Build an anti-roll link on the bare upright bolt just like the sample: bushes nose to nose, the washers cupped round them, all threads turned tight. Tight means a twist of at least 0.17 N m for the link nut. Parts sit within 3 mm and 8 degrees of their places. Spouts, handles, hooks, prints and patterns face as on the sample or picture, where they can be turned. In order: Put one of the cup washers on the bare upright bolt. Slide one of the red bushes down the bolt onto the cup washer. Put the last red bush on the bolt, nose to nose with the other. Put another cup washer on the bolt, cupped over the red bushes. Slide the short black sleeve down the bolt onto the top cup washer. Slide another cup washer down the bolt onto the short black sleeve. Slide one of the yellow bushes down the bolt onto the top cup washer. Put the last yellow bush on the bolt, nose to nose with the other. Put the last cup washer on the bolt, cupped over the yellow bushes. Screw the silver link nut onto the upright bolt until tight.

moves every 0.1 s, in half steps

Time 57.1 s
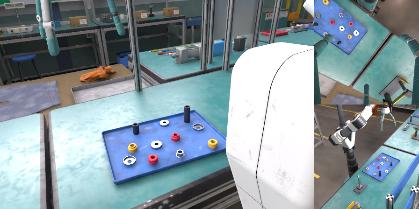C528 R458518361500600500413500451175t500404700i583548700m417548700e543467388

R499498496
B495497500
B484491500
B470484500
B461478500
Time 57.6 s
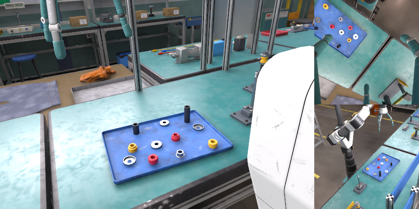C528 R464519355501600500413500451175t500404700i583548700m417548700e549467384

B458476500
B462478500
B473485500
B488495500
hold
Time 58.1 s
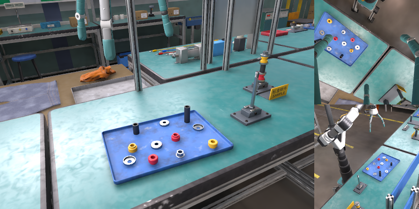C528 R482518348499600500413499452175t500404700i583548700m417548700e565467375

hold
hold
hold
hold
hold
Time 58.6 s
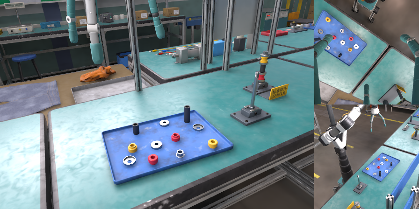C528 R479518347500600500413500451175t500404700i583548700m417548700e564467374

hold
hold
hold
hold
hold
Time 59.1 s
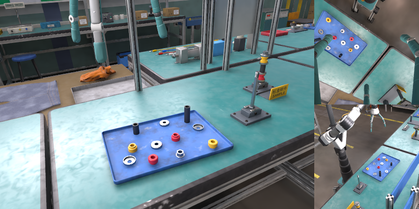C528 R480518347500600500413500451175t500404700i583548700m417548700e565467375

hold
hold
R497508500t500505500i495497500m505497500
R497522506t500511500i491495500m509495500
R496546513t500512500i490494500m510494500
R494566520t500511500i491495500m510495500
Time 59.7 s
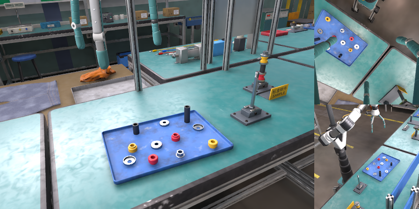C528 R479523349500600500413500451156t500416700i573542700m427542700e564468376

R491584525t500511500i490495500m510495500e501538533
R490594530t500511500i491495500m509495500e501544535
R491600531t500511500i491494500m509494500e501546535
R491602531t500511500i491494500m509494500e500550534
R490602533t500511500i490494500m509494500e499552533
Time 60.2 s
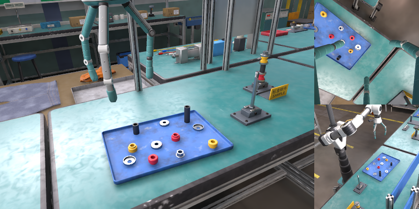C528 R477542355500600500413500451120t500434700i558533700m442533700e564477382

R490602533t500511500i490495500m510495500e497552531
R490602533t500511500i490495500m510495500e496554530
R490602533t500511500i490494500m510495500e496554527
R490602533t500511500i490494500m510494500e496552524
R491602531t500512500i490494500m510494500
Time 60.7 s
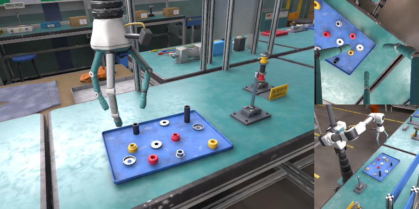C528 R476563363500600500413500451085t500452700i542524700m457525700e564487388

R491602531t500512500i490494500m510494500
R491602531t500512500i490494500m510494500
R490602530t500511500i489494500m510494500
R490602530t500506500i495497500m505497500
R491598528t500504500i495497500m505497500e493554513
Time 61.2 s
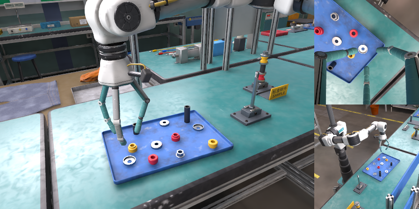C528 R474584369500600499413500451054t500468700i529517700m471517700e562499392

R493592524t500505499i494497499m506497499e493550510
R494580517t500514497i484491496m516490496e492540506
R496568513t500502499i496498499m503498499
R496550507t500495501i504502501m496502501
R497534503m492505502
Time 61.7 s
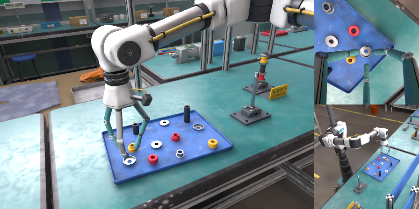C528 R473599373500600500413500451043t500471699i523514699m476514699e561507393

R499518499
hold
R500502497
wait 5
R499496496
hold
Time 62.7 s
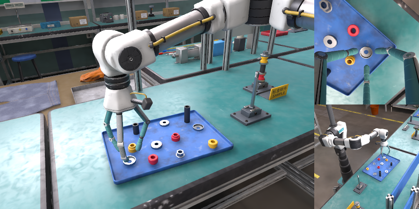C528 R473601373500600500413500451047t500470700i526515699m474515699e561509394

hold
R500512497
R500526497
R501536499
R500536497
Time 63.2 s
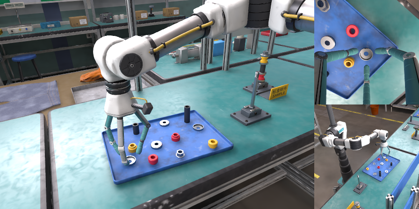C528 R473605373500600500413500451047t500470700i526515699m474515699e560511394

R500526497
hold
hold
hold
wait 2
R499502499
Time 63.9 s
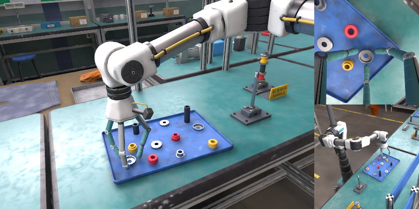C528 R473607373500600500413500451047t500470700i526515699m474515699e560513394

R499508499
R499510499
R500512497
R500498497
hold
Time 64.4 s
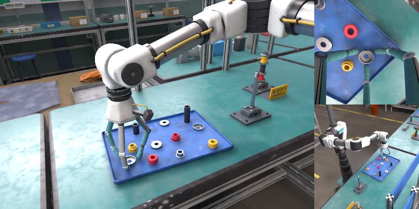C528 R473609373500600500413500451047t500470699i526515699m474515699e560514394

hold
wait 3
R500502497
R500504497t500503500i498499500m502499500
Rt500509500i493496500m507496500
Rt500503500i499499500m501499500
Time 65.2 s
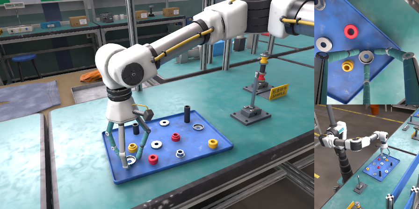C528 R473609373500600500413500451039t500475700i522513699m478513699e560514394

Rt500505499i493496499m506496499
Rt500509498i488493497m511493497
Rt500511497i486492496m514492496
R500504497
hold
hold
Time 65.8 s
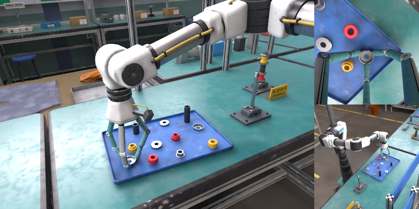C528 R473609373500600500413500451032t500478698i519511698m481511698e560514394

R500490497
R501474499
R516446507
R535426518
R564418533e572450527
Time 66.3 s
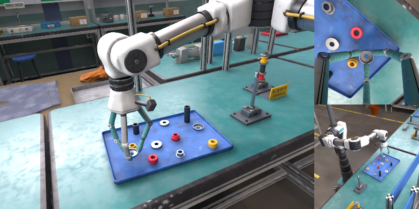C528 R476601375500600500413500451032t500478698i519511698m481511698e563510395

R589420547e592450533
R607428557e612454535
R615436561
R619444565
R619450565
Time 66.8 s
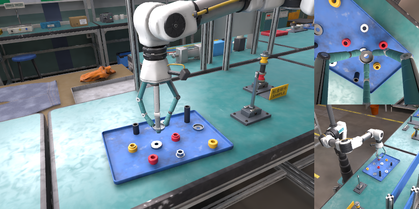C528 R498588388499600500413499451032t500478698i519511698m481511698e585502402

R620452567e629480516
R620454564e627482509
R622454565e626484502
R620454564
R622452565
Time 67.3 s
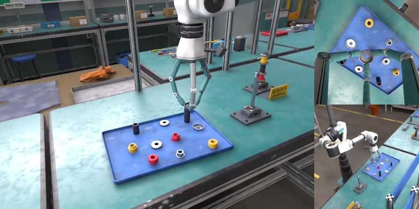C528 R523579401499600500413499451032t500478698i519511698m481511698e612498404

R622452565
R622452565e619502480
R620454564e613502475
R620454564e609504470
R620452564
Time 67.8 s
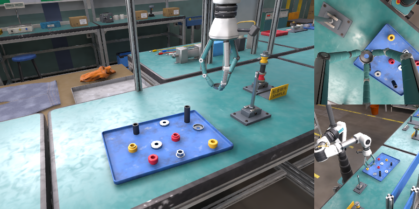C528 R547570415499600500413499451032t500478698i519511698m481511698e636498400

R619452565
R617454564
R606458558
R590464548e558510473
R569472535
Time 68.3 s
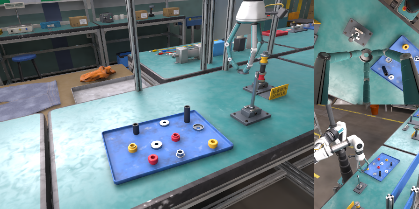C528 R569561428499600500413499451017t500483697i512507696m488507696e653501394

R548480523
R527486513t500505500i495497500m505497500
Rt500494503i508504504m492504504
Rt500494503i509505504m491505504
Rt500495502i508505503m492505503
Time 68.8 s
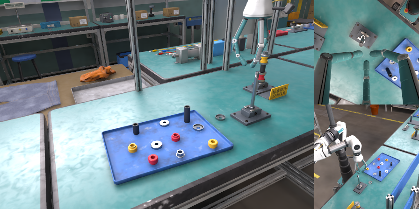C528 R574560430500600500413500451023t500481699i515508699m485508699e656502392

Rt500498501i504502501m496503501
R494502497500510500500t500493500i507504500m493504500
R487506496500524500500t500489500i510506500m490506500
R475518494500538500500
R462528496500544500500
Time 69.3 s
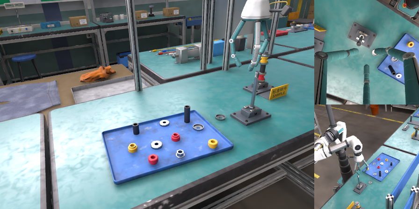C528 R572561430500600500407500464046t500471699i525515699m474515699e655502392

R449542494500546500500
R441554494500546500500
R438562494500546500500e458506523
R438568494501546501500e459508521
R442572493501546501500
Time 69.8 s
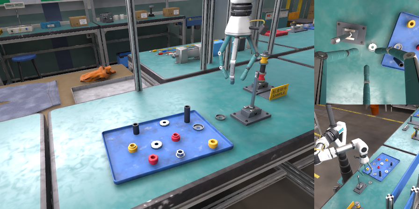C528 R560573430500600500400500495047t500470699i526515699m474515699e647502397

R449578494501546501500
R459582496500546500500
R469586497500546500500
R480582497500546500500
R490576496501546501500e492526508
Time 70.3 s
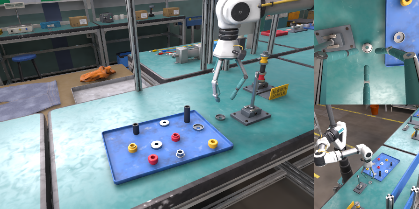C528 R553590430500600499404500528047t500470699i526515699m474515699e640507401

R496566496503546500500
R499554496501546501500
R499540496500536500500
R500528497500522500500
R500516497
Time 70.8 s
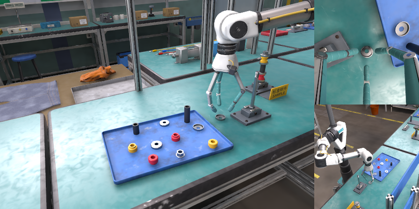C528 R553600429500600500414500551047t500470699i526515699m474515699e639511402

hold
hold
hold
R500514497
R499528499
R499542499
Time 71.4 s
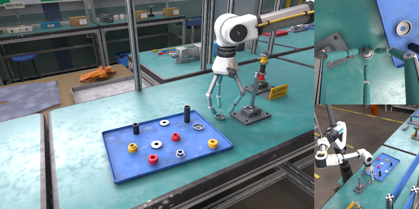C528 R553603429500600500414500551047t500470699i526515699m474515699e639512402

R499544499
R499536499
R500526497
hold
hold
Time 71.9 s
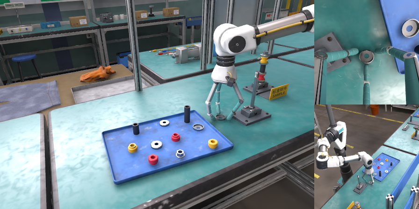C528 R553610430500600500414500551047t500470699i526515699m474515699e638515403

R500504497
Rt500502501i498499501m502499501
Rt500508500i493497500m506496500
Rt500511500i490495500m510495500
Rt500504499i495497499m505497499
Rt500507497i489493497m509495497
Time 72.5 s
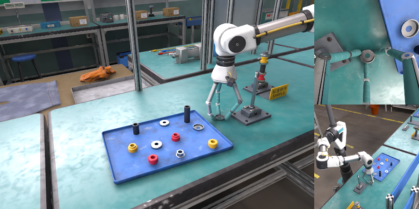C528 R553609430500600500414500551035t500477700i523513699m480511699e638515403

Rt500509497i485492496m511494496
hold
Rm510494497
Rt500507498
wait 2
R501492499
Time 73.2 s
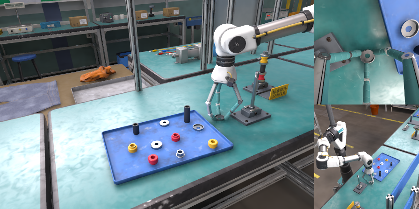C528 R553610429500600500414500551032t500479698i522512699m481511698e638515403

R501480499
R501454499
R500426497e511466492
R503400497e516452487
R508382497
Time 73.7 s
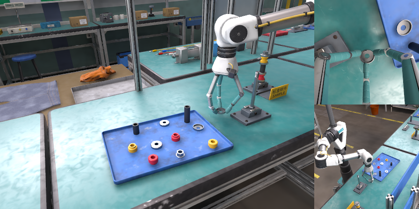C528 R553600430500600500414500551032t500479698i520512699m481510698e640511402

R521374501i489492497m512495497
R533372504
R547376510
R559384514
R572394518e552478470
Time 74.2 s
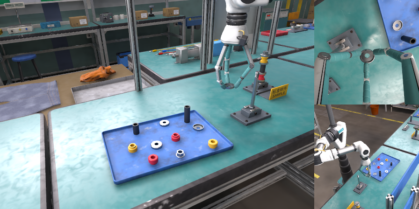C528 R560576432500600500414500551032t500479698i521512699m482511698e646503397

R579406520i487492496m510494497e554482469
R578424518e550486470
R568442514
R552460513
R537472509
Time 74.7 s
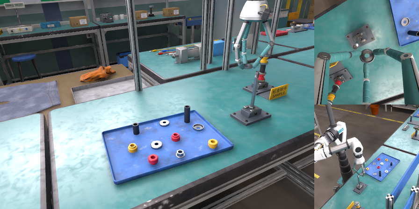C528 R575561436500600500414500551032t500479698i521512699m481510699e655500392

R520484503
hold
hold
R500496497
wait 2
R506500486
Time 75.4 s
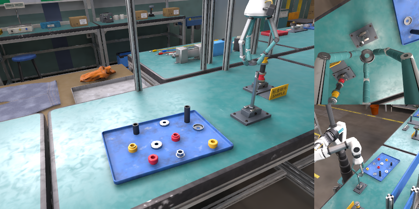C528 R578560436500600500414500551032t500479698i521512699m481510699e656500391

R514502475
R521506465
R523508463
R516512470
R509512480
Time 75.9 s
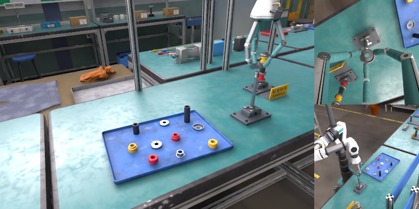C528 R581561431500600500414500551032t500479698i521512699m481510699e661503389

hold
hold
hold
R500498497
Rt500506499m511495497
hold
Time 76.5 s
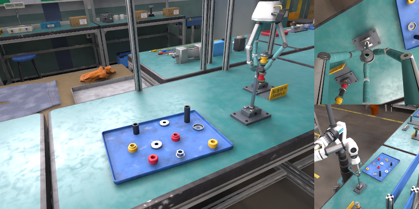C528 R582563430500600500414500551032t500479698i521512699m481510699e662503388

R499500496
R499504496
R499508496
R500508497
R500510497
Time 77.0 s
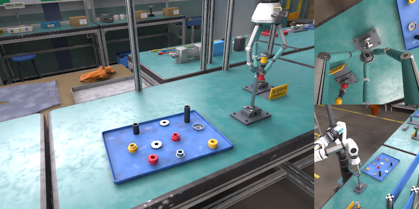C528 R582564430500600500414500551032t500478699i521511699m481510699e662504388

R500510497
hold
R499504496
hold
hold
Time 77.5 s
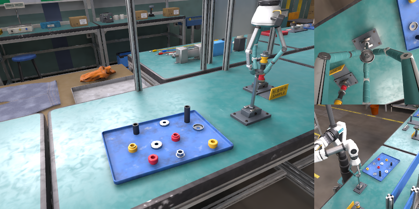C528 R582566430500600500414500551032t500478699i521511699m481510699e663505388

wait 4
R499496496
hold
hold
R499512496
R499530496
R499560496
R500586497i487493495m510494497e513530499
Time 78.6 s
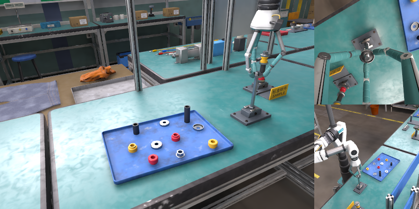C528 R582570430500600500414500551032t500478699i521511699m481510699e663506389

R500600497e513530499
R500602497
R499592496
R499582496
R499566496t499508498i489492496m512496497
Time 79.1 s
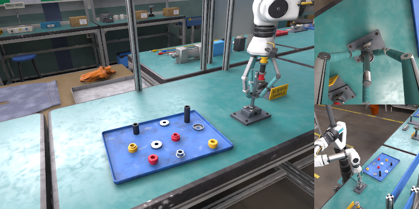C528 R582590430500600500414501551032t500478699i520512698m480509699e663512389

R500552497
R500536497
R500526497
hold
hold
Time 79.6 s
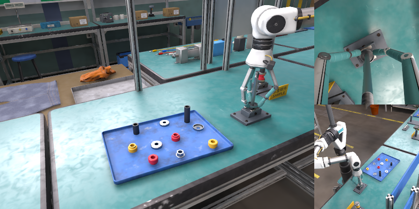C528 R582598430500600500414500551032t500478699i520511698m481510699e664515390

hold
R499498496
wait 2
Rt500504499i494496498m506498498
Rt500499500i500500501m501500500
Ri501500500m499500500
Rt500498500i501501500m499501500
Rt500498500i502501499m498501500
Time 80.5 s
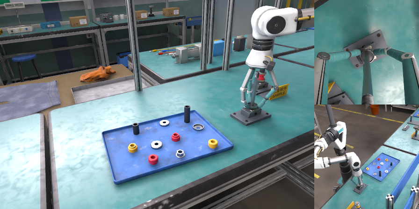C528 R582598430500600500414500551036t500476699i522513699m479511699e664515390

Rt500497500i502501500m498501500
Rt500497500i502501500m498501500
Rt500497500m497502500
Rm498502500
Rm498502500
Rt500499501i501501501
hold
R500486497
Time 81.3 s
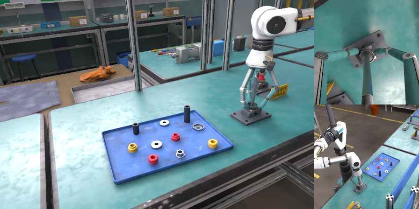C528 R582598430500600500414500551045t500471700i525515700m475514699e664515390

R500468497
R500440497t500502499i499499499m501500500e503478494
R499408496t500511497i488493496m512494497
R497382497t500503500i498499500m502500500
R499366496t500506499i492495499m508496499
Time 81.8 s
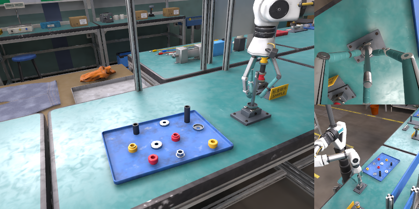C528 R582586430500600500414500551030t500478698i518511697m482511698e664511389

R496362496t500496501i504502502m496502502
R490362493e489456497
R465386482500500500500t500496501i505503501e472450506
R431430467
R401480455
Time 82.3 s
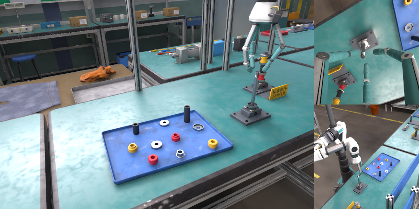C528 R577562428500600500414499551038t500474699i522513699m478512700e660501390

R385520448
R381544446
R383556445e419492535
R384558446e415494534
R384560446e411498532
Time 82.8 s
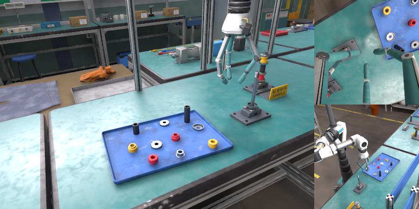C528 R554570418501600500414500551039t500474699i522513699m478513700e643498397

R384560446e409504531
R384562446e404506528
R384560446
R385562448
R388564448
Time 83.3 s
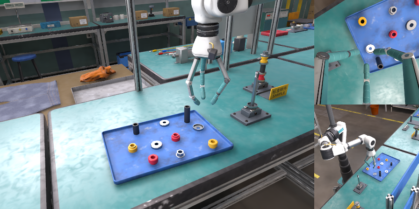C528 R531582409501600500414500551039t500474699i522513699m478513700e621498403

R390566449
R398568452e398526508
R412566458e412532506
R434560467e435528503
R458548477
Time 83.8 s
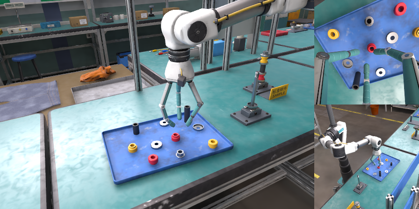C528 R511596400501600500414501551039t500474699i522513699m478513700e600504405

R477534489
hold
R496506496
hold
hold
hold
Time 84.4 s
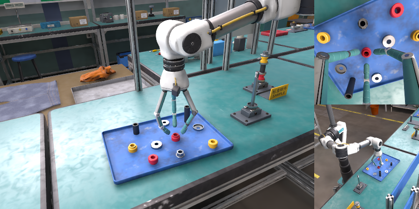C528 R508601399500600500414500551039t500474699i522513699m478513700e597506405

R500510497
R500522497
R501532496
R500534497
R500528497
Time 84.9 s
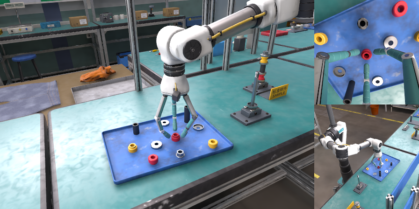C528 R508605399500600500414500551039t500474699i522513699m478513700e597509406

R500520497
R500510497
R500504497
hold
Rt500502500i498499500m503499500
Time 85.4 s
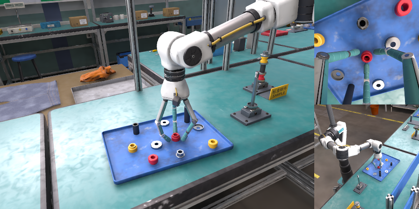C528 R509608399500600500414500551039t500474699i522513699m478513700e597510406

Rt500508500i493496500m507496500
Rt500503500i498499500m501499500
Rt500505499i493496498m507496498
Rt500502500i499499500m502499500
Rt500504500i497498500m504498500
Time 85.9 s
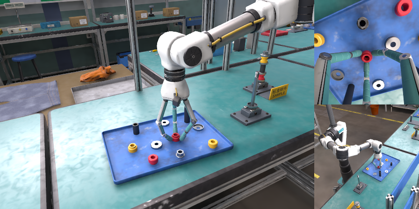C528 R509608399500600500414500551026t500480699i517510699m484509699e597510406

Rt500502499i497499499m503498499
Rt500508497i488494496m511493496
Rt500514495i481489493m519489492
Rt500515495i481489493m520489492
hold
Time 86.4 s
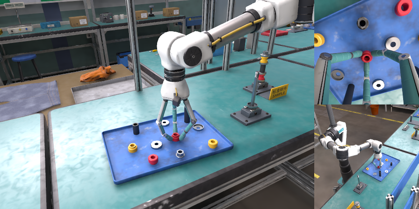C528 R509608399500600500414500551023t500482698i516509698m485509699e597510406

hold
R500486497t500513496
R501472499
R510448501
R524430507e533462496
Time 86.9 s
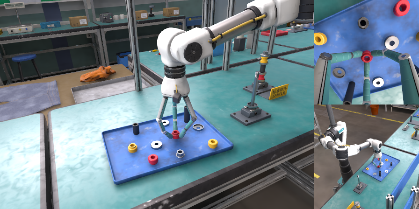C528 R509604399500600500414500551023t500482698i516509698m485509699e598509406

R551418517
R574414528
R593418537
R603424541
R607430543e609478485
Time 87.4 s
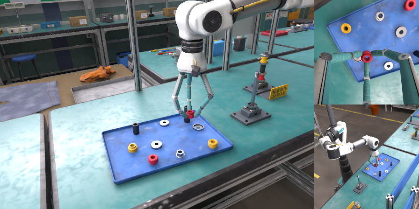C528 R523589405499600500414499551023t500482698i516509698m485509699e615501405

R609434544e612480479
R612436544
R610438545
R613438545
R613438545
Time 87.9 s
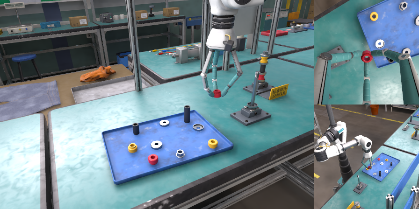C528 R546576415499600500414499551023t500482698i516509698m485509699e637499400

R613438545i481490492m519488492e593502463
R612440544
R610442545
R606446544
R596454540
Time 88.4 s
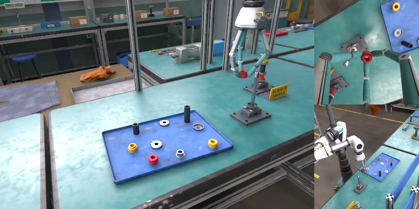C528 R569565424499600500414499551023t500482698i515509698m485508699e655500392

R583466533
R561482521
R540496514
R520502506i482489493m520490492
hold
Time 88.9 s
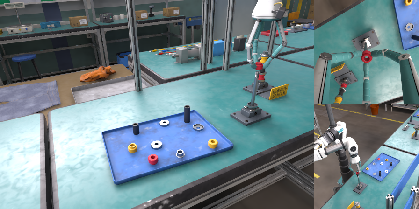C528 R581561430499600500414500551023t500482698i515509698m485508699e662503388

hold
R500498497
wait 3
R499500499t500514496i479488492m522488491
R499504499t500515495i478488491m523487490
R499508499t500516495i477487491m524487490
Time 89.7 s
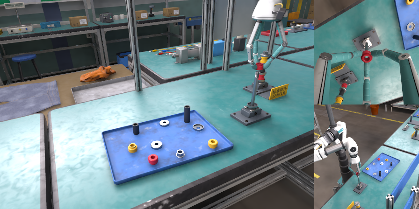C528 R582562430500600500414500551022t500482698i515509698m485509699e662503388

R499512499e507502496
R499516499
R497520497
R499536496
R500558497
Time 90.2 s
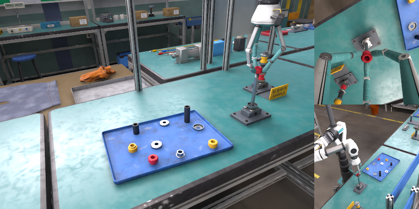C528 R582566430500600500414500551022t500482698i515509698m485509699e663504388

R500588497
R500610497
R499616496e508540503
R499610496e507530501
R499594496e508528500
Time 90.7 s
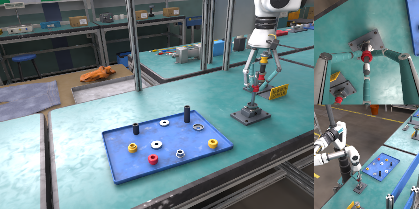C528 R581584430500600500414500551022t500482698i516509698m486509698e663510389

R500578494e504526501
R501558496e506522500
R500540497
R499524496
Rt500515495i476488490m523486490
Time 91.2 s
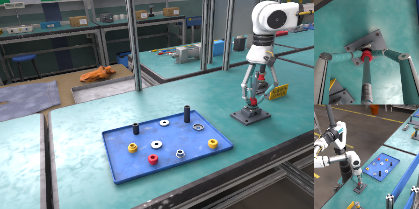C528 R582595430500600500414500551022t500482698i516509698m486509698e664513390

hold
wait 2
Rt500512497i483491494m518490493
R500500497t500504499i494497498m506497498
Rt500499500i501500500m499500500
R500496497m501500500
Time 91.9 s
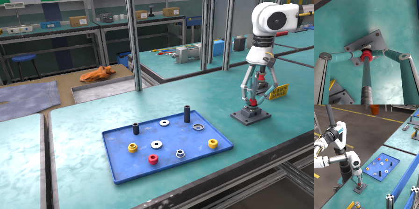C528 R582596430500600500414500551025t500481698i517510698m484509699e664513390

R500480497m499500500
R499456496t500499500i500501500m499500500
R499418496t500496500i502502500m497501500
R499386496500498500500i503502500m497502500
R499366496500496500500i504502500m496503500e500458492
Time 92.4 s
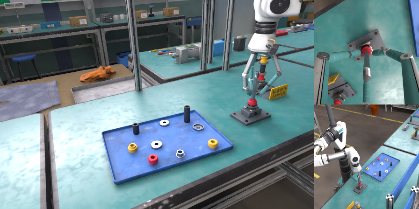C528 R582583430500600500414500551033t500477698i519512698m481511699e664511389

R492362492t500498501i503501501
R463384475500496500500t500498501
R432418452500494500500m499501501
R402464436e441460525
R387498426500494497500
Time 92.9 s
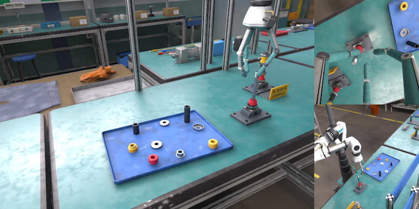C528 R571565424500600500412499548038t500475699i522513699m478513700e658502391

R383522422500494500500
R383536422500492500500i501500500
R384542421499492501500e415490534
R383542422500492500500e408488532
R383542422e400488530
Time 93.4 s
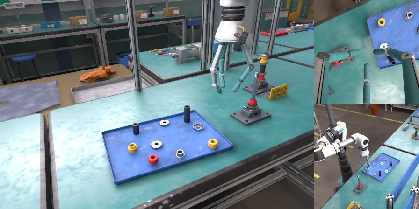C528 R547573409501600501410500543038t500475699i523513699m478513700e640497398

R383542422499494501500e394494527
R383544422499494501500e391500524
R384544424500492503500e388500518
R383544422
R384542421501494501500
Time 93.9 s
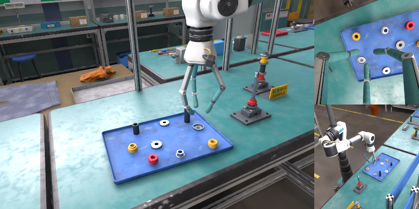C528 R523582394500600500408500540038t500475699i523513699m478513700e616495403

R383544422499494501500
R384544424
R384548424499496501500e378522491
R390550426501496501500e376522483
R401554432
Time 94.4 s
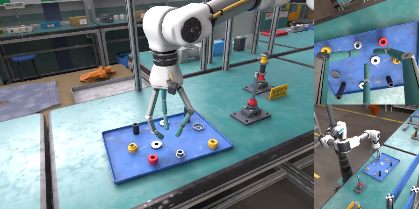C528 R500592379501600500407501537038t500475699i523513699m478513700e589499402

R417554442
R441548460
R463540475
R483526486
hold
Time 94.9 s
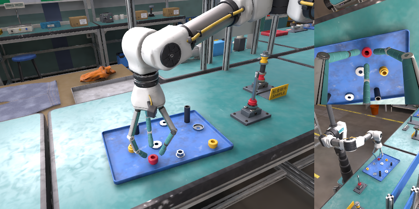C528 R490600373500600501407500536038t500475699i523513699m478513700e575504399

hold
hold
hold
R500508497
R500518497
R500528497
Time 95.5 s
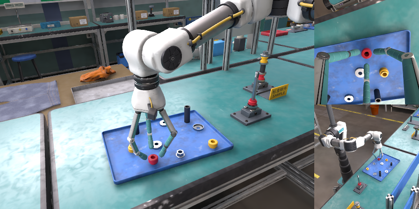C528 R490602373500600501407500536038t500475699i523513699m478513700e575505400

R500530497
R500526497
R500520497
hold
hold
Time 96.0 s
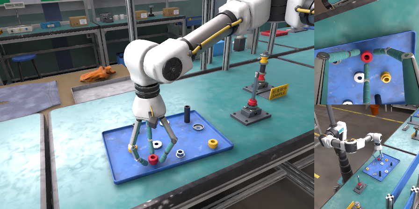C528 R490607373500600500407500536038t500475699i523513699m478513700e574508400

hold
Rt500502500i498499500m503498500
Rt500508500i493496500m508495500
Rt500501500i498499500m502499499
Rt500507498i491495497m509495497
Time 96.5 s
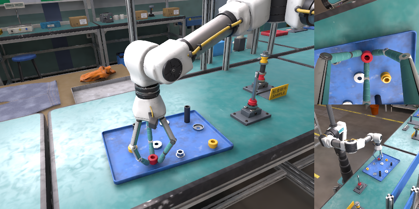C528 R490607373500600501407500536029t500479699i519510699m483510699e574509400

Rt500515495i481490493m518489493
Rt500523493i472484489m528484489
Rt500521493
Rm526485488
Ri474485489
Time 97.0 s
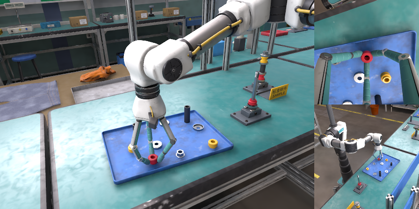C528 R490607373500600501407500536022t500482698i516509698m486509698e574508400

hold
hold
R500486497
R501472499e508484500
R513448507e524466501
R530430516
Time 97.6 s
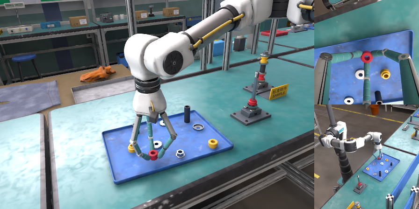C528 R491602373500600501407500536022t500482698i516509698m486509698e575506400

R554422531
R576420545
R593428557
R603436564499500499500e623472516
R607442565e626476510
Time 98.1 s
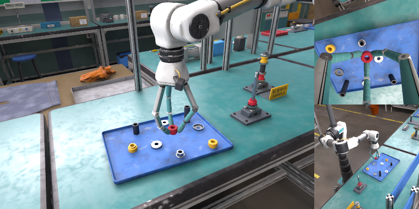C528 R508588384499600500407499536022t500482698i516509698m486509698e594498403

R609446567e626482504
R610450565e626488499
R610450568e626492493
R610450568
R610450568
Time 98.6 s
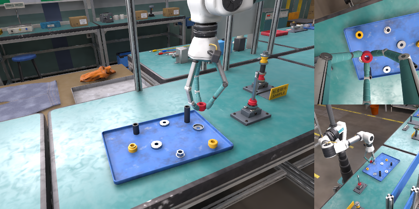C528 R531578398499600500407499536022t500482698i516509698m486509698e620495402

R610452565
R610452568
R610452568e606510470
R610452568e600510468
R610450568e595510465
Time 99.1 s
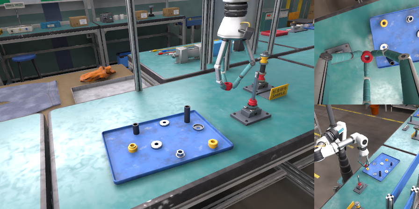C528 R553569412499600500407500536022t500482698i516509698m486509698e642497397

R612452567e585516466
R609452567e579520466
R606456564e569518468
R595464558
R582476548
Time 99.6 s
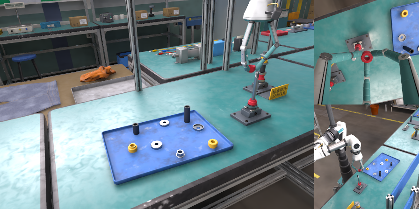C528 R575560426499600500407500536022t500482698i516509698m486509698e657500391

R561490535
R540500523
R521504510
R508502503
hold
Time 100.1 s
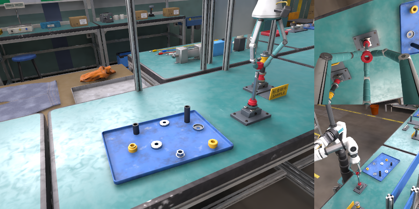C528 R582561430500600500407500536022t500482698i516509698m486509698e662503388

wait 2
R497500497t500521493i471483487m529483487
R497504497t500522492i470483486m530483486
R497508497
R500512497
R500516497
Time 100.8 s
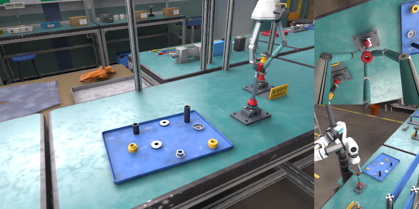C528 R582562430500600500407500536022t500483698i516509698m486509698e662503389

R500520497
R500536497
R499554496
R499584496e513530499
R500606497e511534500
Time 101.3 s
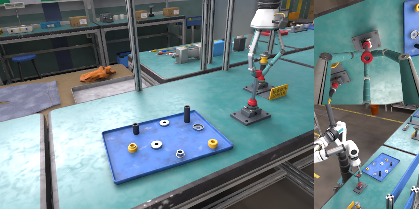C528 R582570430500600500407500536022t500483698i515509698m486509698e663506389

R500610497e511536500
R499604496e507532501
R499590496
R499574496
R500554497
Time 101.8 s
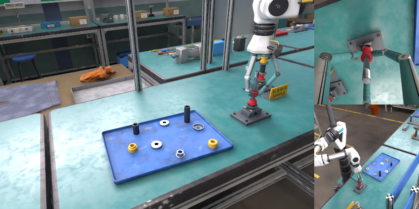C528 R581588430500600500407500536022t500483698i515509698m486509698e663511389

R500540497
hold
hold
hold
hold
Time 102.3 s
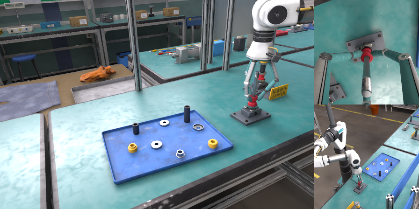C528 R582592430500600500407500536022t500483698i515509698m486509698e663513390

hold
Rt500519494i476487490m524486490
Rt500507499i483491495m517490494
Rt500481506i513508506m488507505
Rt500455508i539523507m456525508
Rt500439504i561535502m437536502
Rt500446497i545526498m454526498
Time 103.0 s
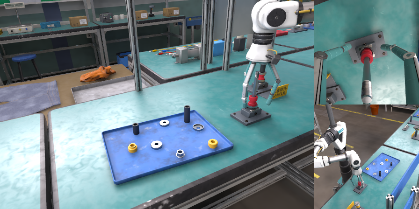C528 R582594430500600500407500536110t500438706i552530706m446531707e663513390

Rt500465493i531518493m470517493
R499496496i514508496
hold
R499494496t500502499i498499499m501499499
R499478496t500509500i491495500m508496500
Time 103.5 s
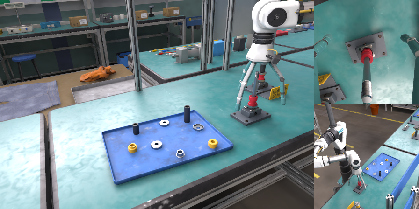C528 R582593430500600500407500536175t500404699i582548700m417548700e664513390

R499454496t500513500i490494500m510494500
R500418497t500513500i490494500m510494500
R499388496t500512500i490494500m509495500
R492368494t500513500i490494500m509495500e492458497
R480368489t500513500i490494500m509495500e483448500
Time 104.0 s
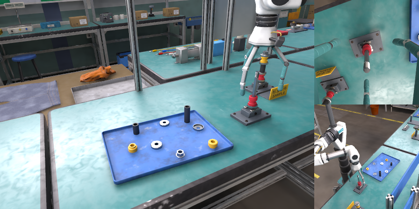C528 R581578430500600500407500536139t500425699i565538700m433539700e663509389

R445404473t500512500i490494500m509495500
R411450456t500513500i490494500m509494500
R387500446t500513500i490494500m509494500
R376530443t500512500i490494500m510494500
R374548442t500512500i490494500m510495500e414486538
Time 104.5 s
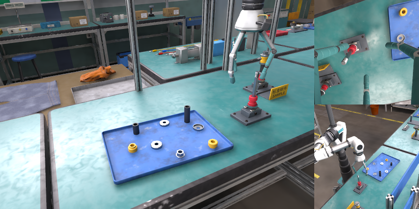C528 R565568423501600500407501536101t500446699i549528700m448530700e651501394

R376554441t500512498i490494500m510495500
R377558439t500512489i490494497m510494500
R378558441t500512478i490494487m510494497
R377558442t500511472i490494478m510494487e397506530
R377558442t500504487i491495473m510494477e390508525
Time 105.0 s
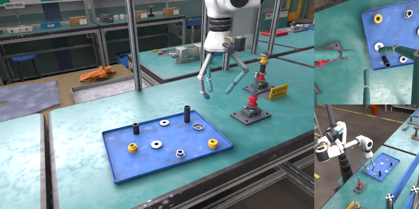C528 R540580412501600500407501536060t500467677i531518687m465520695e630499402

R376558441t500503490i497499486m509495472e385512521
R377558442t500501496i498499490m503499487e384520517
R377558442t500500499i500500499m500500498e381524511
R377560442t500504498i494496495m503498502e381530506
R380562442t500500499i500500498m502499494e380530498
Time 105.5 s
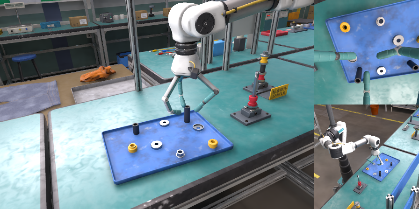C528 R515592401501600500407501536048t500470669i525515669m473516674e604502405

R383564445i501500499
R395566449m499501496
R412564458
R441556469
R463544480
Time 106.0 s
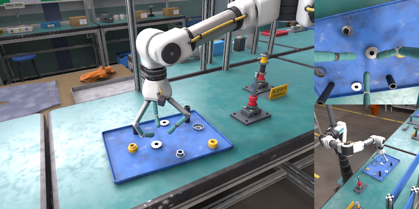C528 R495605392501600500407501536047t500470667i526515668m474515668e583510403

R482528490
hold
hold
hold
hold
R500510497
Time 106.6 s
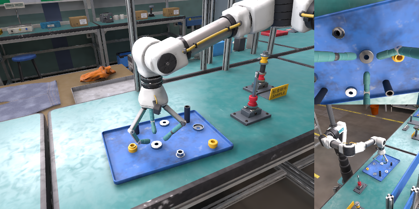C528 R493609391500600500407500536047t500470667i526515668m474515668e580512403

R500524497
R500536497e496520501
R500540497e496522501
R500534497e494516500
R500524497
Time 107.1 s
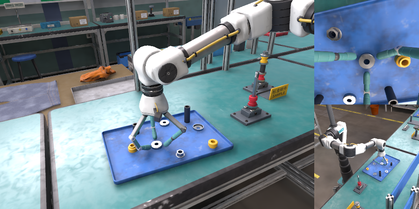C528 R493616391500600500407500536047t500470667i526515668m474515668e580515403

R500514497
R500506497
hold
Rt500502501i497499500m502498500
Rt500508501i492496500m507495500
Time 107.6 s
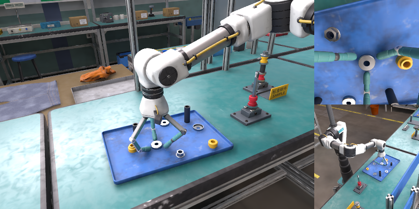C528 R493617391500600500407500536045t500471667i525514667m475514667e579516403

Rt500501501i499500500m501499500
Rt500503499i496498498m504498498
Rt500503499i496498498m504498498
hold
hold
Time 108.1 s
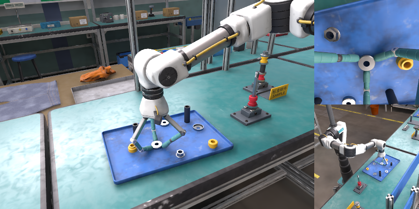C528 R493617391500600500407500536033t500477665i520512666m480511666e579516403

Rm503498499
Ri497498499
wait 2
R500490497
R501474499
R513450504
R531428511
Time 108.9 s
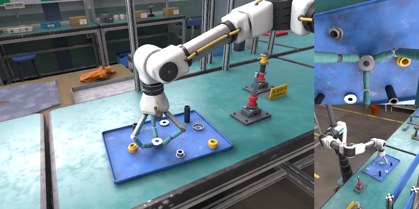C528 R494613391500600500407500536033t500476666i520511666m480511666e580514403

R559416523
R585416534e598450513
R602422543e613454511
R612430547e623460507
R616436548e627472503
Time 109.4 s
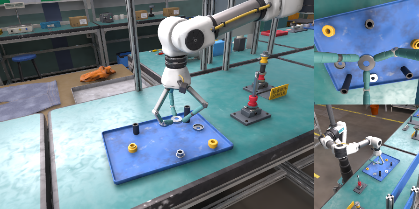C528 R512597399499600500407499536033t500476666i520511666m480511666e599505405

R617442550e627478497
R617444550e627484492
R620446550e624490486
R620446550e624494480
R620446550e619494475
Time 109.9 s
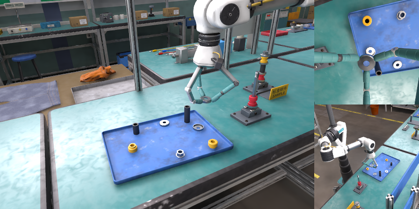C528 R536586410499600500407499536033t500476666i520511666m480511666e625502403

R620446550e616496469
R619444551e612500465
R619446548e606504462
R617446550
R617448550
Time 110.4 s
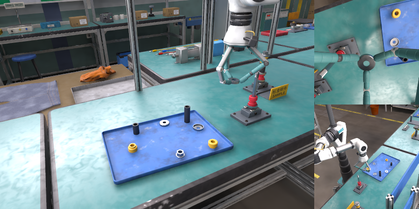C528 R561576421499600500407499536033t500476666i520511666m480511666e647501396

R616450548
R606458544
R590470537
R565486526
R542498517
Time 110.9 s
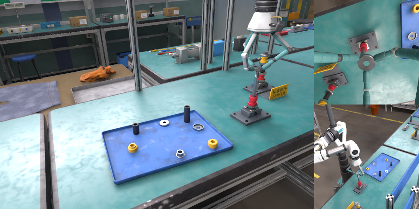C528 R580570429500600500407500536033t500476666i520511666m480511666e661505389

R523502509t500503499i497499500m503499500
hold
hold
hold
hold
R497504497
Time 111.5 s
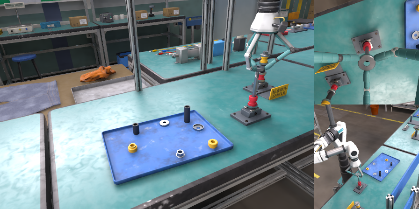C528 R582570430500600500407500536033t500477666i520512667m480512667e663506389

R496512496
R497516494e506504497
R499518496e507502496
R500518497
R499520499
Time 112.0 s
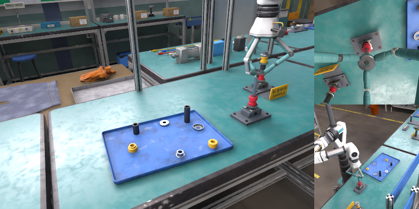C528 R582574430500600500407500536033t500477666i520512667m480512667e663506389

R497530497
R497544497
R499560496
R500574497
R500576497
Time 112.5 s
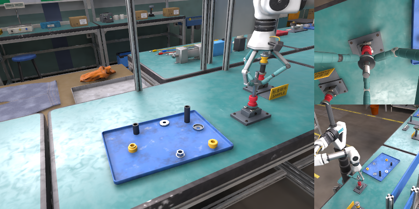C528 R582585430500600500407500536033t500477666i520512667m480512667e663510389

R500570497501500501500
R499558496
R499546496
R499534496
R499524496
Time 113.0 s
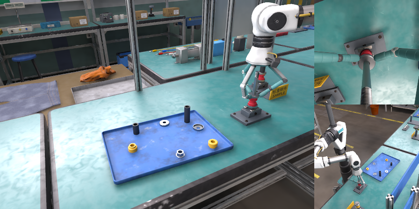C528 R581596430500600500407500536033t500477666i520512667m480512667e664514390

hold
hold
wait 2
Rt500501499i498499499m501499499
Rt500500501i500500501m501500500
Rt500499500i501501500m499500500
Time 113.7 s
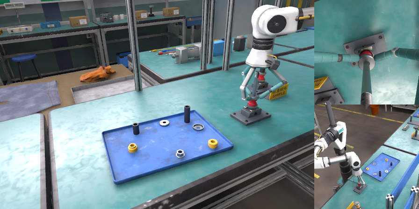C528 R581598430500600500407500536034t500477667i520512668m480512667e664515390

Rt500498500i502501500m499501500
Rt500497500i502501500m498501500
Rt500497500i503501500m497502500
Rt500497500i503502500m497502500
Rt500498500m497501500
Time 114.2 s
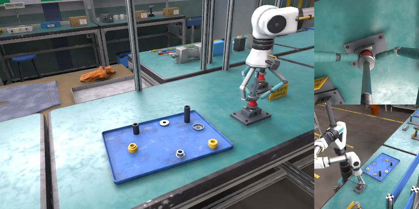C528 R581598430500600500407500536043t500472666i524514668m476514668e664515390

Rt500499501i502501500
Rt500499501i501500500
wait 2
R500486497e499490499
R500466497
R499434499t500505500i496497500m504498500
R500400497
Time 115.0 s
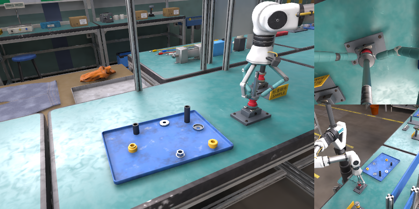C528 R581594430500600500407499536044t500472667i524514668m475514668e664513389

R500374497t500505500i496498500m504498500
R499358496t500502499i497499499m503498499
R477368491t500509495i489494494m511494494e480452503
R441396486t500502499i498499499m502499499e453448518
R404438477t500507497i492495497m508496497e428452532
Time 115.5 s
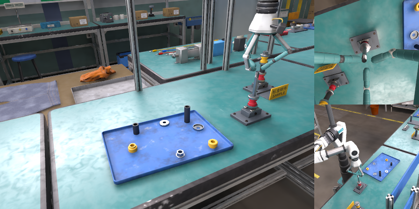C528 R579569430499600501407499536021t500482664i514508664m486509664e661504389

R377482473t500496504i505503504m495503504e411462541
R366514470t500496503m496502503e400472544
R363534470t500495503e395482542
R363542470e392490540
R363546470e385500538
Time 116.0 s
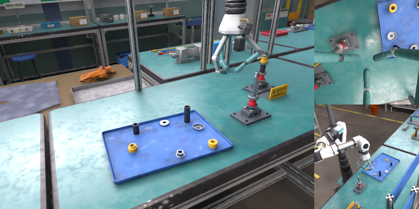C528 R553570425500600500407500536031t500478668i519511668m481511668e640498398

R363546470e385502532
R361546469e381508528
R361546469e378512523
R363546470e373516517
R363546470e374518510
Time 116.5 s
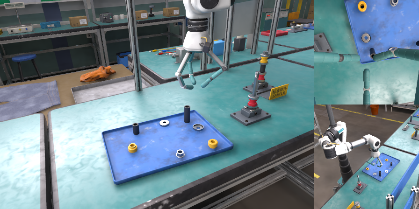C528 R525580419500600500407500536031t500478668i519511668m481511668e615498404

R363546470e373520503
R363546470
R363546470
R364550469
R366554470e370540474
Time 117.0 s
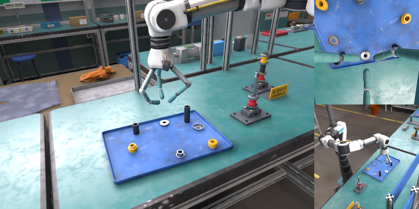C528 R497590414500600500407500536031t500478668i519511668m481511668e587504403

R376556472
R391556476
R415554480
R445546487
R469534491
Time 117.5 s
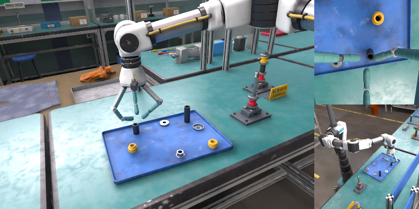C528 R476602410500600500407500536031t500478668i519511668m481511668e566512397

hold
hold
hold
hold
hold
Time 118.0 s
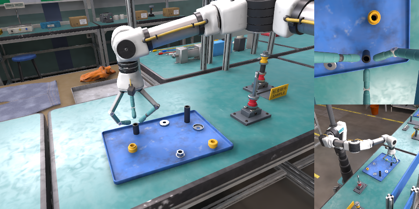C528 R475604410500600500407500536031t500478668i519511668m481511668e565514397

R500512497
R500526497
R501538496
R500542497
R500536497e493520499
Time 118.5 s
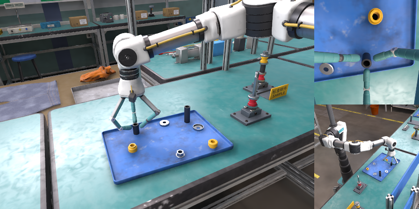C528 R475610410500600500407500536031t500478668i519511668m481511668e565517397

R500526497e492510497
Re496506499
hold
hold
Rt500503500i497498500m503498500
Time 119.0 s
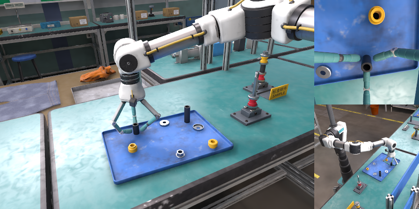C528 R475613410500600500407500536031t500478668i519511668m481511668e564518397

Rt500509500i493496500m507496500
Rt500501499i499499499m501499499
R500498497t500504498i495497498m505497498
Rt500501500i496498500m501500500
Rt500499501i496498501m500500501
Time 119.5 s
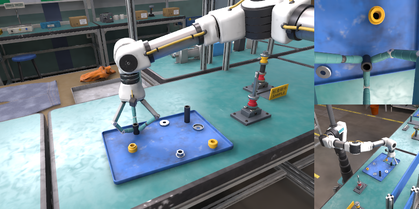C528 R475613410500600500407500536019t500484667i513508667m486508667e564518397

Rt500500499i499500500m501499500
Rt500504497i497498497m506497497
Rt500508496i493496495m509495495
Rt500506498i494496496m507496496
hold
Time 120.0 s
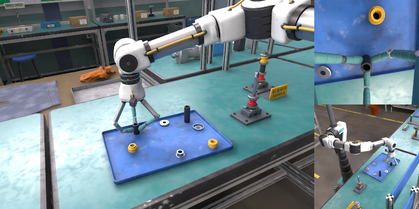C528 R475613410500600500407500536017t500485666i512507666m487508667e564518397

Rt500504498
Ri494497496
Rt500505497i493497496
hold
Rm507495496
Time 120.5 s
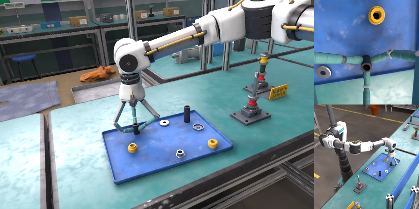C528 R475613410500600500407500536017t500485666i512507666m487508667e564518397

hold
R500490497
R500478497t500505497
R507458499
R524438501
R549424507
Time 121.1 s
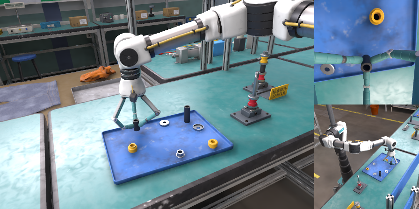C528 R476608410500600500407499536016t500485665i512507666m487508666e566515398

R578420513
R602422517e600448530
R616430520e613452528
R624438520499500499500e619454523
R629444521
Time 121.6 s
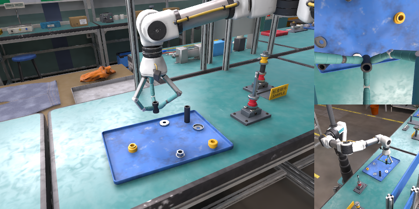C528 R495593414499600501407499536016t500485665i512507666m487508666e587505403

R629450521
R629452521m508496496
R629452521e622480500
R629450521e626482493
R630450523e623486487
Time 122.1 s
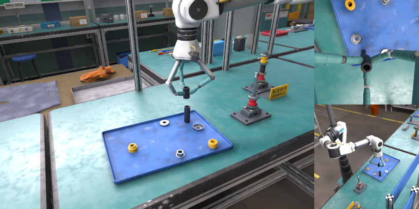C528 R522584419499600500407499536016t500485665i512507666m487508666e613500404

R629450521e623492482
R629452521e620494476
R629452521
R629450521
R629452521
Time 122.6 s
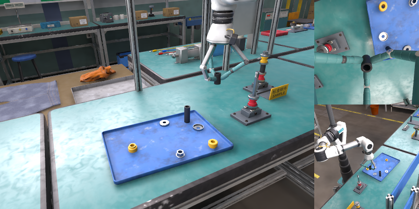C528 R548574424499600500407499536016t500485665i512507666m487508666e638499399

R629452521
R629454521e600514456
R620460518e592516456
R606470516e576516460
R583482513
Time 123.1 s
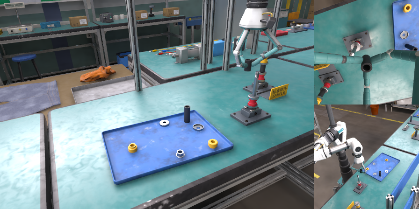C528 R574566429499600500407499536016t500485665i512507666m487508666e658502391

R557496509t500505498i493497497m508495495
R535504504
hold
hold
hold
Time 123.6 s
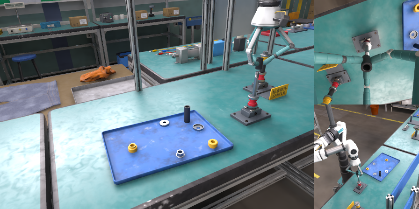C528 R582566430500600500407500536016t500485665i512507666m487508666e663504388

hold
R496500496
R494502494
R494506494
R496510496
R499514496
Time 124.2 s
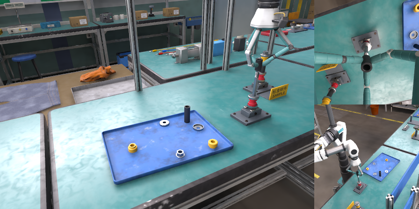C528 R581568430500600500407500536016t500485665i512507666m487508666e663504388

R500518497
R500530497
R500542497
R500560497
R500572497
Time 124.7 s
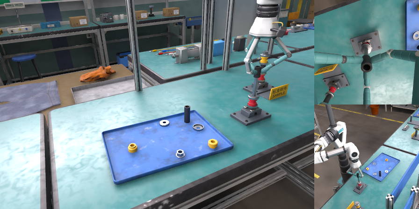C528 R581575430500600500407500536016t500485665i512507666m487508666e663507389

R500574497
R499568496e506520500
R499556496
R500544497
R500532497
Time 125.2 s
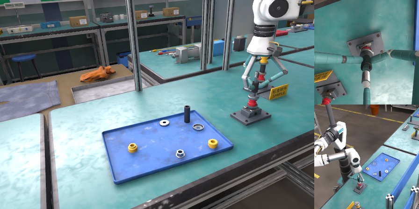C528 R581589430500600500407500536016t500485666i512507666m487508666e663511389

R500522497
hold
hold
hold
hold
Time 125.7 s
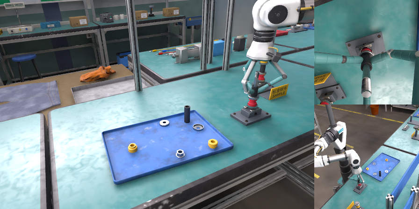C528 R581592430500600500407500536016t500485666i512507666m487508666e664512389

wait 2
Rt500502499i496499498m504497498
Rt500499500i499500500m501500500
Ri501500500m499500500
Rt500498500i502501500m499501500
Rt500498500i502501500m498501500
Rt500497500i502502500m498501500
Rt500498500i502501500m498501500
Ri503502500m498501500
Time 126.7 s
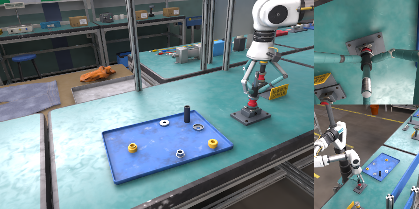C528 R581592430500600500407500536024t500481666i515509667m484510667e664512389

Rt500499501m498501500
hold
R497488497t500494502i505503501m495503501
R497472497t500490501i509505501m492504501
R497442497500502500500
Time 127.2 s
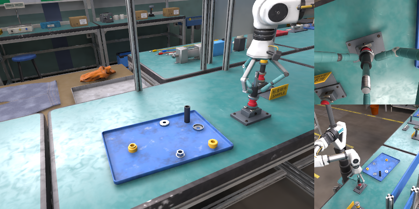C528 R581590430500600500407500536042t500473668i523514668m477514668e664512389

R500410497500504500500
R492392494500506500500m498501500
R475388489500506500500e484458501
R449418480500508500500e465456513
R419468470500508500500
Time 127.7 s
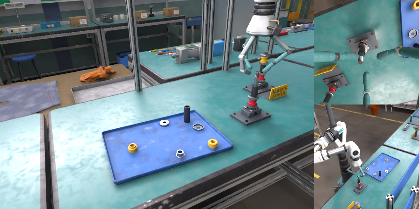C528 R577571429499600500408499540047t500470668i526515668m474515668e661505390

R401520463499510499500
R393556460499510499500
R393572460500510500500
R393578460500510500500e419504538
R395578460501510501500
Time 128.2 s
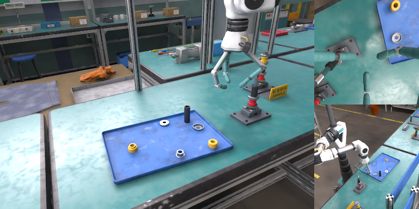C528 R556583422501600500411501546048t500470668i526515668m474515668e645503398

R394580462501508501500
R397584462501508501500
R401586463500506503500
R410584466500506503500e417530524
R424578472
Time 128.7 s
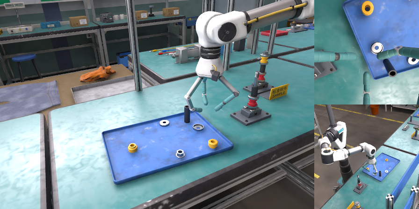C528 R536600415500600500414500551048t500470668i526515668m474515668e626507404

R443566477
R465552484
R482534490
hold
R497506497
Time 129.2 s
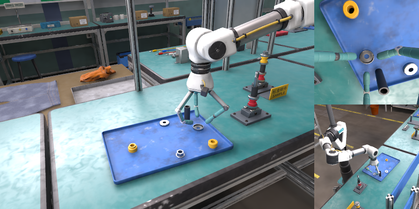C528 R529609413500600500414500551048t500470668i526515668m474515668e618511406

hold
hold
hold
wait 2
R500510497
R500524497
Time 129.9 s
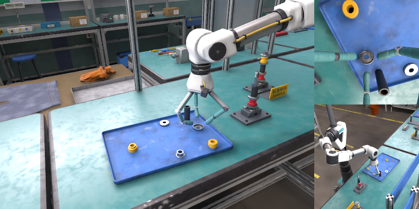C528 R529610413500600500414500551048t500470668i526515668m474515668e618512406

R500536497
R499540499
R499532499
R499524499
hold
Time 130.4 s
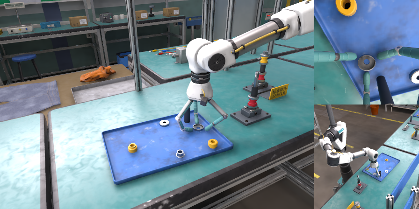C528 R529617413500600500414500551047t500470667i526515668m474515668e617515407

hold
hold
Rt500502501i498498500m503499500
Rt500508501i493496500m507496500
Rt500501500i499499499m501499499
Rt500503499i496498498m504497498
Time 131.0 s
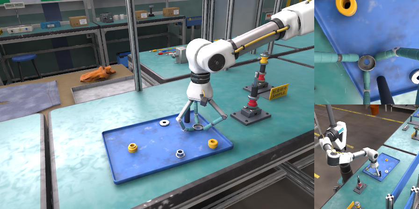C528 R529617413500600500414500551038t500475666i523513667m478513667e617516407

R499504496t500503499i495497498m505497498
hold
hold
hold
R499490496
R500474497
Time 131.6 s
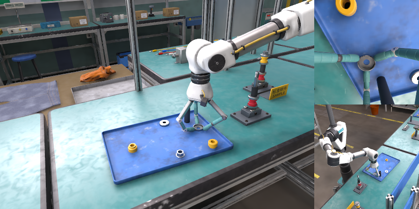C528 R530617413500600500414500551033t500477666i520511667m481511666e617516407

R510448501
R525422506e533456490
R548404514e555448484
R569398518e575450479
R586398524e591464475
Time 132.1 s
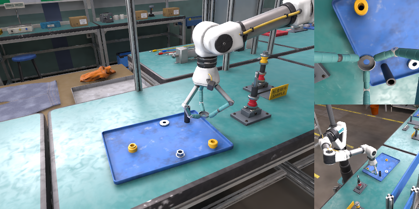C528 R536603415499600500414499551033t500477666i520511667m481511666e625508405

R596400528
R600404530500500497500
R602408531
R605412531
R606412533e589492459
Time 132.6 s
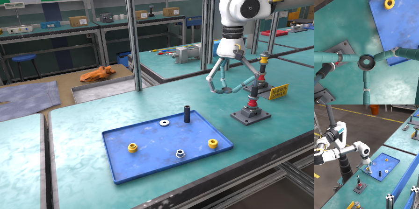C528 R556584422500600500414500551033t500477666i520511667m481511666e645504398

R606414533e586492456
R605420531e576496458
R596434528
R583454524
R559480517
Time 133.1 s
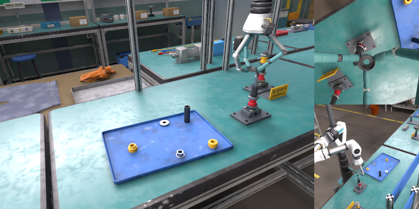C528 R577570428500600500414500551033t500477666i520511667m481511666e660503390

R538498510
R517506503
hold
hold
hold
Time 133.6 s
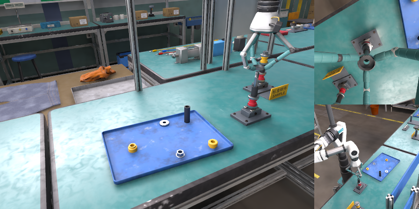C528 R582570430501600500414500551033t500477666i520511667m481511666e663505388

R500498497
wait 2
R499500496
R497504497
R499508499
R499512499
R500514497
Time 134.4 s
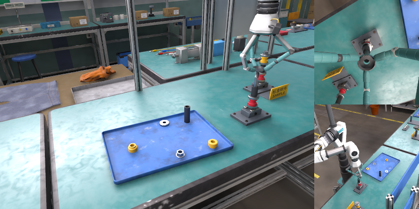C528 R582572430501600500414501551033t500477666i520511667m481511666e663505389

R499518496t500503498i497499499m502498499
R499526496
R499536496
R500544497
R500548497
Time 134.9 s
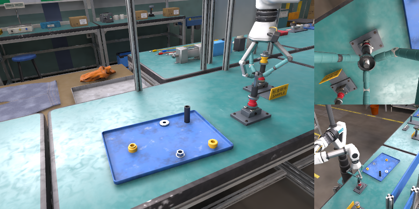C528 R582578430501600500414501551033t500477665i520512667m480511667e663508389

R500546497e507514499
R499538496e508510497
R499526496
R500518497
hold
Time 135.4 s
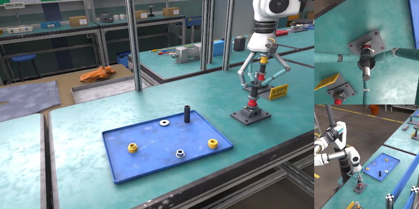C528 R582585430501600500414500551033t500477665i520512667m480511667e663509389

hold
hold
hold
Rt500501500i499499500m502499500
Rt500500501i499500500m501500500
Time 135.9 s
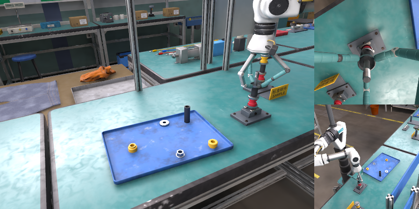C528 R582586430501600500414500551033t500477666i520512667m480511667e663510389

Rt500499500i501500500m499500500
Rt500498500i502501500m498501500
Rt500498499
Rt500497500i503502500m497502500
Ri503502500m497502500
Rt500498501
Rt500498501
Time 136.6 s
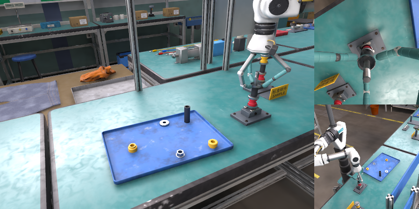C528 R582586430501600500414500551044t500472667i525515667m476514667e663510389

Rm499501500
R499486496t500499501
R499468496
R497438497
R496406496t500506497i493495497m508496497
R476398487t500502500i499499500m502499500e484462501
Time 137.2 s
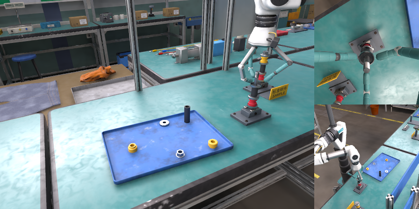C528 R582579430500600500414500551042t500472667i523514667m476514667e663508389

R442414473t500506498i493496498m507496498e462454513
R407450460500500500500t500499502i502501502m498501502e441456525
R384488452e422466535
R376516446e417476538
R374532445e411484538
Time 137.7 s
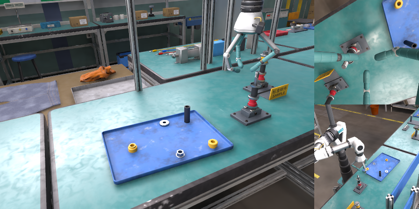C528 R565569424501600500414500551039t500474668i522513667m478513667e651499394

R376540446e407490537
R376544446e401492534
R376544446
R374544445
R374544445
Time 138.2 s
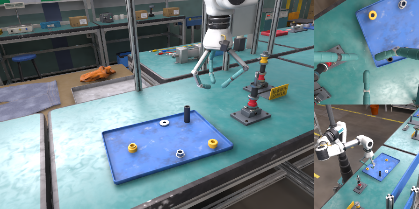C528 R539578413501600500414501551039t500474668i522513667m478513667e629497401

R376544446e384510520
R376544446e384512514
R376542446e383510507
R374544445e380514501
R376544446
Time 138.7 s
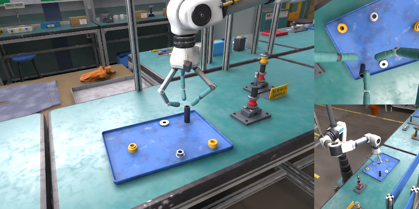C528 R514587403501600500414501551039t500474668i522513667m478513667e604498404

R376546446
R376546446
R376548446e378534477
R378550446e380534470
R388552450
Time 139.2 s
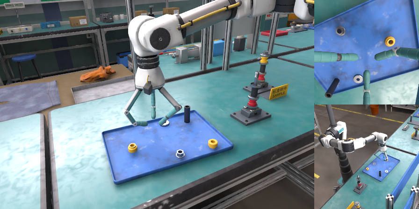C528 R489597393501600500414501551039t500474668i522513667m478513667e577504400

R404556457
R425552467
R452546477
R475532486
R490518493
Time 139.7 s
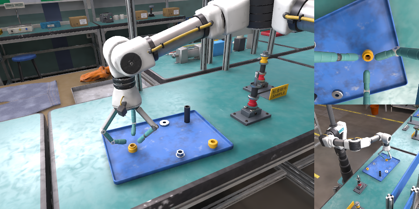C528 R475608387501600500414501551039t500474668i522513667m478513667e563512396

hold
hold
hold
R500510497
R500520497
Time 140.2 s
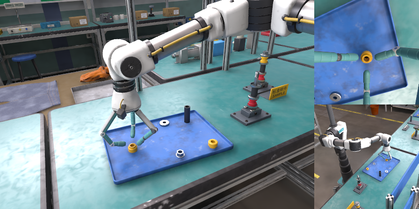C528 R474609387500600500414500551039t500474668i522513667m478513667e563512396

R500532497
R499534496
R499528496
R500520497
R500512497
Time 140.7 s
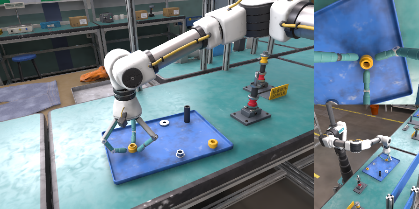C528 R474615387500600500414500551039t500474668i522513667m478513667e562516396

hold
hold
Rt500503500i498499500m502498500
Rt500509500i493496500m507496500
Rt500501500i499500500m501499500
Rt500503498i495497498m505498498
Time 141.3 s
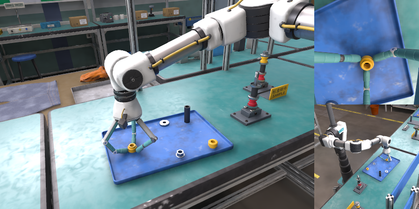C528 R474616387500600500414500551028t500480668i518510667m482510668e562517396

Rt500507496i491495496m508495496
Rt500512495i487492494m513493494
hold
hold
hold
hold
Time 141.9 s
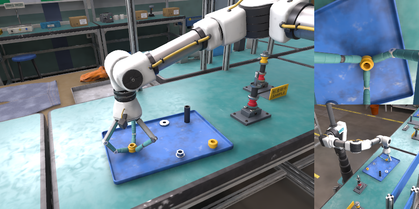C528 R474616387500600500414500551023t500482666i516509666m484509666e562517396

R500484497e501486499
R504468499
R518444504
R538426513
R568418526
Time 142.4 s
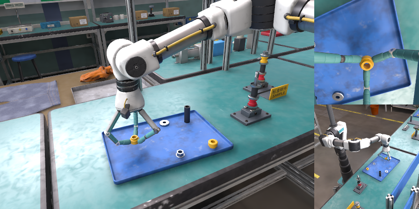C528 R478607388500600500414500551023t500482666i516509666m484509666e565512397

R595420535e600448533
R613428543e616454534
R622436548e626458530
R626446547499500499500e630470526
R627450548e629474518
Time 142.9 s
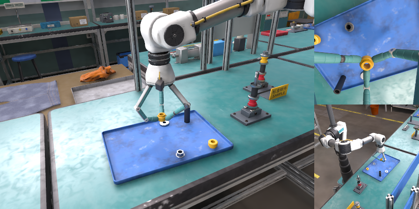C528 R501594398499600500414499551023t500482666i516509666m484509666e588502403

R627452548e633476511
R629452550e634480504
R630452548e634488499
R630452548e633492492
R627452548e627496486
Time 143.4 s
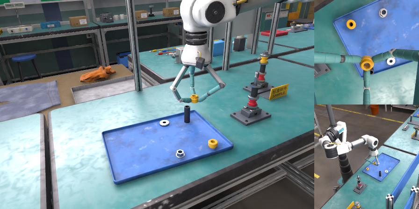C528 R527585408499600500414500551023t500482666i516509666m484509666e616498404

R629452550e626498479
R629452550e626502473
R629452547e623506468
R627452548e616508463
R627454548
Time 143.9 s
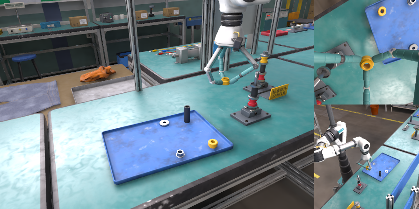C528 R553576419499600500414499551023t500482666i516509666m484509666e641498398

R627454548
R626456547
R615464544
R599474537
R572490527e550516473
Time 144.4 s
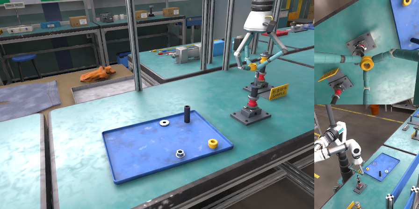C528 R577569428499600500414500551023t500482666i516509666m484509666e659503390

R548500517t500507497m511495495
R524504507
R510502501
hold
hold
hold
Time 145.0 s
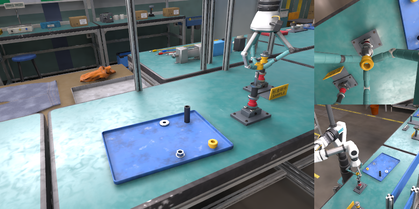C528 R582569430500600500414500551023t500482666i516509666m485509666e663504388

R499500496
R497504497
R497508497
R497512497
R499516496
R500520497
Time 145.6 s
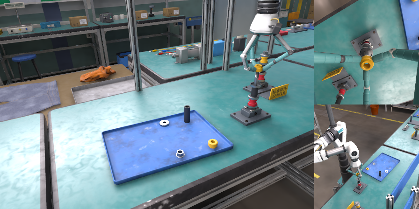C528 R581572430500600500414500551023t500482666i516509666m485509666e663505388

R500530497
R500544497
R499554496
R499558496
R499548496
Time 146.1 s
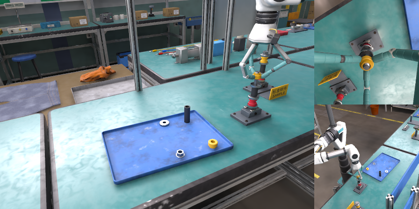C528 R581579430500600500414500551023t500482666i516509666m485509666e663508389

R499536496
Ri489494494m511495495
hold
hold
hold
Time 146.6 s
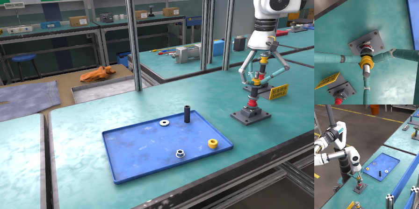C528 R581583430500600500414500551023t500482666i515509666m484510666e663509389

hold
R500498497
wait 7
Rt500505498i492496496m508497496
R500500497t500501499i498499499m503499499
R499502496t500499500i501500500m499500500
Rt500498500i501500500m499500500
Rt500498500i502501500m498501500
Rt500498500i502501500m498501500
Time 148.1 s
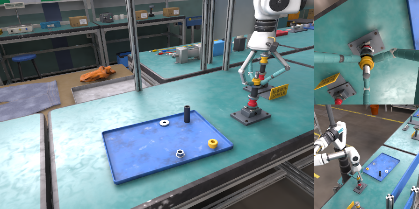C528 R582584430500600500414500551028t500480666i517511666m482511666e663509389

Rt500497500i503502500m497502500
hold
Rt500498501i502501501m498501501
Rt500498501
Ri501500501m499500501
R500496497t500499501
R500492497t500498500i502501500m498501500
R500476497t500499500
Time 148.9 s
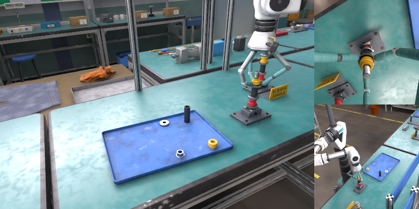C528 R582584430500600500414500551037t500475667i521512667m479512667e664509389

R499456496500498500500t500499500
R494426494500496500500
R486410486500492500500
R463430463500490500500
R438468438500488500500e475476511
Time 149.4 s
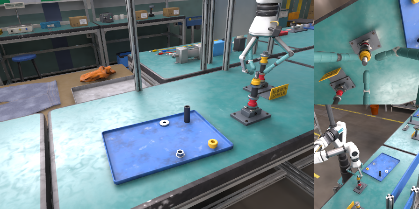C528 R580572428500600500413500549039t500474667i522513667m477513667e662506389

R421512421500488500500e465482518
R414542416500486500500e460490523
R415560415500486500500e453498527
R417568416500484500500
R417570416500486500500
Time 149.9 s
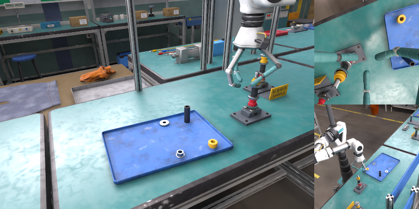C528 R563579413500600500408500540039t500474667i522513667m477513667e652503394

R417572416499486501500
R418572418499486501500
R419574419500486503500e426512531
R421576421500488503500e418520531
R425576425500490503500e418524528
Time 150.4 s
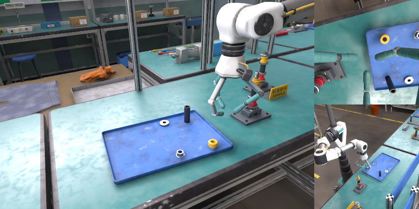C528 R547594397500600500405500531039t500474667i522513667m477513667e636505402

R435574435e425530524
R449568449500496500500
R468554465
R480540477
hold
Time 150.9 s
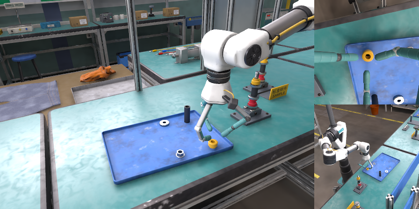C528 R537607388501600500404500528039t500474667i522513667m477513667e623510406

R496510493
hold
hold
hold
R500508497
R500520497
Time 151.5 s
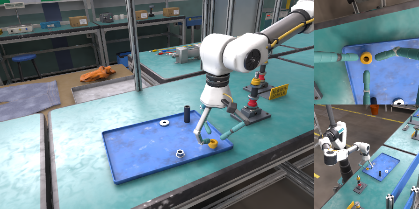C528 R536609387500600500404500528039t500474667i522513667m477513667e622511406

R501530499
R501532499
R500526497
R500518497
hold
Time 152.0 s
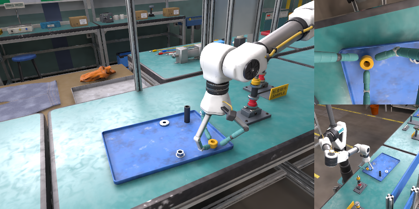C528 R537615387500600500404500528039t500474667i522513667m477513667e622514406

hold
hold
Rt500502500i498499500m502499500
Rt500508500i493496500m507496500
Rt500504500i497498500m503498500
Rt500504498i496497498m505497498
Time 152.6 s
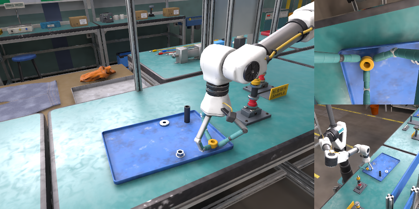C528 R537615387500600500404500528028t500480667i518510667m482511667e622515406

Rt500502500i499499500m502499500
Rt500504501i496498501m504498501
Rt500501500i497499500m502499500
Rt500506496i491495495m508495495
Rt500511492i487492491m514492490
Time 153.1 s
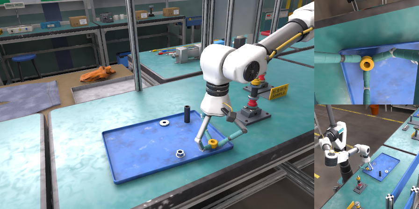C528 R537615387500600500404500528025t500481667i516509667m484510667e622515406

Ri486492491m514492491
Ri487493493m513492493
hold
hold
R499486499
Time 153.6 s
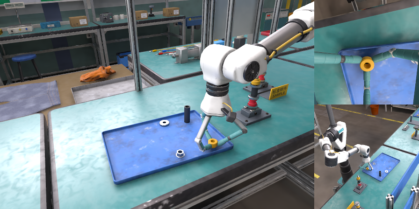C528 R537615387500600500404500528023t500483665i516509666m485510666e622515406

R500468500
R508442508
R523422520e548456486
R544406538
R562402554
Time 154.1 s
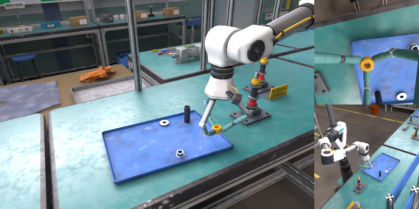C528 R541603392500600500404500528023t500483665i516509666m485510666e627509405

R575404567
R582408576
R585414579e598488462
R588418582e595490459
R588420582e582492460
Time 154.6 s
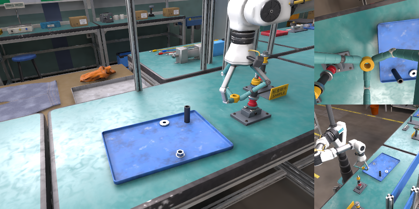C528 R558585408499600500404499528023t500483665i516509666m485510666e647504397

R589420584e575500462
R589422584e565498463
R588426579t500508496i486493492
R581436572
R569450564
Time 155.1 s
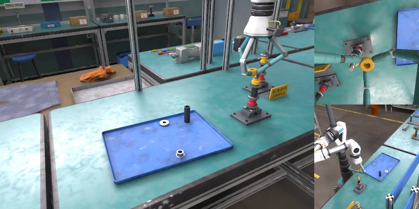C528 R576571424500600500404500528023t500483665i516509665m485509666e660504390

R552470547
R534488531
R518496516
hold
hold
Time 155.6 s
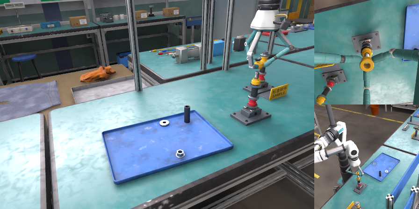C528 R582569430500600500404500528023t500483665i516509665m485509666e663505388

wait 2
R499502496t500510495i485492492m514491492
R499506496i485492491
R499512496m515491492
R499514496
R499516496
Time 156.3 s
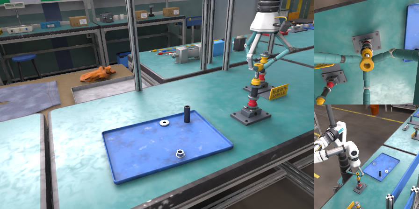C528 R582570430500600500404500528023t500483665i515509665m485509666e663506389

R499520496
R500528497
R499536499
R500546497
R500548497e507514499
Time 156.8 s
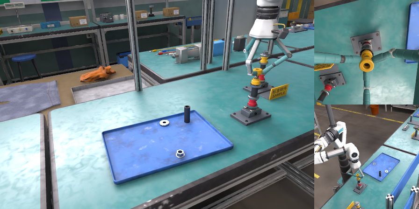C528 R582576430500600500404500528022t500483665i515509664m485509665e663508389

R500540497
R500530497
hold
R500516497499500501500
hold
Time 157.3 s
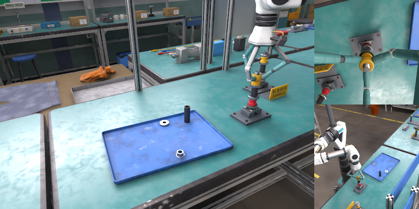C528 R582580430500600501404500528022t500482665i515509664m485509665e664509389

Rt500511495i486493494
hold
hold
Rt500508500i489494499m512493498
Rt500489518i503502518m497501517
Rt500454533i534520535m467519534
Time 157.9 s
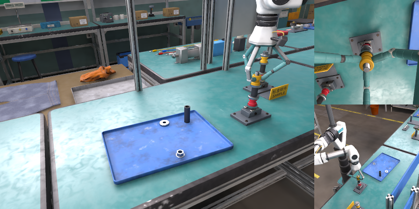C528 R581580430499600501404499528024t500481671i516509669m484509670e664509389

R501512496t500432530i560535532m440535531
Rt500442515i560534515m440535515
Rt500471502i535520500
Rt500488499
Rt500494499
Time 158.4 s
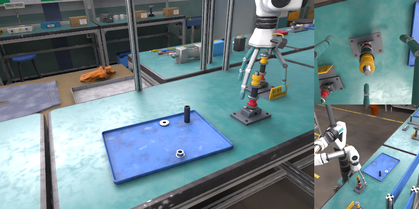C528 R582582430499600500404499528175t500407700i583548700m417547700e664509389

hold
R499488496t500506500i495497500m504498500
R499474496500502500500t500512500i490495500m509495500
R497448497500508500500t500511500i490494500m510495500
R497418497500514500500t500511500i491495500m509495500
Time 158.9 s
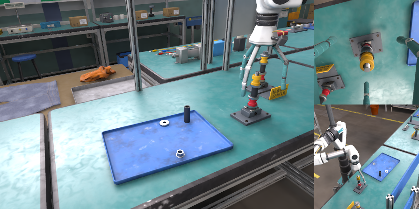C528 R582579430499600500404499529158t500415700i574543700m426543700e664508389

R479408496500520500500t500511500i490494500m509495500
R446420491500526500500t500511500i490494500m509495500e458458517
R412454489499530499500t500511500i491494500m509495500e434456530
R390490486500536497500t500511500i490494500m509495500e418460537
R380518484500538500500t500511500i490495500m509495500e409472540
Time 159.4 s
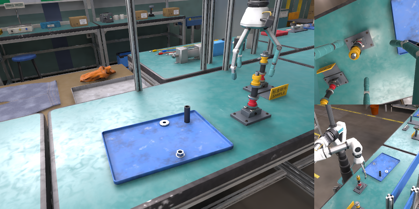C528 R571566429500600500411500546124t500433700i559534700m440535700e654500393

R378534483500542500500t500511500i490495500m509495500
R380544484501544501500t500511500i490494500m509495500
R380548484501546501500t500511500i490494500m509495500
R381550486501546501500t500511500i490494500m509494500
R380550484501544501500t500512500i490494500m510494500e397500527
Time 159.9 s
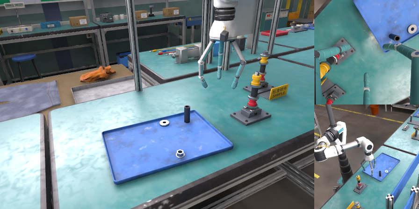C528 R546575427500600500429500571089t500451700i543525700m454527700e634498400

R380550484501544501500t500512500i490494500m510494500e393502523
R380548484501542501500t500512500i490494500m510494500e391506518
R381550486501540501500t500511500i489494500m511494500e390512514
R381550486500536503500t500506500i495497500m511494500
R384554486500532503500t500504500i496498500m505497500
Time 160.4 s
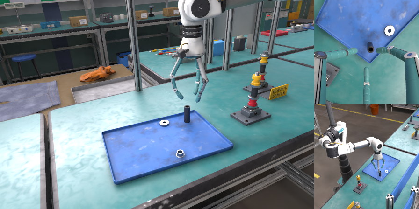C528 R522585425500600500453500588053t500468700i528516700m470517700e610499404

R387556486501528501500m502499499
R398558486501522501500m502499500
R414556487500516500500m502499500
R436550490501510501500e435532497
R459540493e458522497
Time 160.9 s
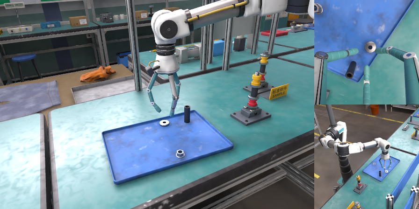C528 R503597423500600500466501594048t500470700i527516700m474515700e591505404

R479528496501502501500
hold
R497506497
hold
hold
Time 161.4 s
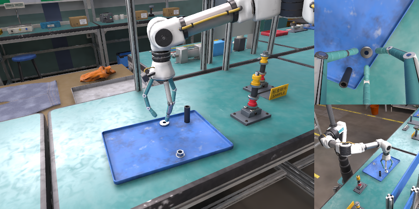C528 R500601423500600500467500595048t500470700i527516700m474515700e588507404

hold
hold
R500510497
R500524497
R500536497
R500540497
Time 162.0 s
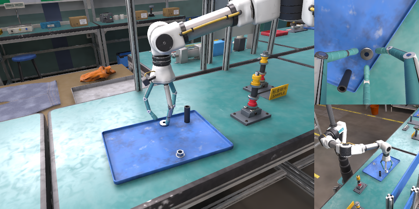C528 R500605423500600500467500595048t500470700i527516700m474515700e588509404

R499532496
R499522496
R500512497
R500506497
Ri499500500
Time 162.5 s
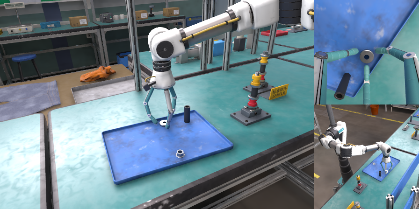C528 R500608422500600500467500595048t500470700i527515700m474515700e587511405

Rt500504500i497498500m503498500
Rt500509500i492496500m508496500
Rt500502499i498499499m502499499
Rt500506498i493496498m508496498
Rt500506498i493496498m507496498
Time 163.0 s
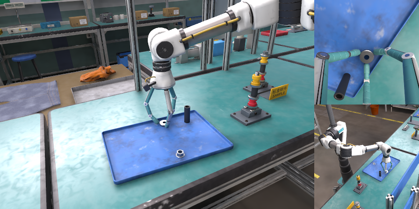C528 R500609423500600500467500595035t500477698i521512698m480512698e587511405

hold
Rt500504500
R500502497
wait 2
R500490497
R503476497
R513450499e521472499
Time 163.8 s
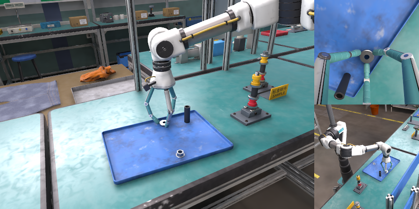C528 R500608422500600500467500594033t500478699i520512699m480512699e587511405

R531426500e537458500
R558414501e564452501
R583412504e586450501
R603416507
R615422510
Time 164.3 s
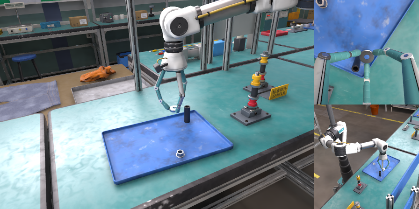C528 R512593424499600500467499595033t500478699i520512699m480512699e601501405

R620428510
R622434509
R624436509e617480482
R623438507e617484476
R624438509e616490472
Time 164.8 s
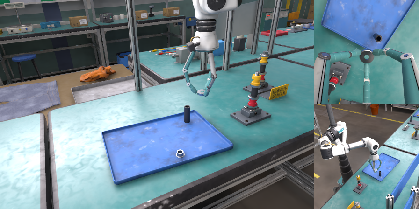C528 R537579426499600500467499595033t500478699i520512699m480512699e626496402

R624438509e615496468
R624438509e610498463
R624438509
R623440507
R620444507
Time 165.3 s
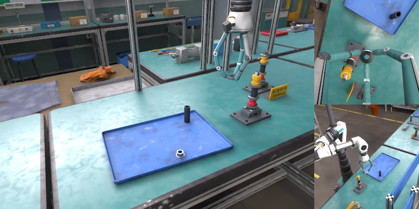C528 R562567428499600500467499594033t500478699i520512699m480512699e648496394

R609454507
R593466506
R568482503
R544496501
R524502499
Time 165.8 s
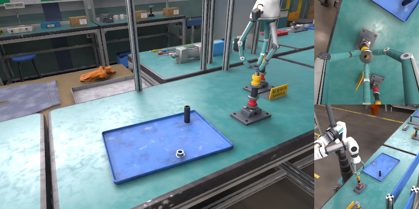C528 R580562430499600500467500594033t500478699i520512699m480512699e662500388

hold
hold
hold
hold
R497504497
R497512497
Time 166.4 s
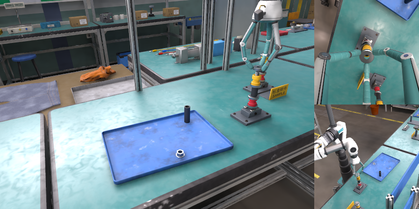C528 R582562430500600500467500595033t500478699i520512699m480512699e662501387

R497516497
R499518496
R499518496e506504497
R500518497
R500516497
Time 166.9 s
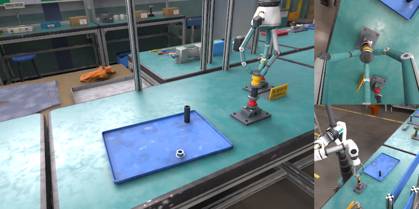C528 R582567430500600500467500595033t500478699i520512699m480512699e663502388

R500514497
R499512496
R499508496
hold
hold
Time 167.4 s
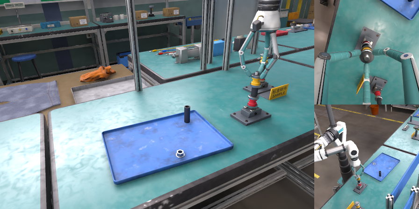C528 R582569430500600500467500594033t500478699i520512699m480512699e663502388

hold
Rt500503499i496498499m503497499
Rt500501500i499499500m501499500
Rt500499500i501500500m499500500
Rt500498500i501501500m499501500
Rt500498500i502501500m498501500
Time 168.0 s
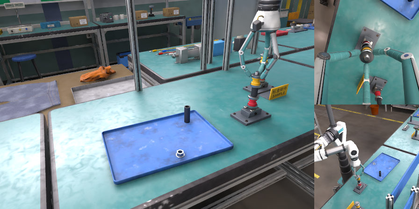C528 R582569430500600500467500595036t500476699i521512699m479512699e663502388

Rt500498500i502501500m498502500
Rt500496500i503501500m497502500
Ri503501500
hold
Rt500499500m499500500
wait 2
R500492497500498500500
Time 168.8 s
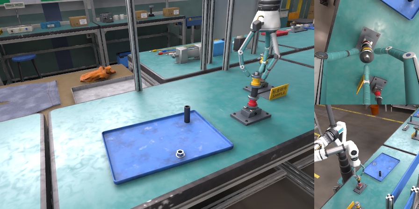C528 R582569430500600500467500595044t500471699i525514699m475514699e663502388

R500476497500488500500
R496458496500474500500t500502500i498499500m501499500
R479438482500464500500t500504500i496498500m503498500
R455432466500460500500t500499500i501501500m499501500
R428458445500458500500e460466514
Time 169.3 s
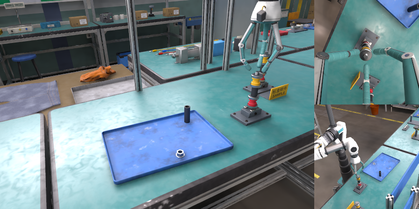C528 R579561428499600500452500588039t500474699i522513699m477513699e661500388

R407494432500458500500t500502501i498499501m502499501
R397528422500458500500t500505499i494497499m505497499
R393548421500458500500t500517495i479488493m521488493
R394558419500458500500t500502500i499499500m502499500e429496534
R394562419500458500500t500509498i489494497m511494497e424496534
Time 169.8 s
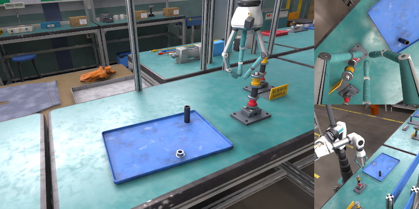C528 R559565414500600500429500570015t500484696i511506695m489506695e648495394

R394562419499458501500t500493503i509505504m491505504e417498532
R394562419499456501500e411502532
R394562419499456501500i509505503e404506531
R394560419499458501500
R394562419500458503500
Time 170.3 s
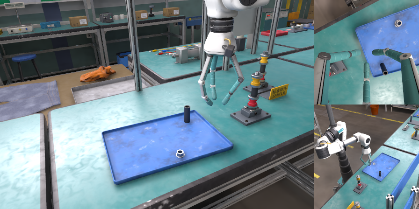C528 R538578399501600500411501545033t500477699i520511699m481511699e628494401

R395562421501458501500
R395566421501458501500e384524517
R400568425499458501500e387526511
R411570433499458501500e397532507
R427566443499460501500
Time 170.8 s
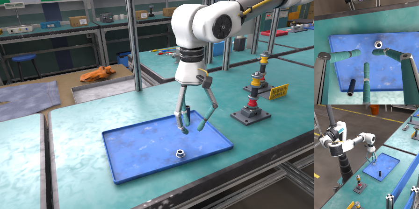C528 R517592384501600500402501518033t500477699i520511700m480511699e604499404

R451556459500470503500
R470544473
R486526486
R494514492500498500500
hold
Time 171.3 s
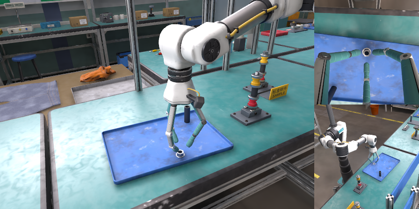C528 R511601379500600500400500505033t500477699i520511700m480511699e595504405

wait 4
R499498499
hold
R500498500
hold
hold
hold
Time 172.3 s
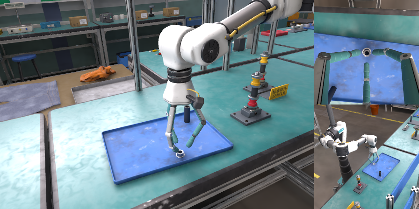C528 R511601379500600500400500505033t500477699i520511700m480511699e595504405

hold
R499508496
R499520496
R499530496
R499534499
R500528497
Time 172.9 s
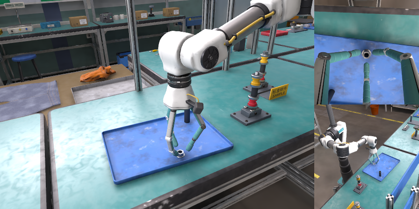C528 R510605379500600500400500505033t500477699i520511700m480511699e594506405

R500520497
R500510497
hold
hold
Rt500503500i497499500m502499500
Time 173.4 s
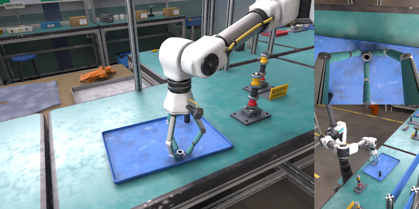C528 R511608379500600500400500505033t500477699i520511700m480511699e594508405

Rt500508500i493496500m507496500
Rt500501500i498499500m502499500
Rt500506499i492495498m508496498
Rt500504500i497498500m503499500
Rt500504500i496498500m503498500
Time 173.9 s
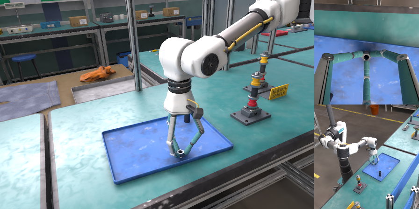C528 R510608379500600500400500505018t500484699i513508699m487508699e594508405

Rt500500499i499499500m500499500
Rt500504498i493495497m507495497
Rt500509497i487492495m513493495
Rt500511496i486492494m515492494
Rm514493495
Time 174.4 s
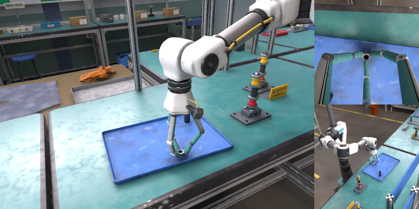C528 R511608379500600500400500505015t500485698i512507699m488507698e594508405

Rt500510497m513493495
hold
Rm513492495
hold
hold
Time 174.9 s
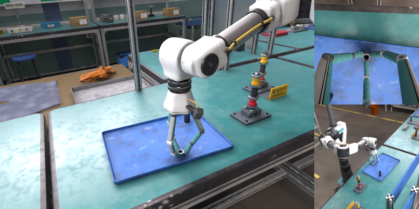C528 R511608379500600500400500505015t500485698i511507699m488507698e594508405

R497494497501484501500
R497488497501470501500
R500478497500458500500
R501470499500452500500e506484497
R507462501500450500500
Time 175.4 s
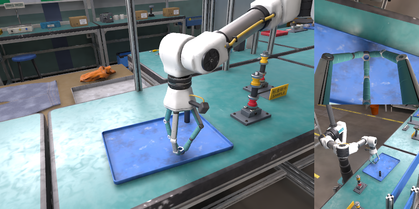C528 R510605379500600500402500482015t500485698i511507699m488507698e595507405

R511454506500450500500
R523448514500450500500
R533446521501450499500
R541446527501450499500
R548448531501452499500
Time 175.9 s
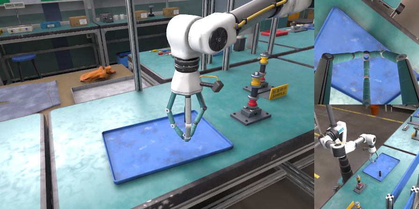C528 R516595383500600500414500449015t500485698i511507699m488507698e602503405

R551452534500452500500
R554456537500450500500e574490497
R555460538500450500500e574488494
R557462540501450499500
R558462538500450497500
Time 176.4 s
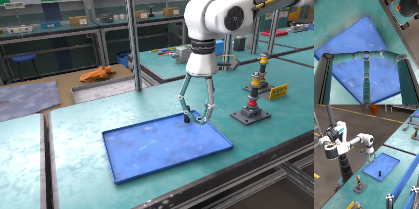C528 R527587391499600500437500423015t500485698i511507699m488507698e616500404

R558464538500450497500t500509497i486493494m514493494
R558464538501450499500
R558466538500450500500
R559466540500450500500
R558466541500452500500
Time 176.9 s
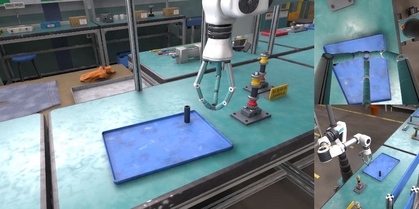C528 R539580400500600500467500406015t500485698i511507698m488507698e630501402

R558466541501452499500e565502483
R557466540501450499500
R558466538501450499500
R558466538501450499500
R559466540501450499500
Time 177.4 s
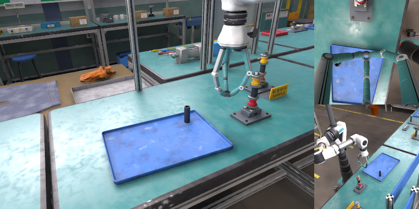C528 R551574409500600500501500400015t500485698i511507698m488507698e641502399

R558464541500450500500
R559466540500450500500
R559466540500450500500
R558466538501450499500e542506480
R558466541501450499500e540504480
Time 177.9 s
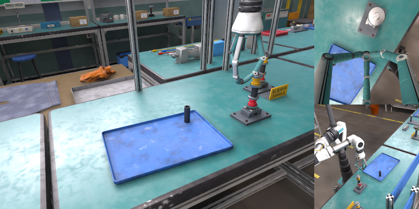C528 R564567417500600500535500406015t500485698i511507698m488507698e651504395

R557466540501450499500
R558468538501450499500
R557470537500452500500
R551472534500450500500
R545478531500450500500
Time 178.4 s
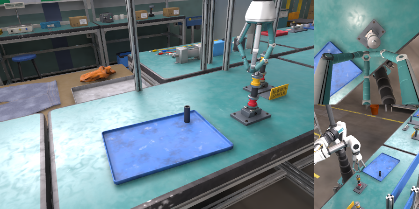C528 R575562425499600500565500424015t500485698i511507698m488507698e658505392

R540484525501450499500
R534490523501450499500
R528496517501454499500
R517502511501466499500e513506493
R511504506e508502494
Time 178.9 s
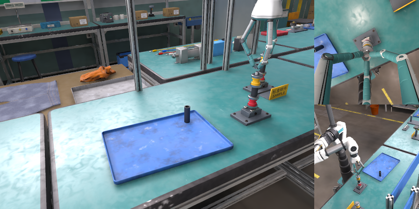C528 R581561430500600500585500447015t500485698i511507698m488507698e661507390

R504502501500492500500
hold
hold
R499498496
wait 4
R499500496500496500500
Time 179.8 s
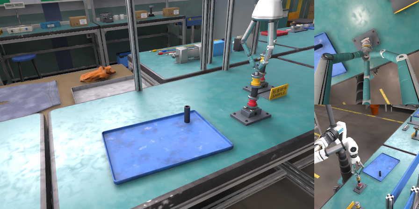C528 R582561430500600500586500449015t500485698i511507698m488507698e662507390

R500504497500492500500
R500508497500492500500
R500510497t500508498i486492494m515493494
R499510496
R499510496
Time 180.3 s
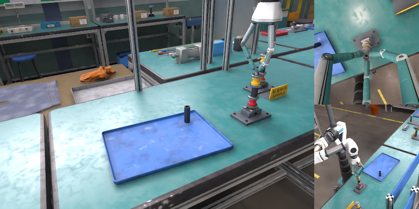C528 R582564430500600500588500452015t500485699i512506698m489507698e662508390

R499510496
R500510497
R499510499
R499498496
hold
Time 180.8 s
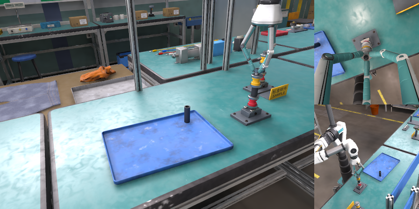C528 R582565430500600500588500452015t500485699i512506698m489507698e662509390

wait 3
Rm513493495
R499498499500502500500t500509497i484493494m514492494
R499498499500534500500t500515495i478489491m520489491
R497498497500578500500t500516495i477489490m522488490
R497498497500618500500e503496497
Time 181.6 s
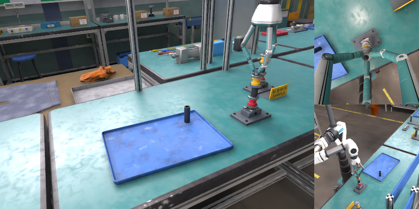C528 R582565430500600500579500439014t500486698i511506698m489507698e662509390

R499498499500638500500t500515495i477488490
R500498497500646500500
R500498497500648500500e503498497
R500498497500650500500
R500498497500650500500e504494496
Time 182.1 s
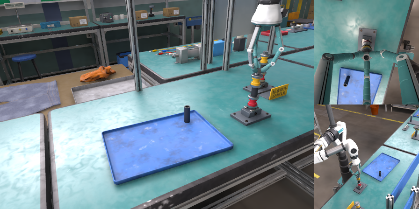C528 R582565430500600500493500400014t500486698i511507698m489507698e662508389

R500498497500650500500
R500498497500650500500
R500498497500650500500e500490497
R500498497500650500500
R500498497500652500500t500514495i477489490m521486490
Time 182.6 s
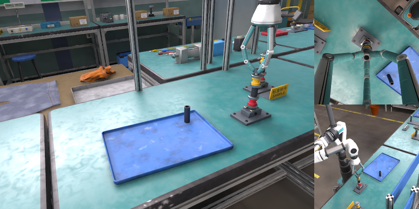C528 R581565430500600500410500456014t500486698i511507698m489508698e663506389

R500498497500652500500
R500498497500650500500e504496496
R500498497500650500500
R500498497500650500500e501488496
R500498497500650500500
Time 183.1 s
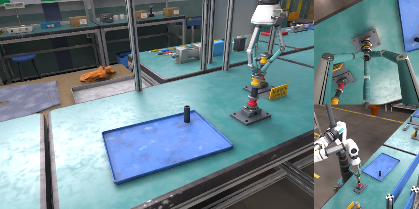C528 R581565430500600500417500556014t500486698i511507698m489507698e662504389

R500498497500650500500
R501498496500650500500
R500498497500652500500e504496496
R500498497500652500500
R499498496500650500500e501490496
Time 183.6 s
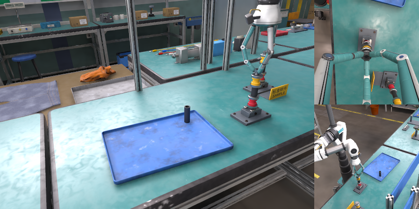C528 R582565430500600500507500600014t500486698i511507698m489507698e662503388

R499498496500650500500
R499498496500634500500
R499498496500612500500e506494494
R499498496500576500500
R499498496500544500500
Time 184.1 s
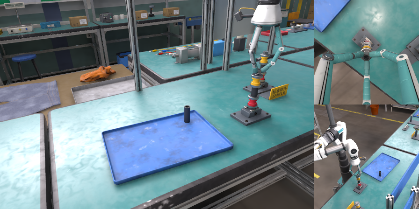C528 R582565430500600500581500559014t500486698i511507698m489507698e662501387

hold
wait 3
Rt500509497i485492494m515491494
Rt500502500i496498499m504498499
Rt500499500i501500500m499500500
R499498496501492499500t500499500i501501500m499501500
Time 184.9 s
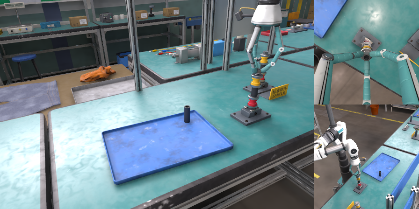C528 R582565430500600500585500552017t500485699i513508699m488508698e662501387

R499498496501454499500t500498500i501501500m498501500
R499498496500412500500t500498500i501501500
R500498497500380500500e506512500
R500498497500364500500
R500498497500358500500
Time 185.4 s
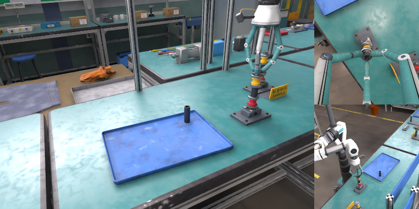C528 R582565430500600500544500590022t500483699i514510699m486509699e662502388

R499498496500356500500i500499499e506512500
R500498497500356500500
R500496497500356500500t500499500i502500500m499500500
R500498497500356500500t500498500i502501501m498501500e503508500
R497496497500354500500i502501501
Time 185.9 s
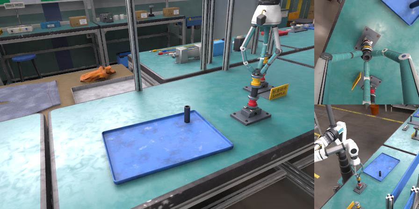C528 R582565430500600500448500585024t500482699i516509698m485509699e662504388

R499498496500354500500
R499496496500354500500t500499501m499500501
R500498497500356500500i501500501m499500501e501510501
R499496499500356500500
R497498497500356500500i501500500
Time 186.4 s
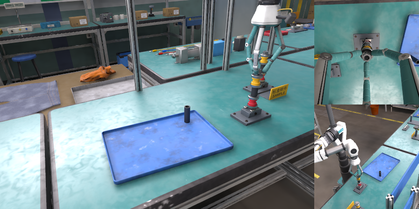C528 R582565430500600500400500501027t500480700i517510700m483510700e662505389

R499498496500356500500e503508500
R500498497500356500500
R500498497500356500500
R499498496500354500500e503508500
R499498496500354500500
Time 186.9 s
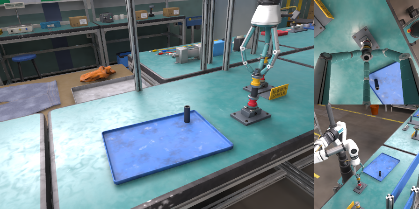C528 R582565430500600500445500416028t500480700i518510699m483510700e662507389

R499496496501354501500
R499496496501356501500
R500496497501356501500e504506499
R499498499500356500500t500503500i498499500m502499500
R499496499500356500500t500505500i496498500m504497500
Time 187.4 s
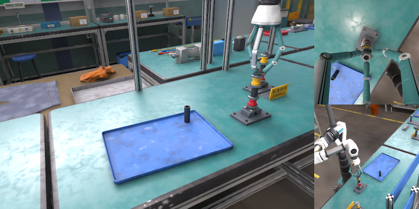C528 R582565430500600500542500409027t500480700i517510699m483510700e662508389

R497498497500362500500t500505500m504497500
R500498497500400500500t500505500i496498500m504497500
Rt500504500i496498500m504498500
R500496497501476501500t500505498i495497498m507497497
R499498496500500500500t500508496i491494496m512495495
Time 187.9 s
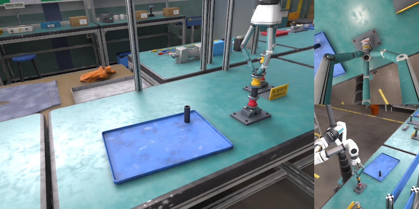C528 R582565430500600500587500451017t500485700i513508700m486507700e662510390

R499498496500544500500t500511496i488492496m515494495e504494496
R499498496500590500500t500512497i488492496m515493495
R500498497501626499500t500512496i486492495m516492494
R500498497501642499500t500513496i483492494m516490494
R500498497500648500500t500514495i482492493m517489493e504494496
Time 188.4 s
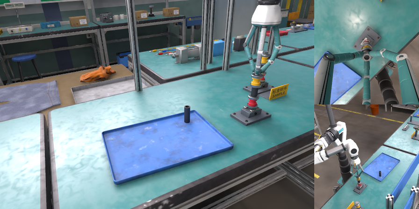C528 R581565430500600500547500412015t500487699i513506699m488507699e662509390

R500498497500650500500t500515494i480491492m518488492
R500498497500650500500t500516494i479490491m520487491
R500498497500650500500t500517494i478489491m521487491e504494496
R499498496500650500500t500518494i477488490m523486490
R500498494500650500500t500519493i475488489m524485489
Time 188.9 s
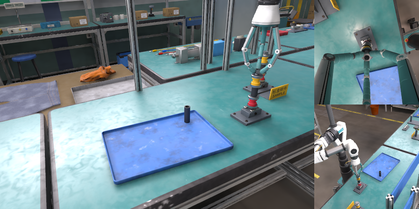C528 R581565430500600500447500415015t500487699i513507699m488507699e662507389

R500498494500650500500t500516494i478490491m520487491e504496496
R499498496500650500500t500515495i481491492m518488492
R499498496500650500500t500516494i478490491m521487491
R499498496499650499500t500518494i476488490m523485490e499492499
R499498496499650499500t500519493i475488489m524485489
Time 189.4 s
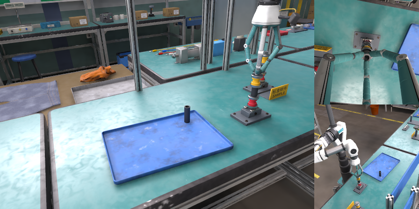C528 R582565430499600500400499503015t500487699i513507699m488507699e663506389

R499498496499652499500
R499498496500652500500e501490496
R499498496500650500500
R499498496500650500500
R499498496500650500500
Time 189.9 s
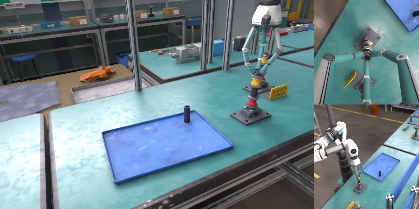C528 R582565430500600500452500588015t500487699i513507699m488507699e663504388

R497498497500650500500e504494496
R497498497500650500500
R497498497500650500500
R499498499500648500500e501490496
R500498497500630500500
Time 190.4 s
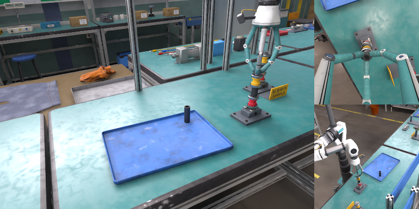C528 R582566430500600500552500586015t500487699i513507699m488507699e662502388

R500498497500604500500
R500498497500566500500
Rt500516495i477491491m520486491
Rt500513496i481493493m517488493
hold
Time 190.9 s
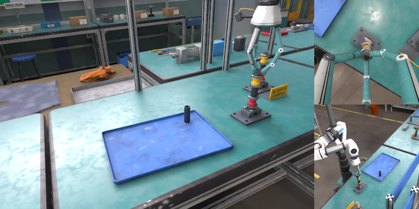C528 R582566430500600500585500553015t500487699i512507699m488506699e662501388

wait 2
Rt500507498i490496497m509494497
Rt500501500i500500501m500500501
Rt500499500i501501500m499501500
R500498497500494500500t500498500i502501500m499501500
R500498497500456500500t500498499m498501499
R500498497500412500500t500498500i502501500m498501500
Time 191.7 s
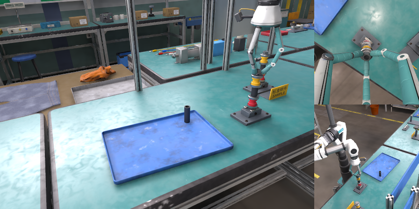C528 R582566430500600500578500562020t500483699i515508699m486508699e662501388

R499498496500380500500t500497500i502501500m497502500e506512500
R499498496500364500500t500497500i502501500m497502500
R497496497500358500500i502501500
R499496499500356500500e503506500
R499498499500356500500
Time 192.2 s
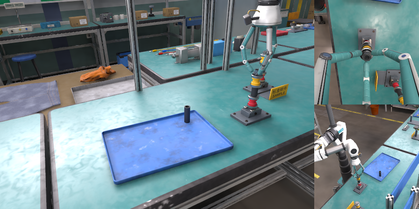C528 R582566430500600500495500600027t500480699i517510700m482510699e662503388

R500498497500356500500
R499498496500356500500t500499500
R499498496500354500500e503508500
R499496496500354500500
R499496496500354500500
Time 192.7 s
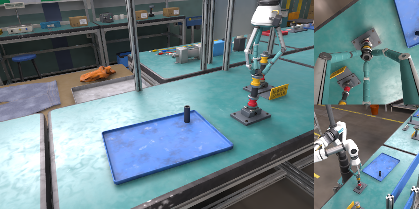C528 R582566430500600500413500549028t500479699i518510700m482510699e663504388

R499496496500356500500
R500498497500356500500e501508501
R500498497500356500500
R497498497500356500500
R497498497500356500500
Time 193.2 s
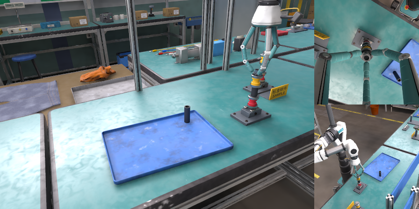C528 R582566430500600500412500453028t500479699i518510700m482510699e663506389

R499498499500356500500e503508500
R500498497503354500500
R500496497503354500500
R499496496501354501500
R499498496500356500500e503508500
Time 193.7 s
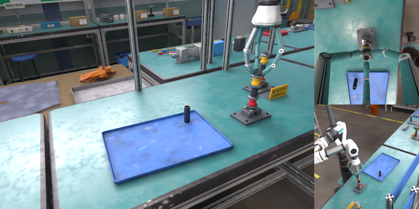C528 R582566430500600500493500400028t500479699i518510700m482510699e662508389

R499498496500356500500
R499496496500356500500t500502500i497499500m502499500
R499496496500356500500t500504500i496498500m504498500e503508500
R499498499500362500500i496498500m504498500
R499498499500400500500t500504500i496497500m504498500
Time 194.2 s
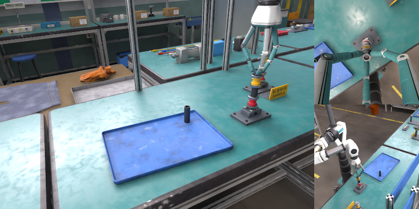C528 R582566430500600499579500439020t500483699i514508700m486508699e662509390

Rt500504500i496497500m504498500
R499496496501476501500i500499500m501500500
R499498496501500501500t500502499i495497498m505498498
R500498497500544500500t500509496i485491493m514492494
R500498497500592500500t500516494i477486490m523487490e504494496
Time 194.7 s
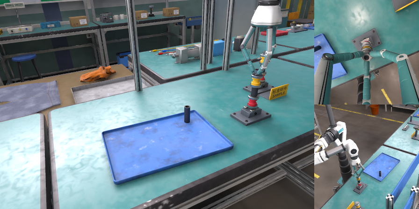C528 R582566430500600500581500442015t500486698i512507699m488507699e662510390

R499498496500626500500t500518493i475486489m524486489
R499498496501642499500t500517494m523487490
R500498497500648500500
R500498497500650500500i476488490e504496496
R500498497500650500500
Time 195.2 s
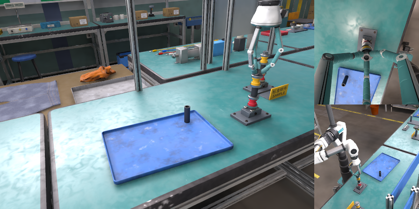C528 R581566430500600500497500400015t500486698i512507699m488507699e662508389

R500498497500650500500
R500498497500650500500t500514496i479490492m519488492e504494496
R500498497500650500500t500512496i481491493m517490493
R500498497500650500500t500511497i483491494m516490494
R499498496500650500500t500513495i480490492m519489492e500490497
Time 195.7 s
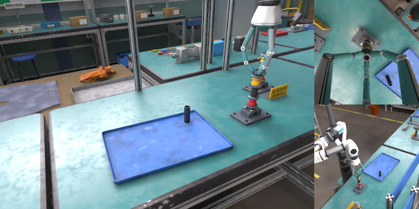C528 R582566430499600500412499453015t500486698i512507699m488507699e663507389

R499498496499650499500t500511496i483491493m516490493
R499498496499650499500
R499498496500650500500t500512496i482490493m517489493
R499498496500650500500t500511496i483491493m516490493e504496496
R499498496500650500500t500513495i480490492m518489492
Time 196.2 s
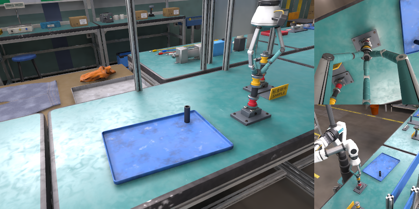C528 R582566430499600500415499552015t500486698i512507699m488507699e663505389

R499498496499650499500t500512496i482491493m517490493
R499498496499650499500t500514495i479489491m520488491e500490497
R499498496500652500500t500512496i482491493m517490493
R499498496500652500500t500511496i483491493m516490493
R499498496500650500500t500513496i480490492m519489492e504494496
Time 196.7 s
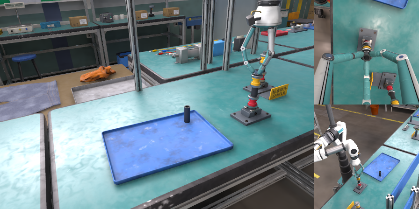C528 R582566430500600500503500600015t500486698i512507699m488507699e663503388

R500498497500650500500t500514495i478488491m521487491
R499498496500646500500t500512496i480490492m518488492
R499498496500628500500t500514495i478489491m521487491e504496496
R499498496500604500500t500512497i481491493m517489493
R499498496500566500500t500512496i480490492m518489492
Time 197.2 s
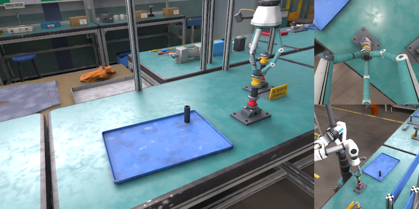C528 R582566430500600500580500561015t500486698i512507699m488507699e662502388

R500498497500536500500t500513495i479489491m520488491
hold
hold
Ri479490491
hold
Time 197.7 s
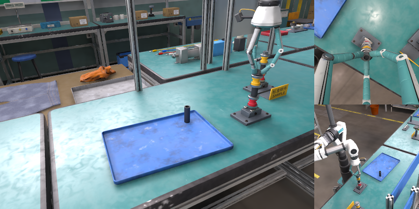C528 R582566430500600500585500552015t500486698i512507699m488507699e662501388

Rt500507498i489495496m510494496
Rt500501500i500500501m501500500
Rt500499500i501500500m499501500
Rt500498500i502501500m498501500
R499498496500476500500t500498500m498501500
R499498496500432500500t500498500i502501500m498501500
R499496496500392500500e503508500
R499496499500370500500t500500499
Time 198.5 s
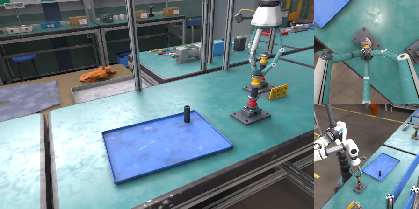C528 R582566430500600500567500574022t500482699i515509699m485509699e663502388

R499496499500360500500
R499496496500358500500t500499500i502501500m498501500e501508501
R499498496500356500500t500499501
R499498496500356500500
R500498497500354500500t500499501e503508500
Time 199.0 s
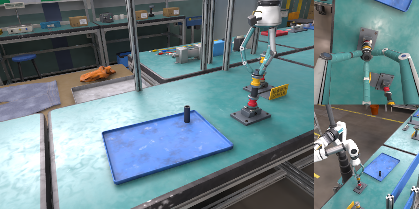C528 R582566430500600500476500597026t500482699i517510699m483510699e662504388

R500498497500354500500t500499501i500501500
R500496497500356500500
R499496496500356500500t500499500
R499498496500356500500e503508500
R497498497500354500500
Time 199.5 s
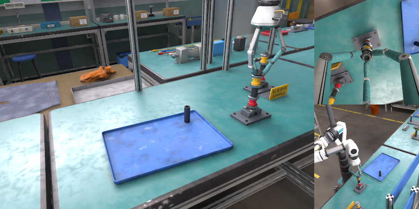C528 R582566430500600500405500531027t500480699i517510699m483510699e663505389

R497498497500356500500
R499496496500356500500
R500498497500356500500e501510501
R500496497501354501500
R500498497501354501500
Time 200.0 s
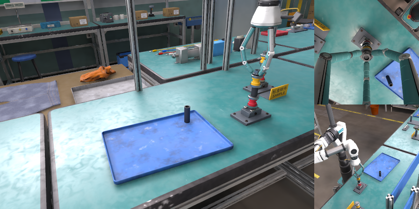C528 R582566430500600500423500436027t500480699i517510699m483510699e662507389

R499498496500356500500e503508500
R499498499501356499500
R497496497501356499500
R499496496500354500500e503508500
R499496496500354500500
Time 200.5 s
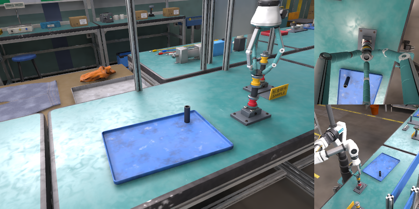C528 R582566430500600500513500401027t500480699i517510699m483510699e662508390

R500498497500356500500t500504500i496497500m504498500
R500498497501356501500e504508499
R500498497500380500500t500504500i496497500
R499496496500422500500t500501500i496498500m500501500
Rt500506498i492495497m508495497
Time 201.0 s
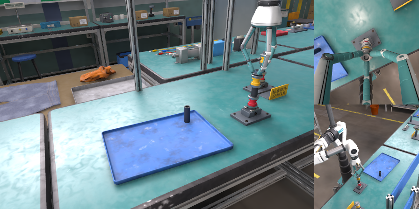C528 R582566430500600500585500447019t500483699i513508700m486508699e662509390

Rt500513495i484491493m516490493
R499498496500520500500t500510497i488493495m512493496
R499498496500568500500t500510497i486492494m513493495
R499498496500610500500t500511497i485491494m514492495e503496497
R499498496500636500500t500511496
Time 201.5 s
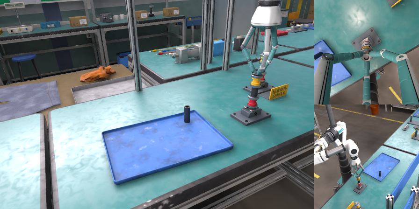C528 R582566430500600500571500429015t500485699i512507699m489507698e662509390

R497498497500646500500
R499498499500650500500e504494496
R499498499500650500500t500512496i483491493m514491494
R500498497501650499500t500511496i484492493m513491494
R500498497501650499500t500512496i483491493m515490494e504494496
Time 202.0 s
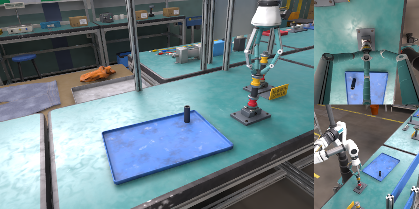C528 R582566430500600499476499403015t500486698i512507699m489507698e662508389

R500498497501650499500t500511497i484492494m514491495
R500498497500650500500t500512496i482490493m517489493
R500498497500650500500t500510497i485491494m514491494e504496496
R500498497500650500500
R500498497500650500500t500511496i484491493m516490493
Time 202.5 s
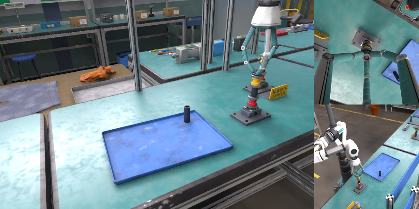C528 R581566430500600500404500472015t500486698i512507699m488508699e663506389

R500498497500652500500t500513495i481489492m518489492e504496496
R500498497500652500500t500515495i479488491m520487491
R500498497500650500500t500513496i481489492m518489493e500490497
R499498496500650500500t500511496i483491493m515490493
R499498496500650500500t500513496i481489492m518488492
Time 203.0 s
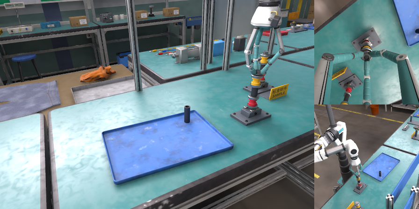C528 R581566430500600500427500569015t500486698i512507699m489508698e663505388

R499498496500650500500t500511496i483491493m515490493e501490496
R499498496500650500500t500510497i485492494m514491494
R499498496500650500500t500512496i482490493m517489493
R500498497500650500500t500510497i485492494m515491494
R500498497500650500500t500512496i482490493m517489493e503496497
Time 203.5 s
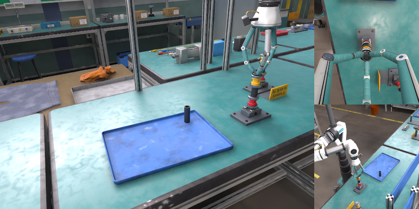C528 R582566430500600500523500597015t500486698i512507699m488508698e663503388

R499498496500640500500t500511496i483491493m516490493
R499496496500618500500t500510497i485492494m514491494
R499496496500586500500
hold
R499496496500522500500
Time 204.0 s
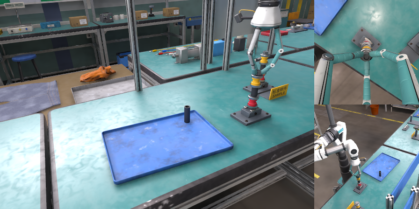C528 R582566430500600500583500555015t500486698i512507699m488508698e662502388

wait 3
Rt500508498i488494496m511493496
Rt500503500i496498499m504498499
Rt500499500i501500500m499500500
R499498496500492500500t500499500i501501500m499501500
R500498497500456500500t500498500i501501500m498501500e506504497
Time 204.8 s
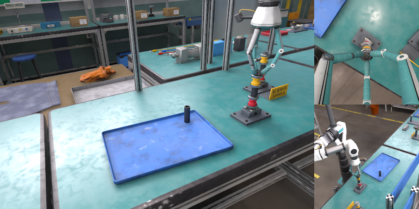C528 R582566430500600500585500553019t500484699i514508699m487509699e662502388

R500498497500414500500t500497500i502501500m498501500
R500498497500380500500e504506499
R500498497500364500500t500499500i502501500m498501500
R500496497500358500500t500499500i502501500m498500500
R499496496500356500500t500499500m498500500e506512500
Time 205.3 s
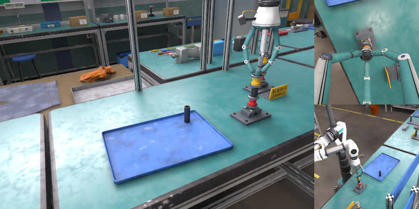C528 R582566430500600500525500597024t500482699i516510699m484510699e663503388

R499498496500356500500
R497498497500356500500t500499501i501500500m499500501
R497498497500356500500e503508500
R499498499500354500500
R500496497500354500500
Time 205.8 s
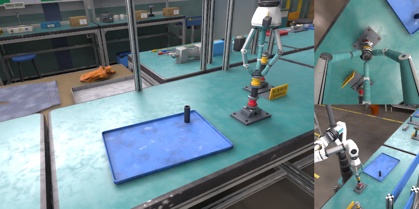C528 R582566430500600500432500573027t500480700i517510700m483510700e663504388

R499496496500354500500
R500498497500356500500e503508500
R499498496500356500500
R499498496500356500500
R499498496500356500500e503506500
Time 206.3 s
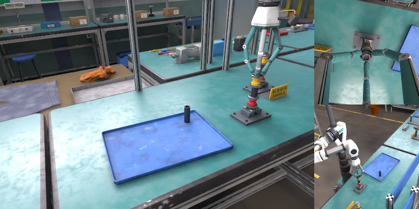C528 R582566430500600500402500481027t500480700i518510700m483510700e663506389

R500496497500356500500
R500496497501354501500
R499498496501354501500
R499498499503354500500e503510500
R499498499501356499500
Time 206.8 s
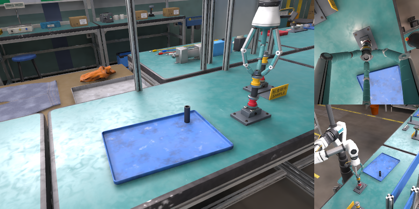C528 R582566430499600500464499407027t500480700i518510700m483510700e663508389

R499496496501356499500
R499496496500356500500e503508500
R499496496500356500500t500504500i497499500m503498500
R500498497500356500500t500506500i496498500m505497500
R500498497500362500500t500506500i496497500m505497500e504506499
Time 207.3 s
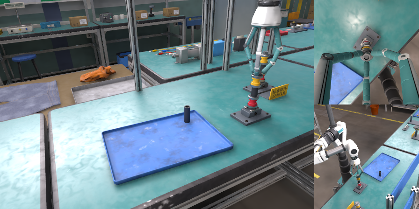C528 R582566430500600500559500419022t500483700i515509700m485508700e662509390

R500498497500400500500t500501500i496497500m504498500
R499498496500442500500t500506498i495497498m507497497
R499498496t500513495i487493494m516492493
R499498496500500500500t500518493i480489491m521488490
R500498497500544500500t500514495i485491494m516491493
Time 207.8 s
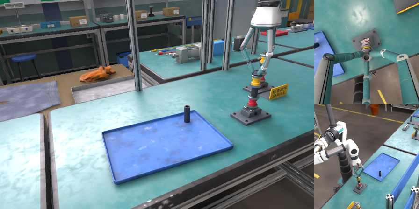C528 R582566430500600500588500452015t500486699i512507699m488507699e662509390

R500496497500592500500
R500496497500626500500
R500498497500642500500e504494496
R500498497501648499500
R500498497501650499500
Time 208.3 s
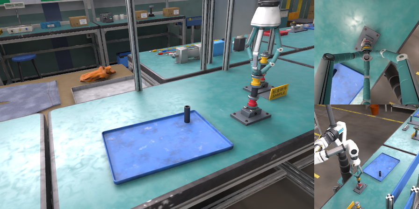C528 R581566430500600499528500404015t500486699i512507699m488507699e662508389

R500498497501650499500m515490494
R500498497500650500500e504496496
R500498497500650500500t500515495i482490493m518488493
R500498497500650500500t500514495i484490493m516489493
R499498496500650500500t500513496i485491494e506492494
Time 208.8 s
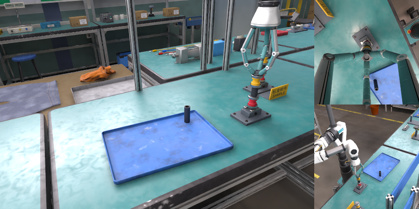C528 R582567430500600500431500428015t500486699i512507699m488507699e663507389

R499498496500650500500t500515495i483489493m518488492
R499496496500650500500t500513496i485491494m515489494
R499498496500650500500
R499498496499652499500t500514495i484490493m516489493e500490497
R499498496499652499500t500513496i485491494m515490494
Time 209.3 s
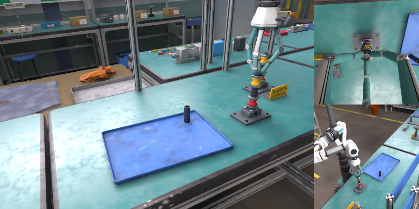C528 R582567430499600500403499523015t500486699i512507699m488507699e663506389

R499498496499650499500t500515495i483490493m518488493
R499498496500650500500t500514495i484490493m516489493
R499498496500650500500t500513496i485491494m515489494e504494496
R499498496500650500500t500515495i483490493m517488493
R499498496500650500500t500514495i484490493m516488493
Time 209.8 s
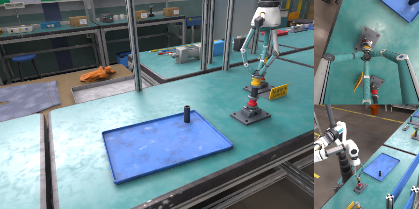C528 R582567430500600500471500596015t500486699i512507699m488507699e663504388

R499498496500650500500t500513496i485491494m515489494e506494494
R499498496500650500500t500514495i484490493m516488493
R499498496500648500500t500516494i481489492m519487492
R499498496500630500500t500517493i479487490m521485490
R500498497500604500500t500518493i478487490m522485490e504496496
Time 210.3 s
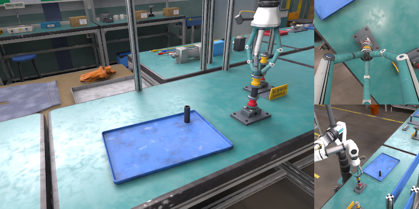C528 R582567430500600500567500575015t500487699i512507699m488507699e662502388

R500496497500566500500t500515495i481489492m518487492
Rt500513496i483490493m516488493
Rt500512496i484491494m514489494
hold
Rt500513496i485491494
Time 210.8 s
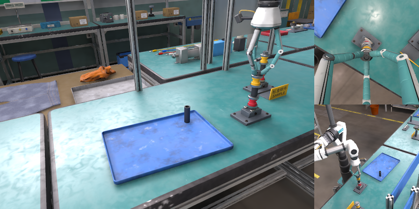C528 R582567430500600500585500553015t500486699i512507699m488507699e662501388

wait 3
R499496496
hold
hold
Rt500507498i492495497m507494497
Rt500499500i500499500m500499500
Ri501500500m499500500
R499496496500494500500t500498500i501501500m499501500
R499496496500456500500t500498500i501501500m498501500
R499496496500414500500t500497500i502501500m498501500
R500498497500380500500i502501500m498501500e506512500
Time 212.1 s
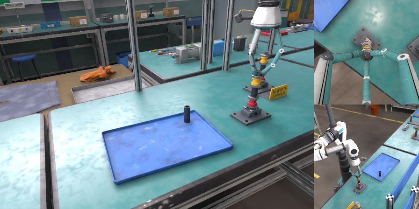C528 R582566430500600500573500568022t500482699i515509699m486508699e662502388

R500498497500364500500t500498500m497501500
R500498497500358500500i501501500m498501500
R499498496500356500500t500499500i501501500m498501500e503508500
R499498496500356500500t500499500m499501500
R499496496500354500500
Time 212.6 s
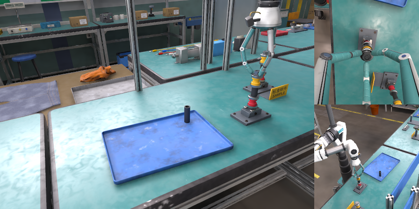C528 R582567430500600500486500599027t500480699i517510699m483510699e663504388

R500496497500354500500
R500498497500354500500e501508501
R499498499500356500500
R497496497500356500500
R499496496500356500500
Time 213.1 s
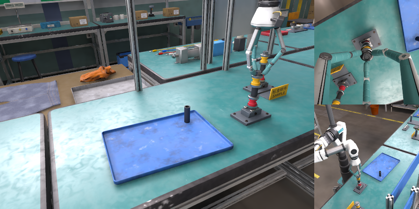C528 R582566430500600500409500540028t500480699i517510699m482510699e663505389

R500498497500356500500e503508500
R500498497500356500500
R499498496500356500500
R499496496500354500500
R499498496500354500500e504506499
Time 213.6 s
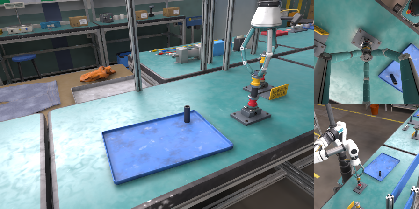C528 R582567430500600500417500444028t500480699i517510699m482510699e662507389

R499496499501354501500
R500498497501356501500
R497496497500356500500
R500498497500356500500e504506499
R497498497500356500500
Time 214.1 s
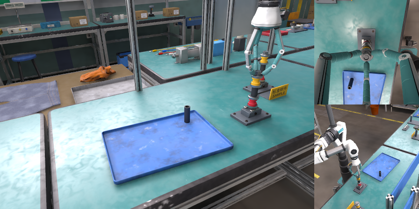C528 R582567430500600500503500400028t500480699i517510699m482510699e662508389

R499498496500356500500t500502500i498499500m502499500
R499496496501356501500t500505500i496498500m504498500
R500498497501362501500m504498500
R500496497501400501500t500505500i496498500m504498500e506506497
R499498496500442500500t500501500i499499500m501500500
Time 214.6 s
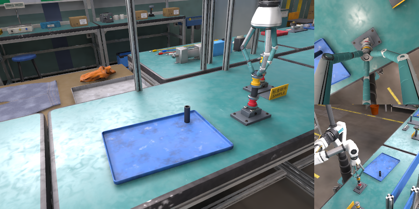C528 R582567430500600500583500444020t500484700i514509700m486508700e663510390

R499496496t500511496i487492495m514492495
Rt500522491i474484487m527485487
Rt500525489i469481484m530482484
Rt500520492i474484487m525485488
Rt500518493i475485488m523486489
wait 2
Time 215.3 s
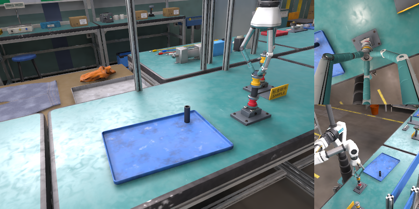C528 R582567430500600499588500453015t500486698i512507699m489507699e662509390

R500496497501546499500
R500496497501594499500
R500496497501630499500e503496497
R500496497500644500500
R500496497501648501500t500520492i473485487m525485487
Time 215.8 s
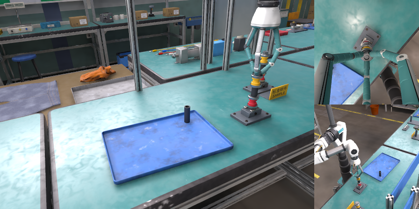C528 R581567430500600500537500407015t500486698i512507699m489507699e662509390

R500496497500650500500t500523491i470483485m528483485e506492494
R501496496501650499500t500518493i475486488m523485489
R501496496500650500500t500519493i473485487m525484488
R501496496501650499500t500522491i470483485m529482485
R501496496500650500500t500525489i466481482m532481482e503496497
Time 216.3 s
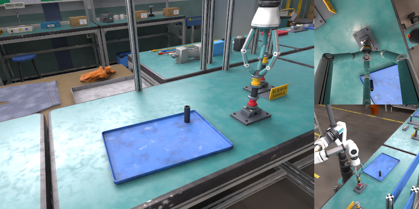C528 R581567430500600500439500421015t500487698i512507699m489507699e663508389

R500496494500650500500t500527489i465480481m534479481
R500496494500648500500t500526489
R500496494500630500500e500490497
R500496494499612499500
R500496494499596499500
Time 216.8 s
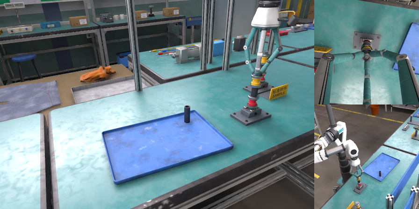C528 R582567430499600500400499501014t500487698i513507699m489508699e663506389

R500496494499590499500
R500496494501588499500
R499496493501586499500i463481480m532477481
R499496493500586500500
R499496496499586499500e499492499
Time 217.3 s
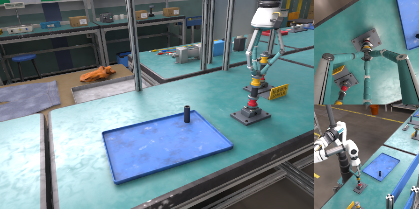C528 R582567430499600500418499558014t500487698i513507699m490508699e663506388

R499496496499586499500
R497496494499586499500i462482480m531476481
R497496494500586500500
R499496496500584500500
R499496496500570500500
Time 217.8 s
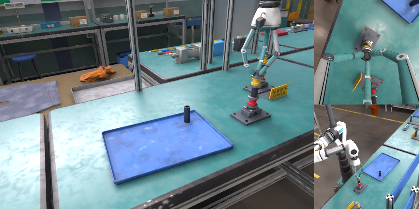C528 R582567430500600500464500593015t500487698i514506699m490509698e663504388

R499496496500490500500t500525490i461484481m530474482
hold
Ri460486480
hold
hold
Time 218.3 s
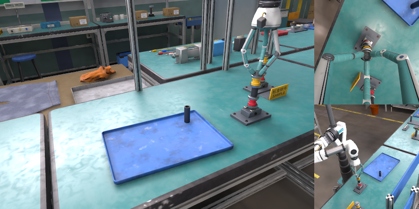C528 R582567430500600500455500589014t500487698i512508699m489507699e663505388

R499496496500530500500i462483480m532475481e503496497
R499496496500556500500
R499496496500556500500
hold
hold
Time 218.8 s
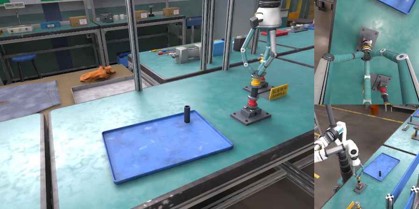C528 R582567430500600501480499598014t500487698i513507699m490508698e663504388

Rt501525490i460486480m530473481
hold
hold
R499496496500494500500t500513496i479492492m516486492
R499496496500490500500t500499500i500499500m501500500
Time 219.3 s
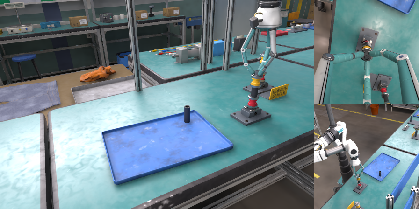C528 R582567430500600501479499598015t500487698i513507699m490508699e663504388

R499496496500490500500i501500500m499501500
R497494497t500498500i501501500m499501500
R497482497i501501500m498501500
R497464497t500498500i502501500m498501500
R499434496t500490500i507504500m491504500
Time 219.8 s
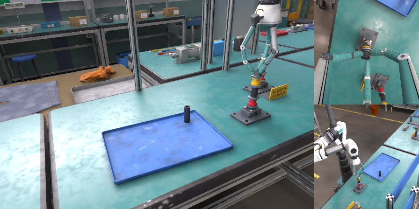C528 R581564430499600500475499597022t500483698i516509699m486511699e663504388

R499410496t500487501i509506500m489504500e490466496
R500400497t500490501i508505500
R499406496m495502500
R499428496
R499448496
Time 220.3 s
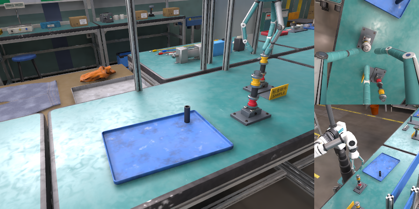C528 R581547430499600500475499597045t500471699i525514699m475515699e660497388

R500470497
hold
hold
hold
hold
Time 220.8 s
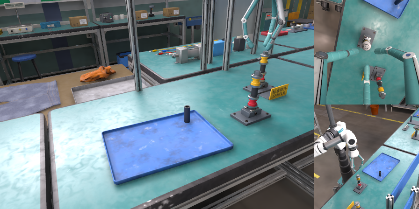C528 R581544430500600500475500597045t500471699i525514699m475515699e659496388

hold
hold
hold
hold
hold
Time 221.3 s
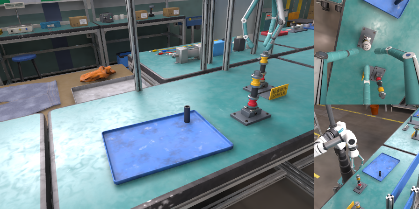C528 R581544430500600500475500597045t500471699i525514699m475515699e659496388

done
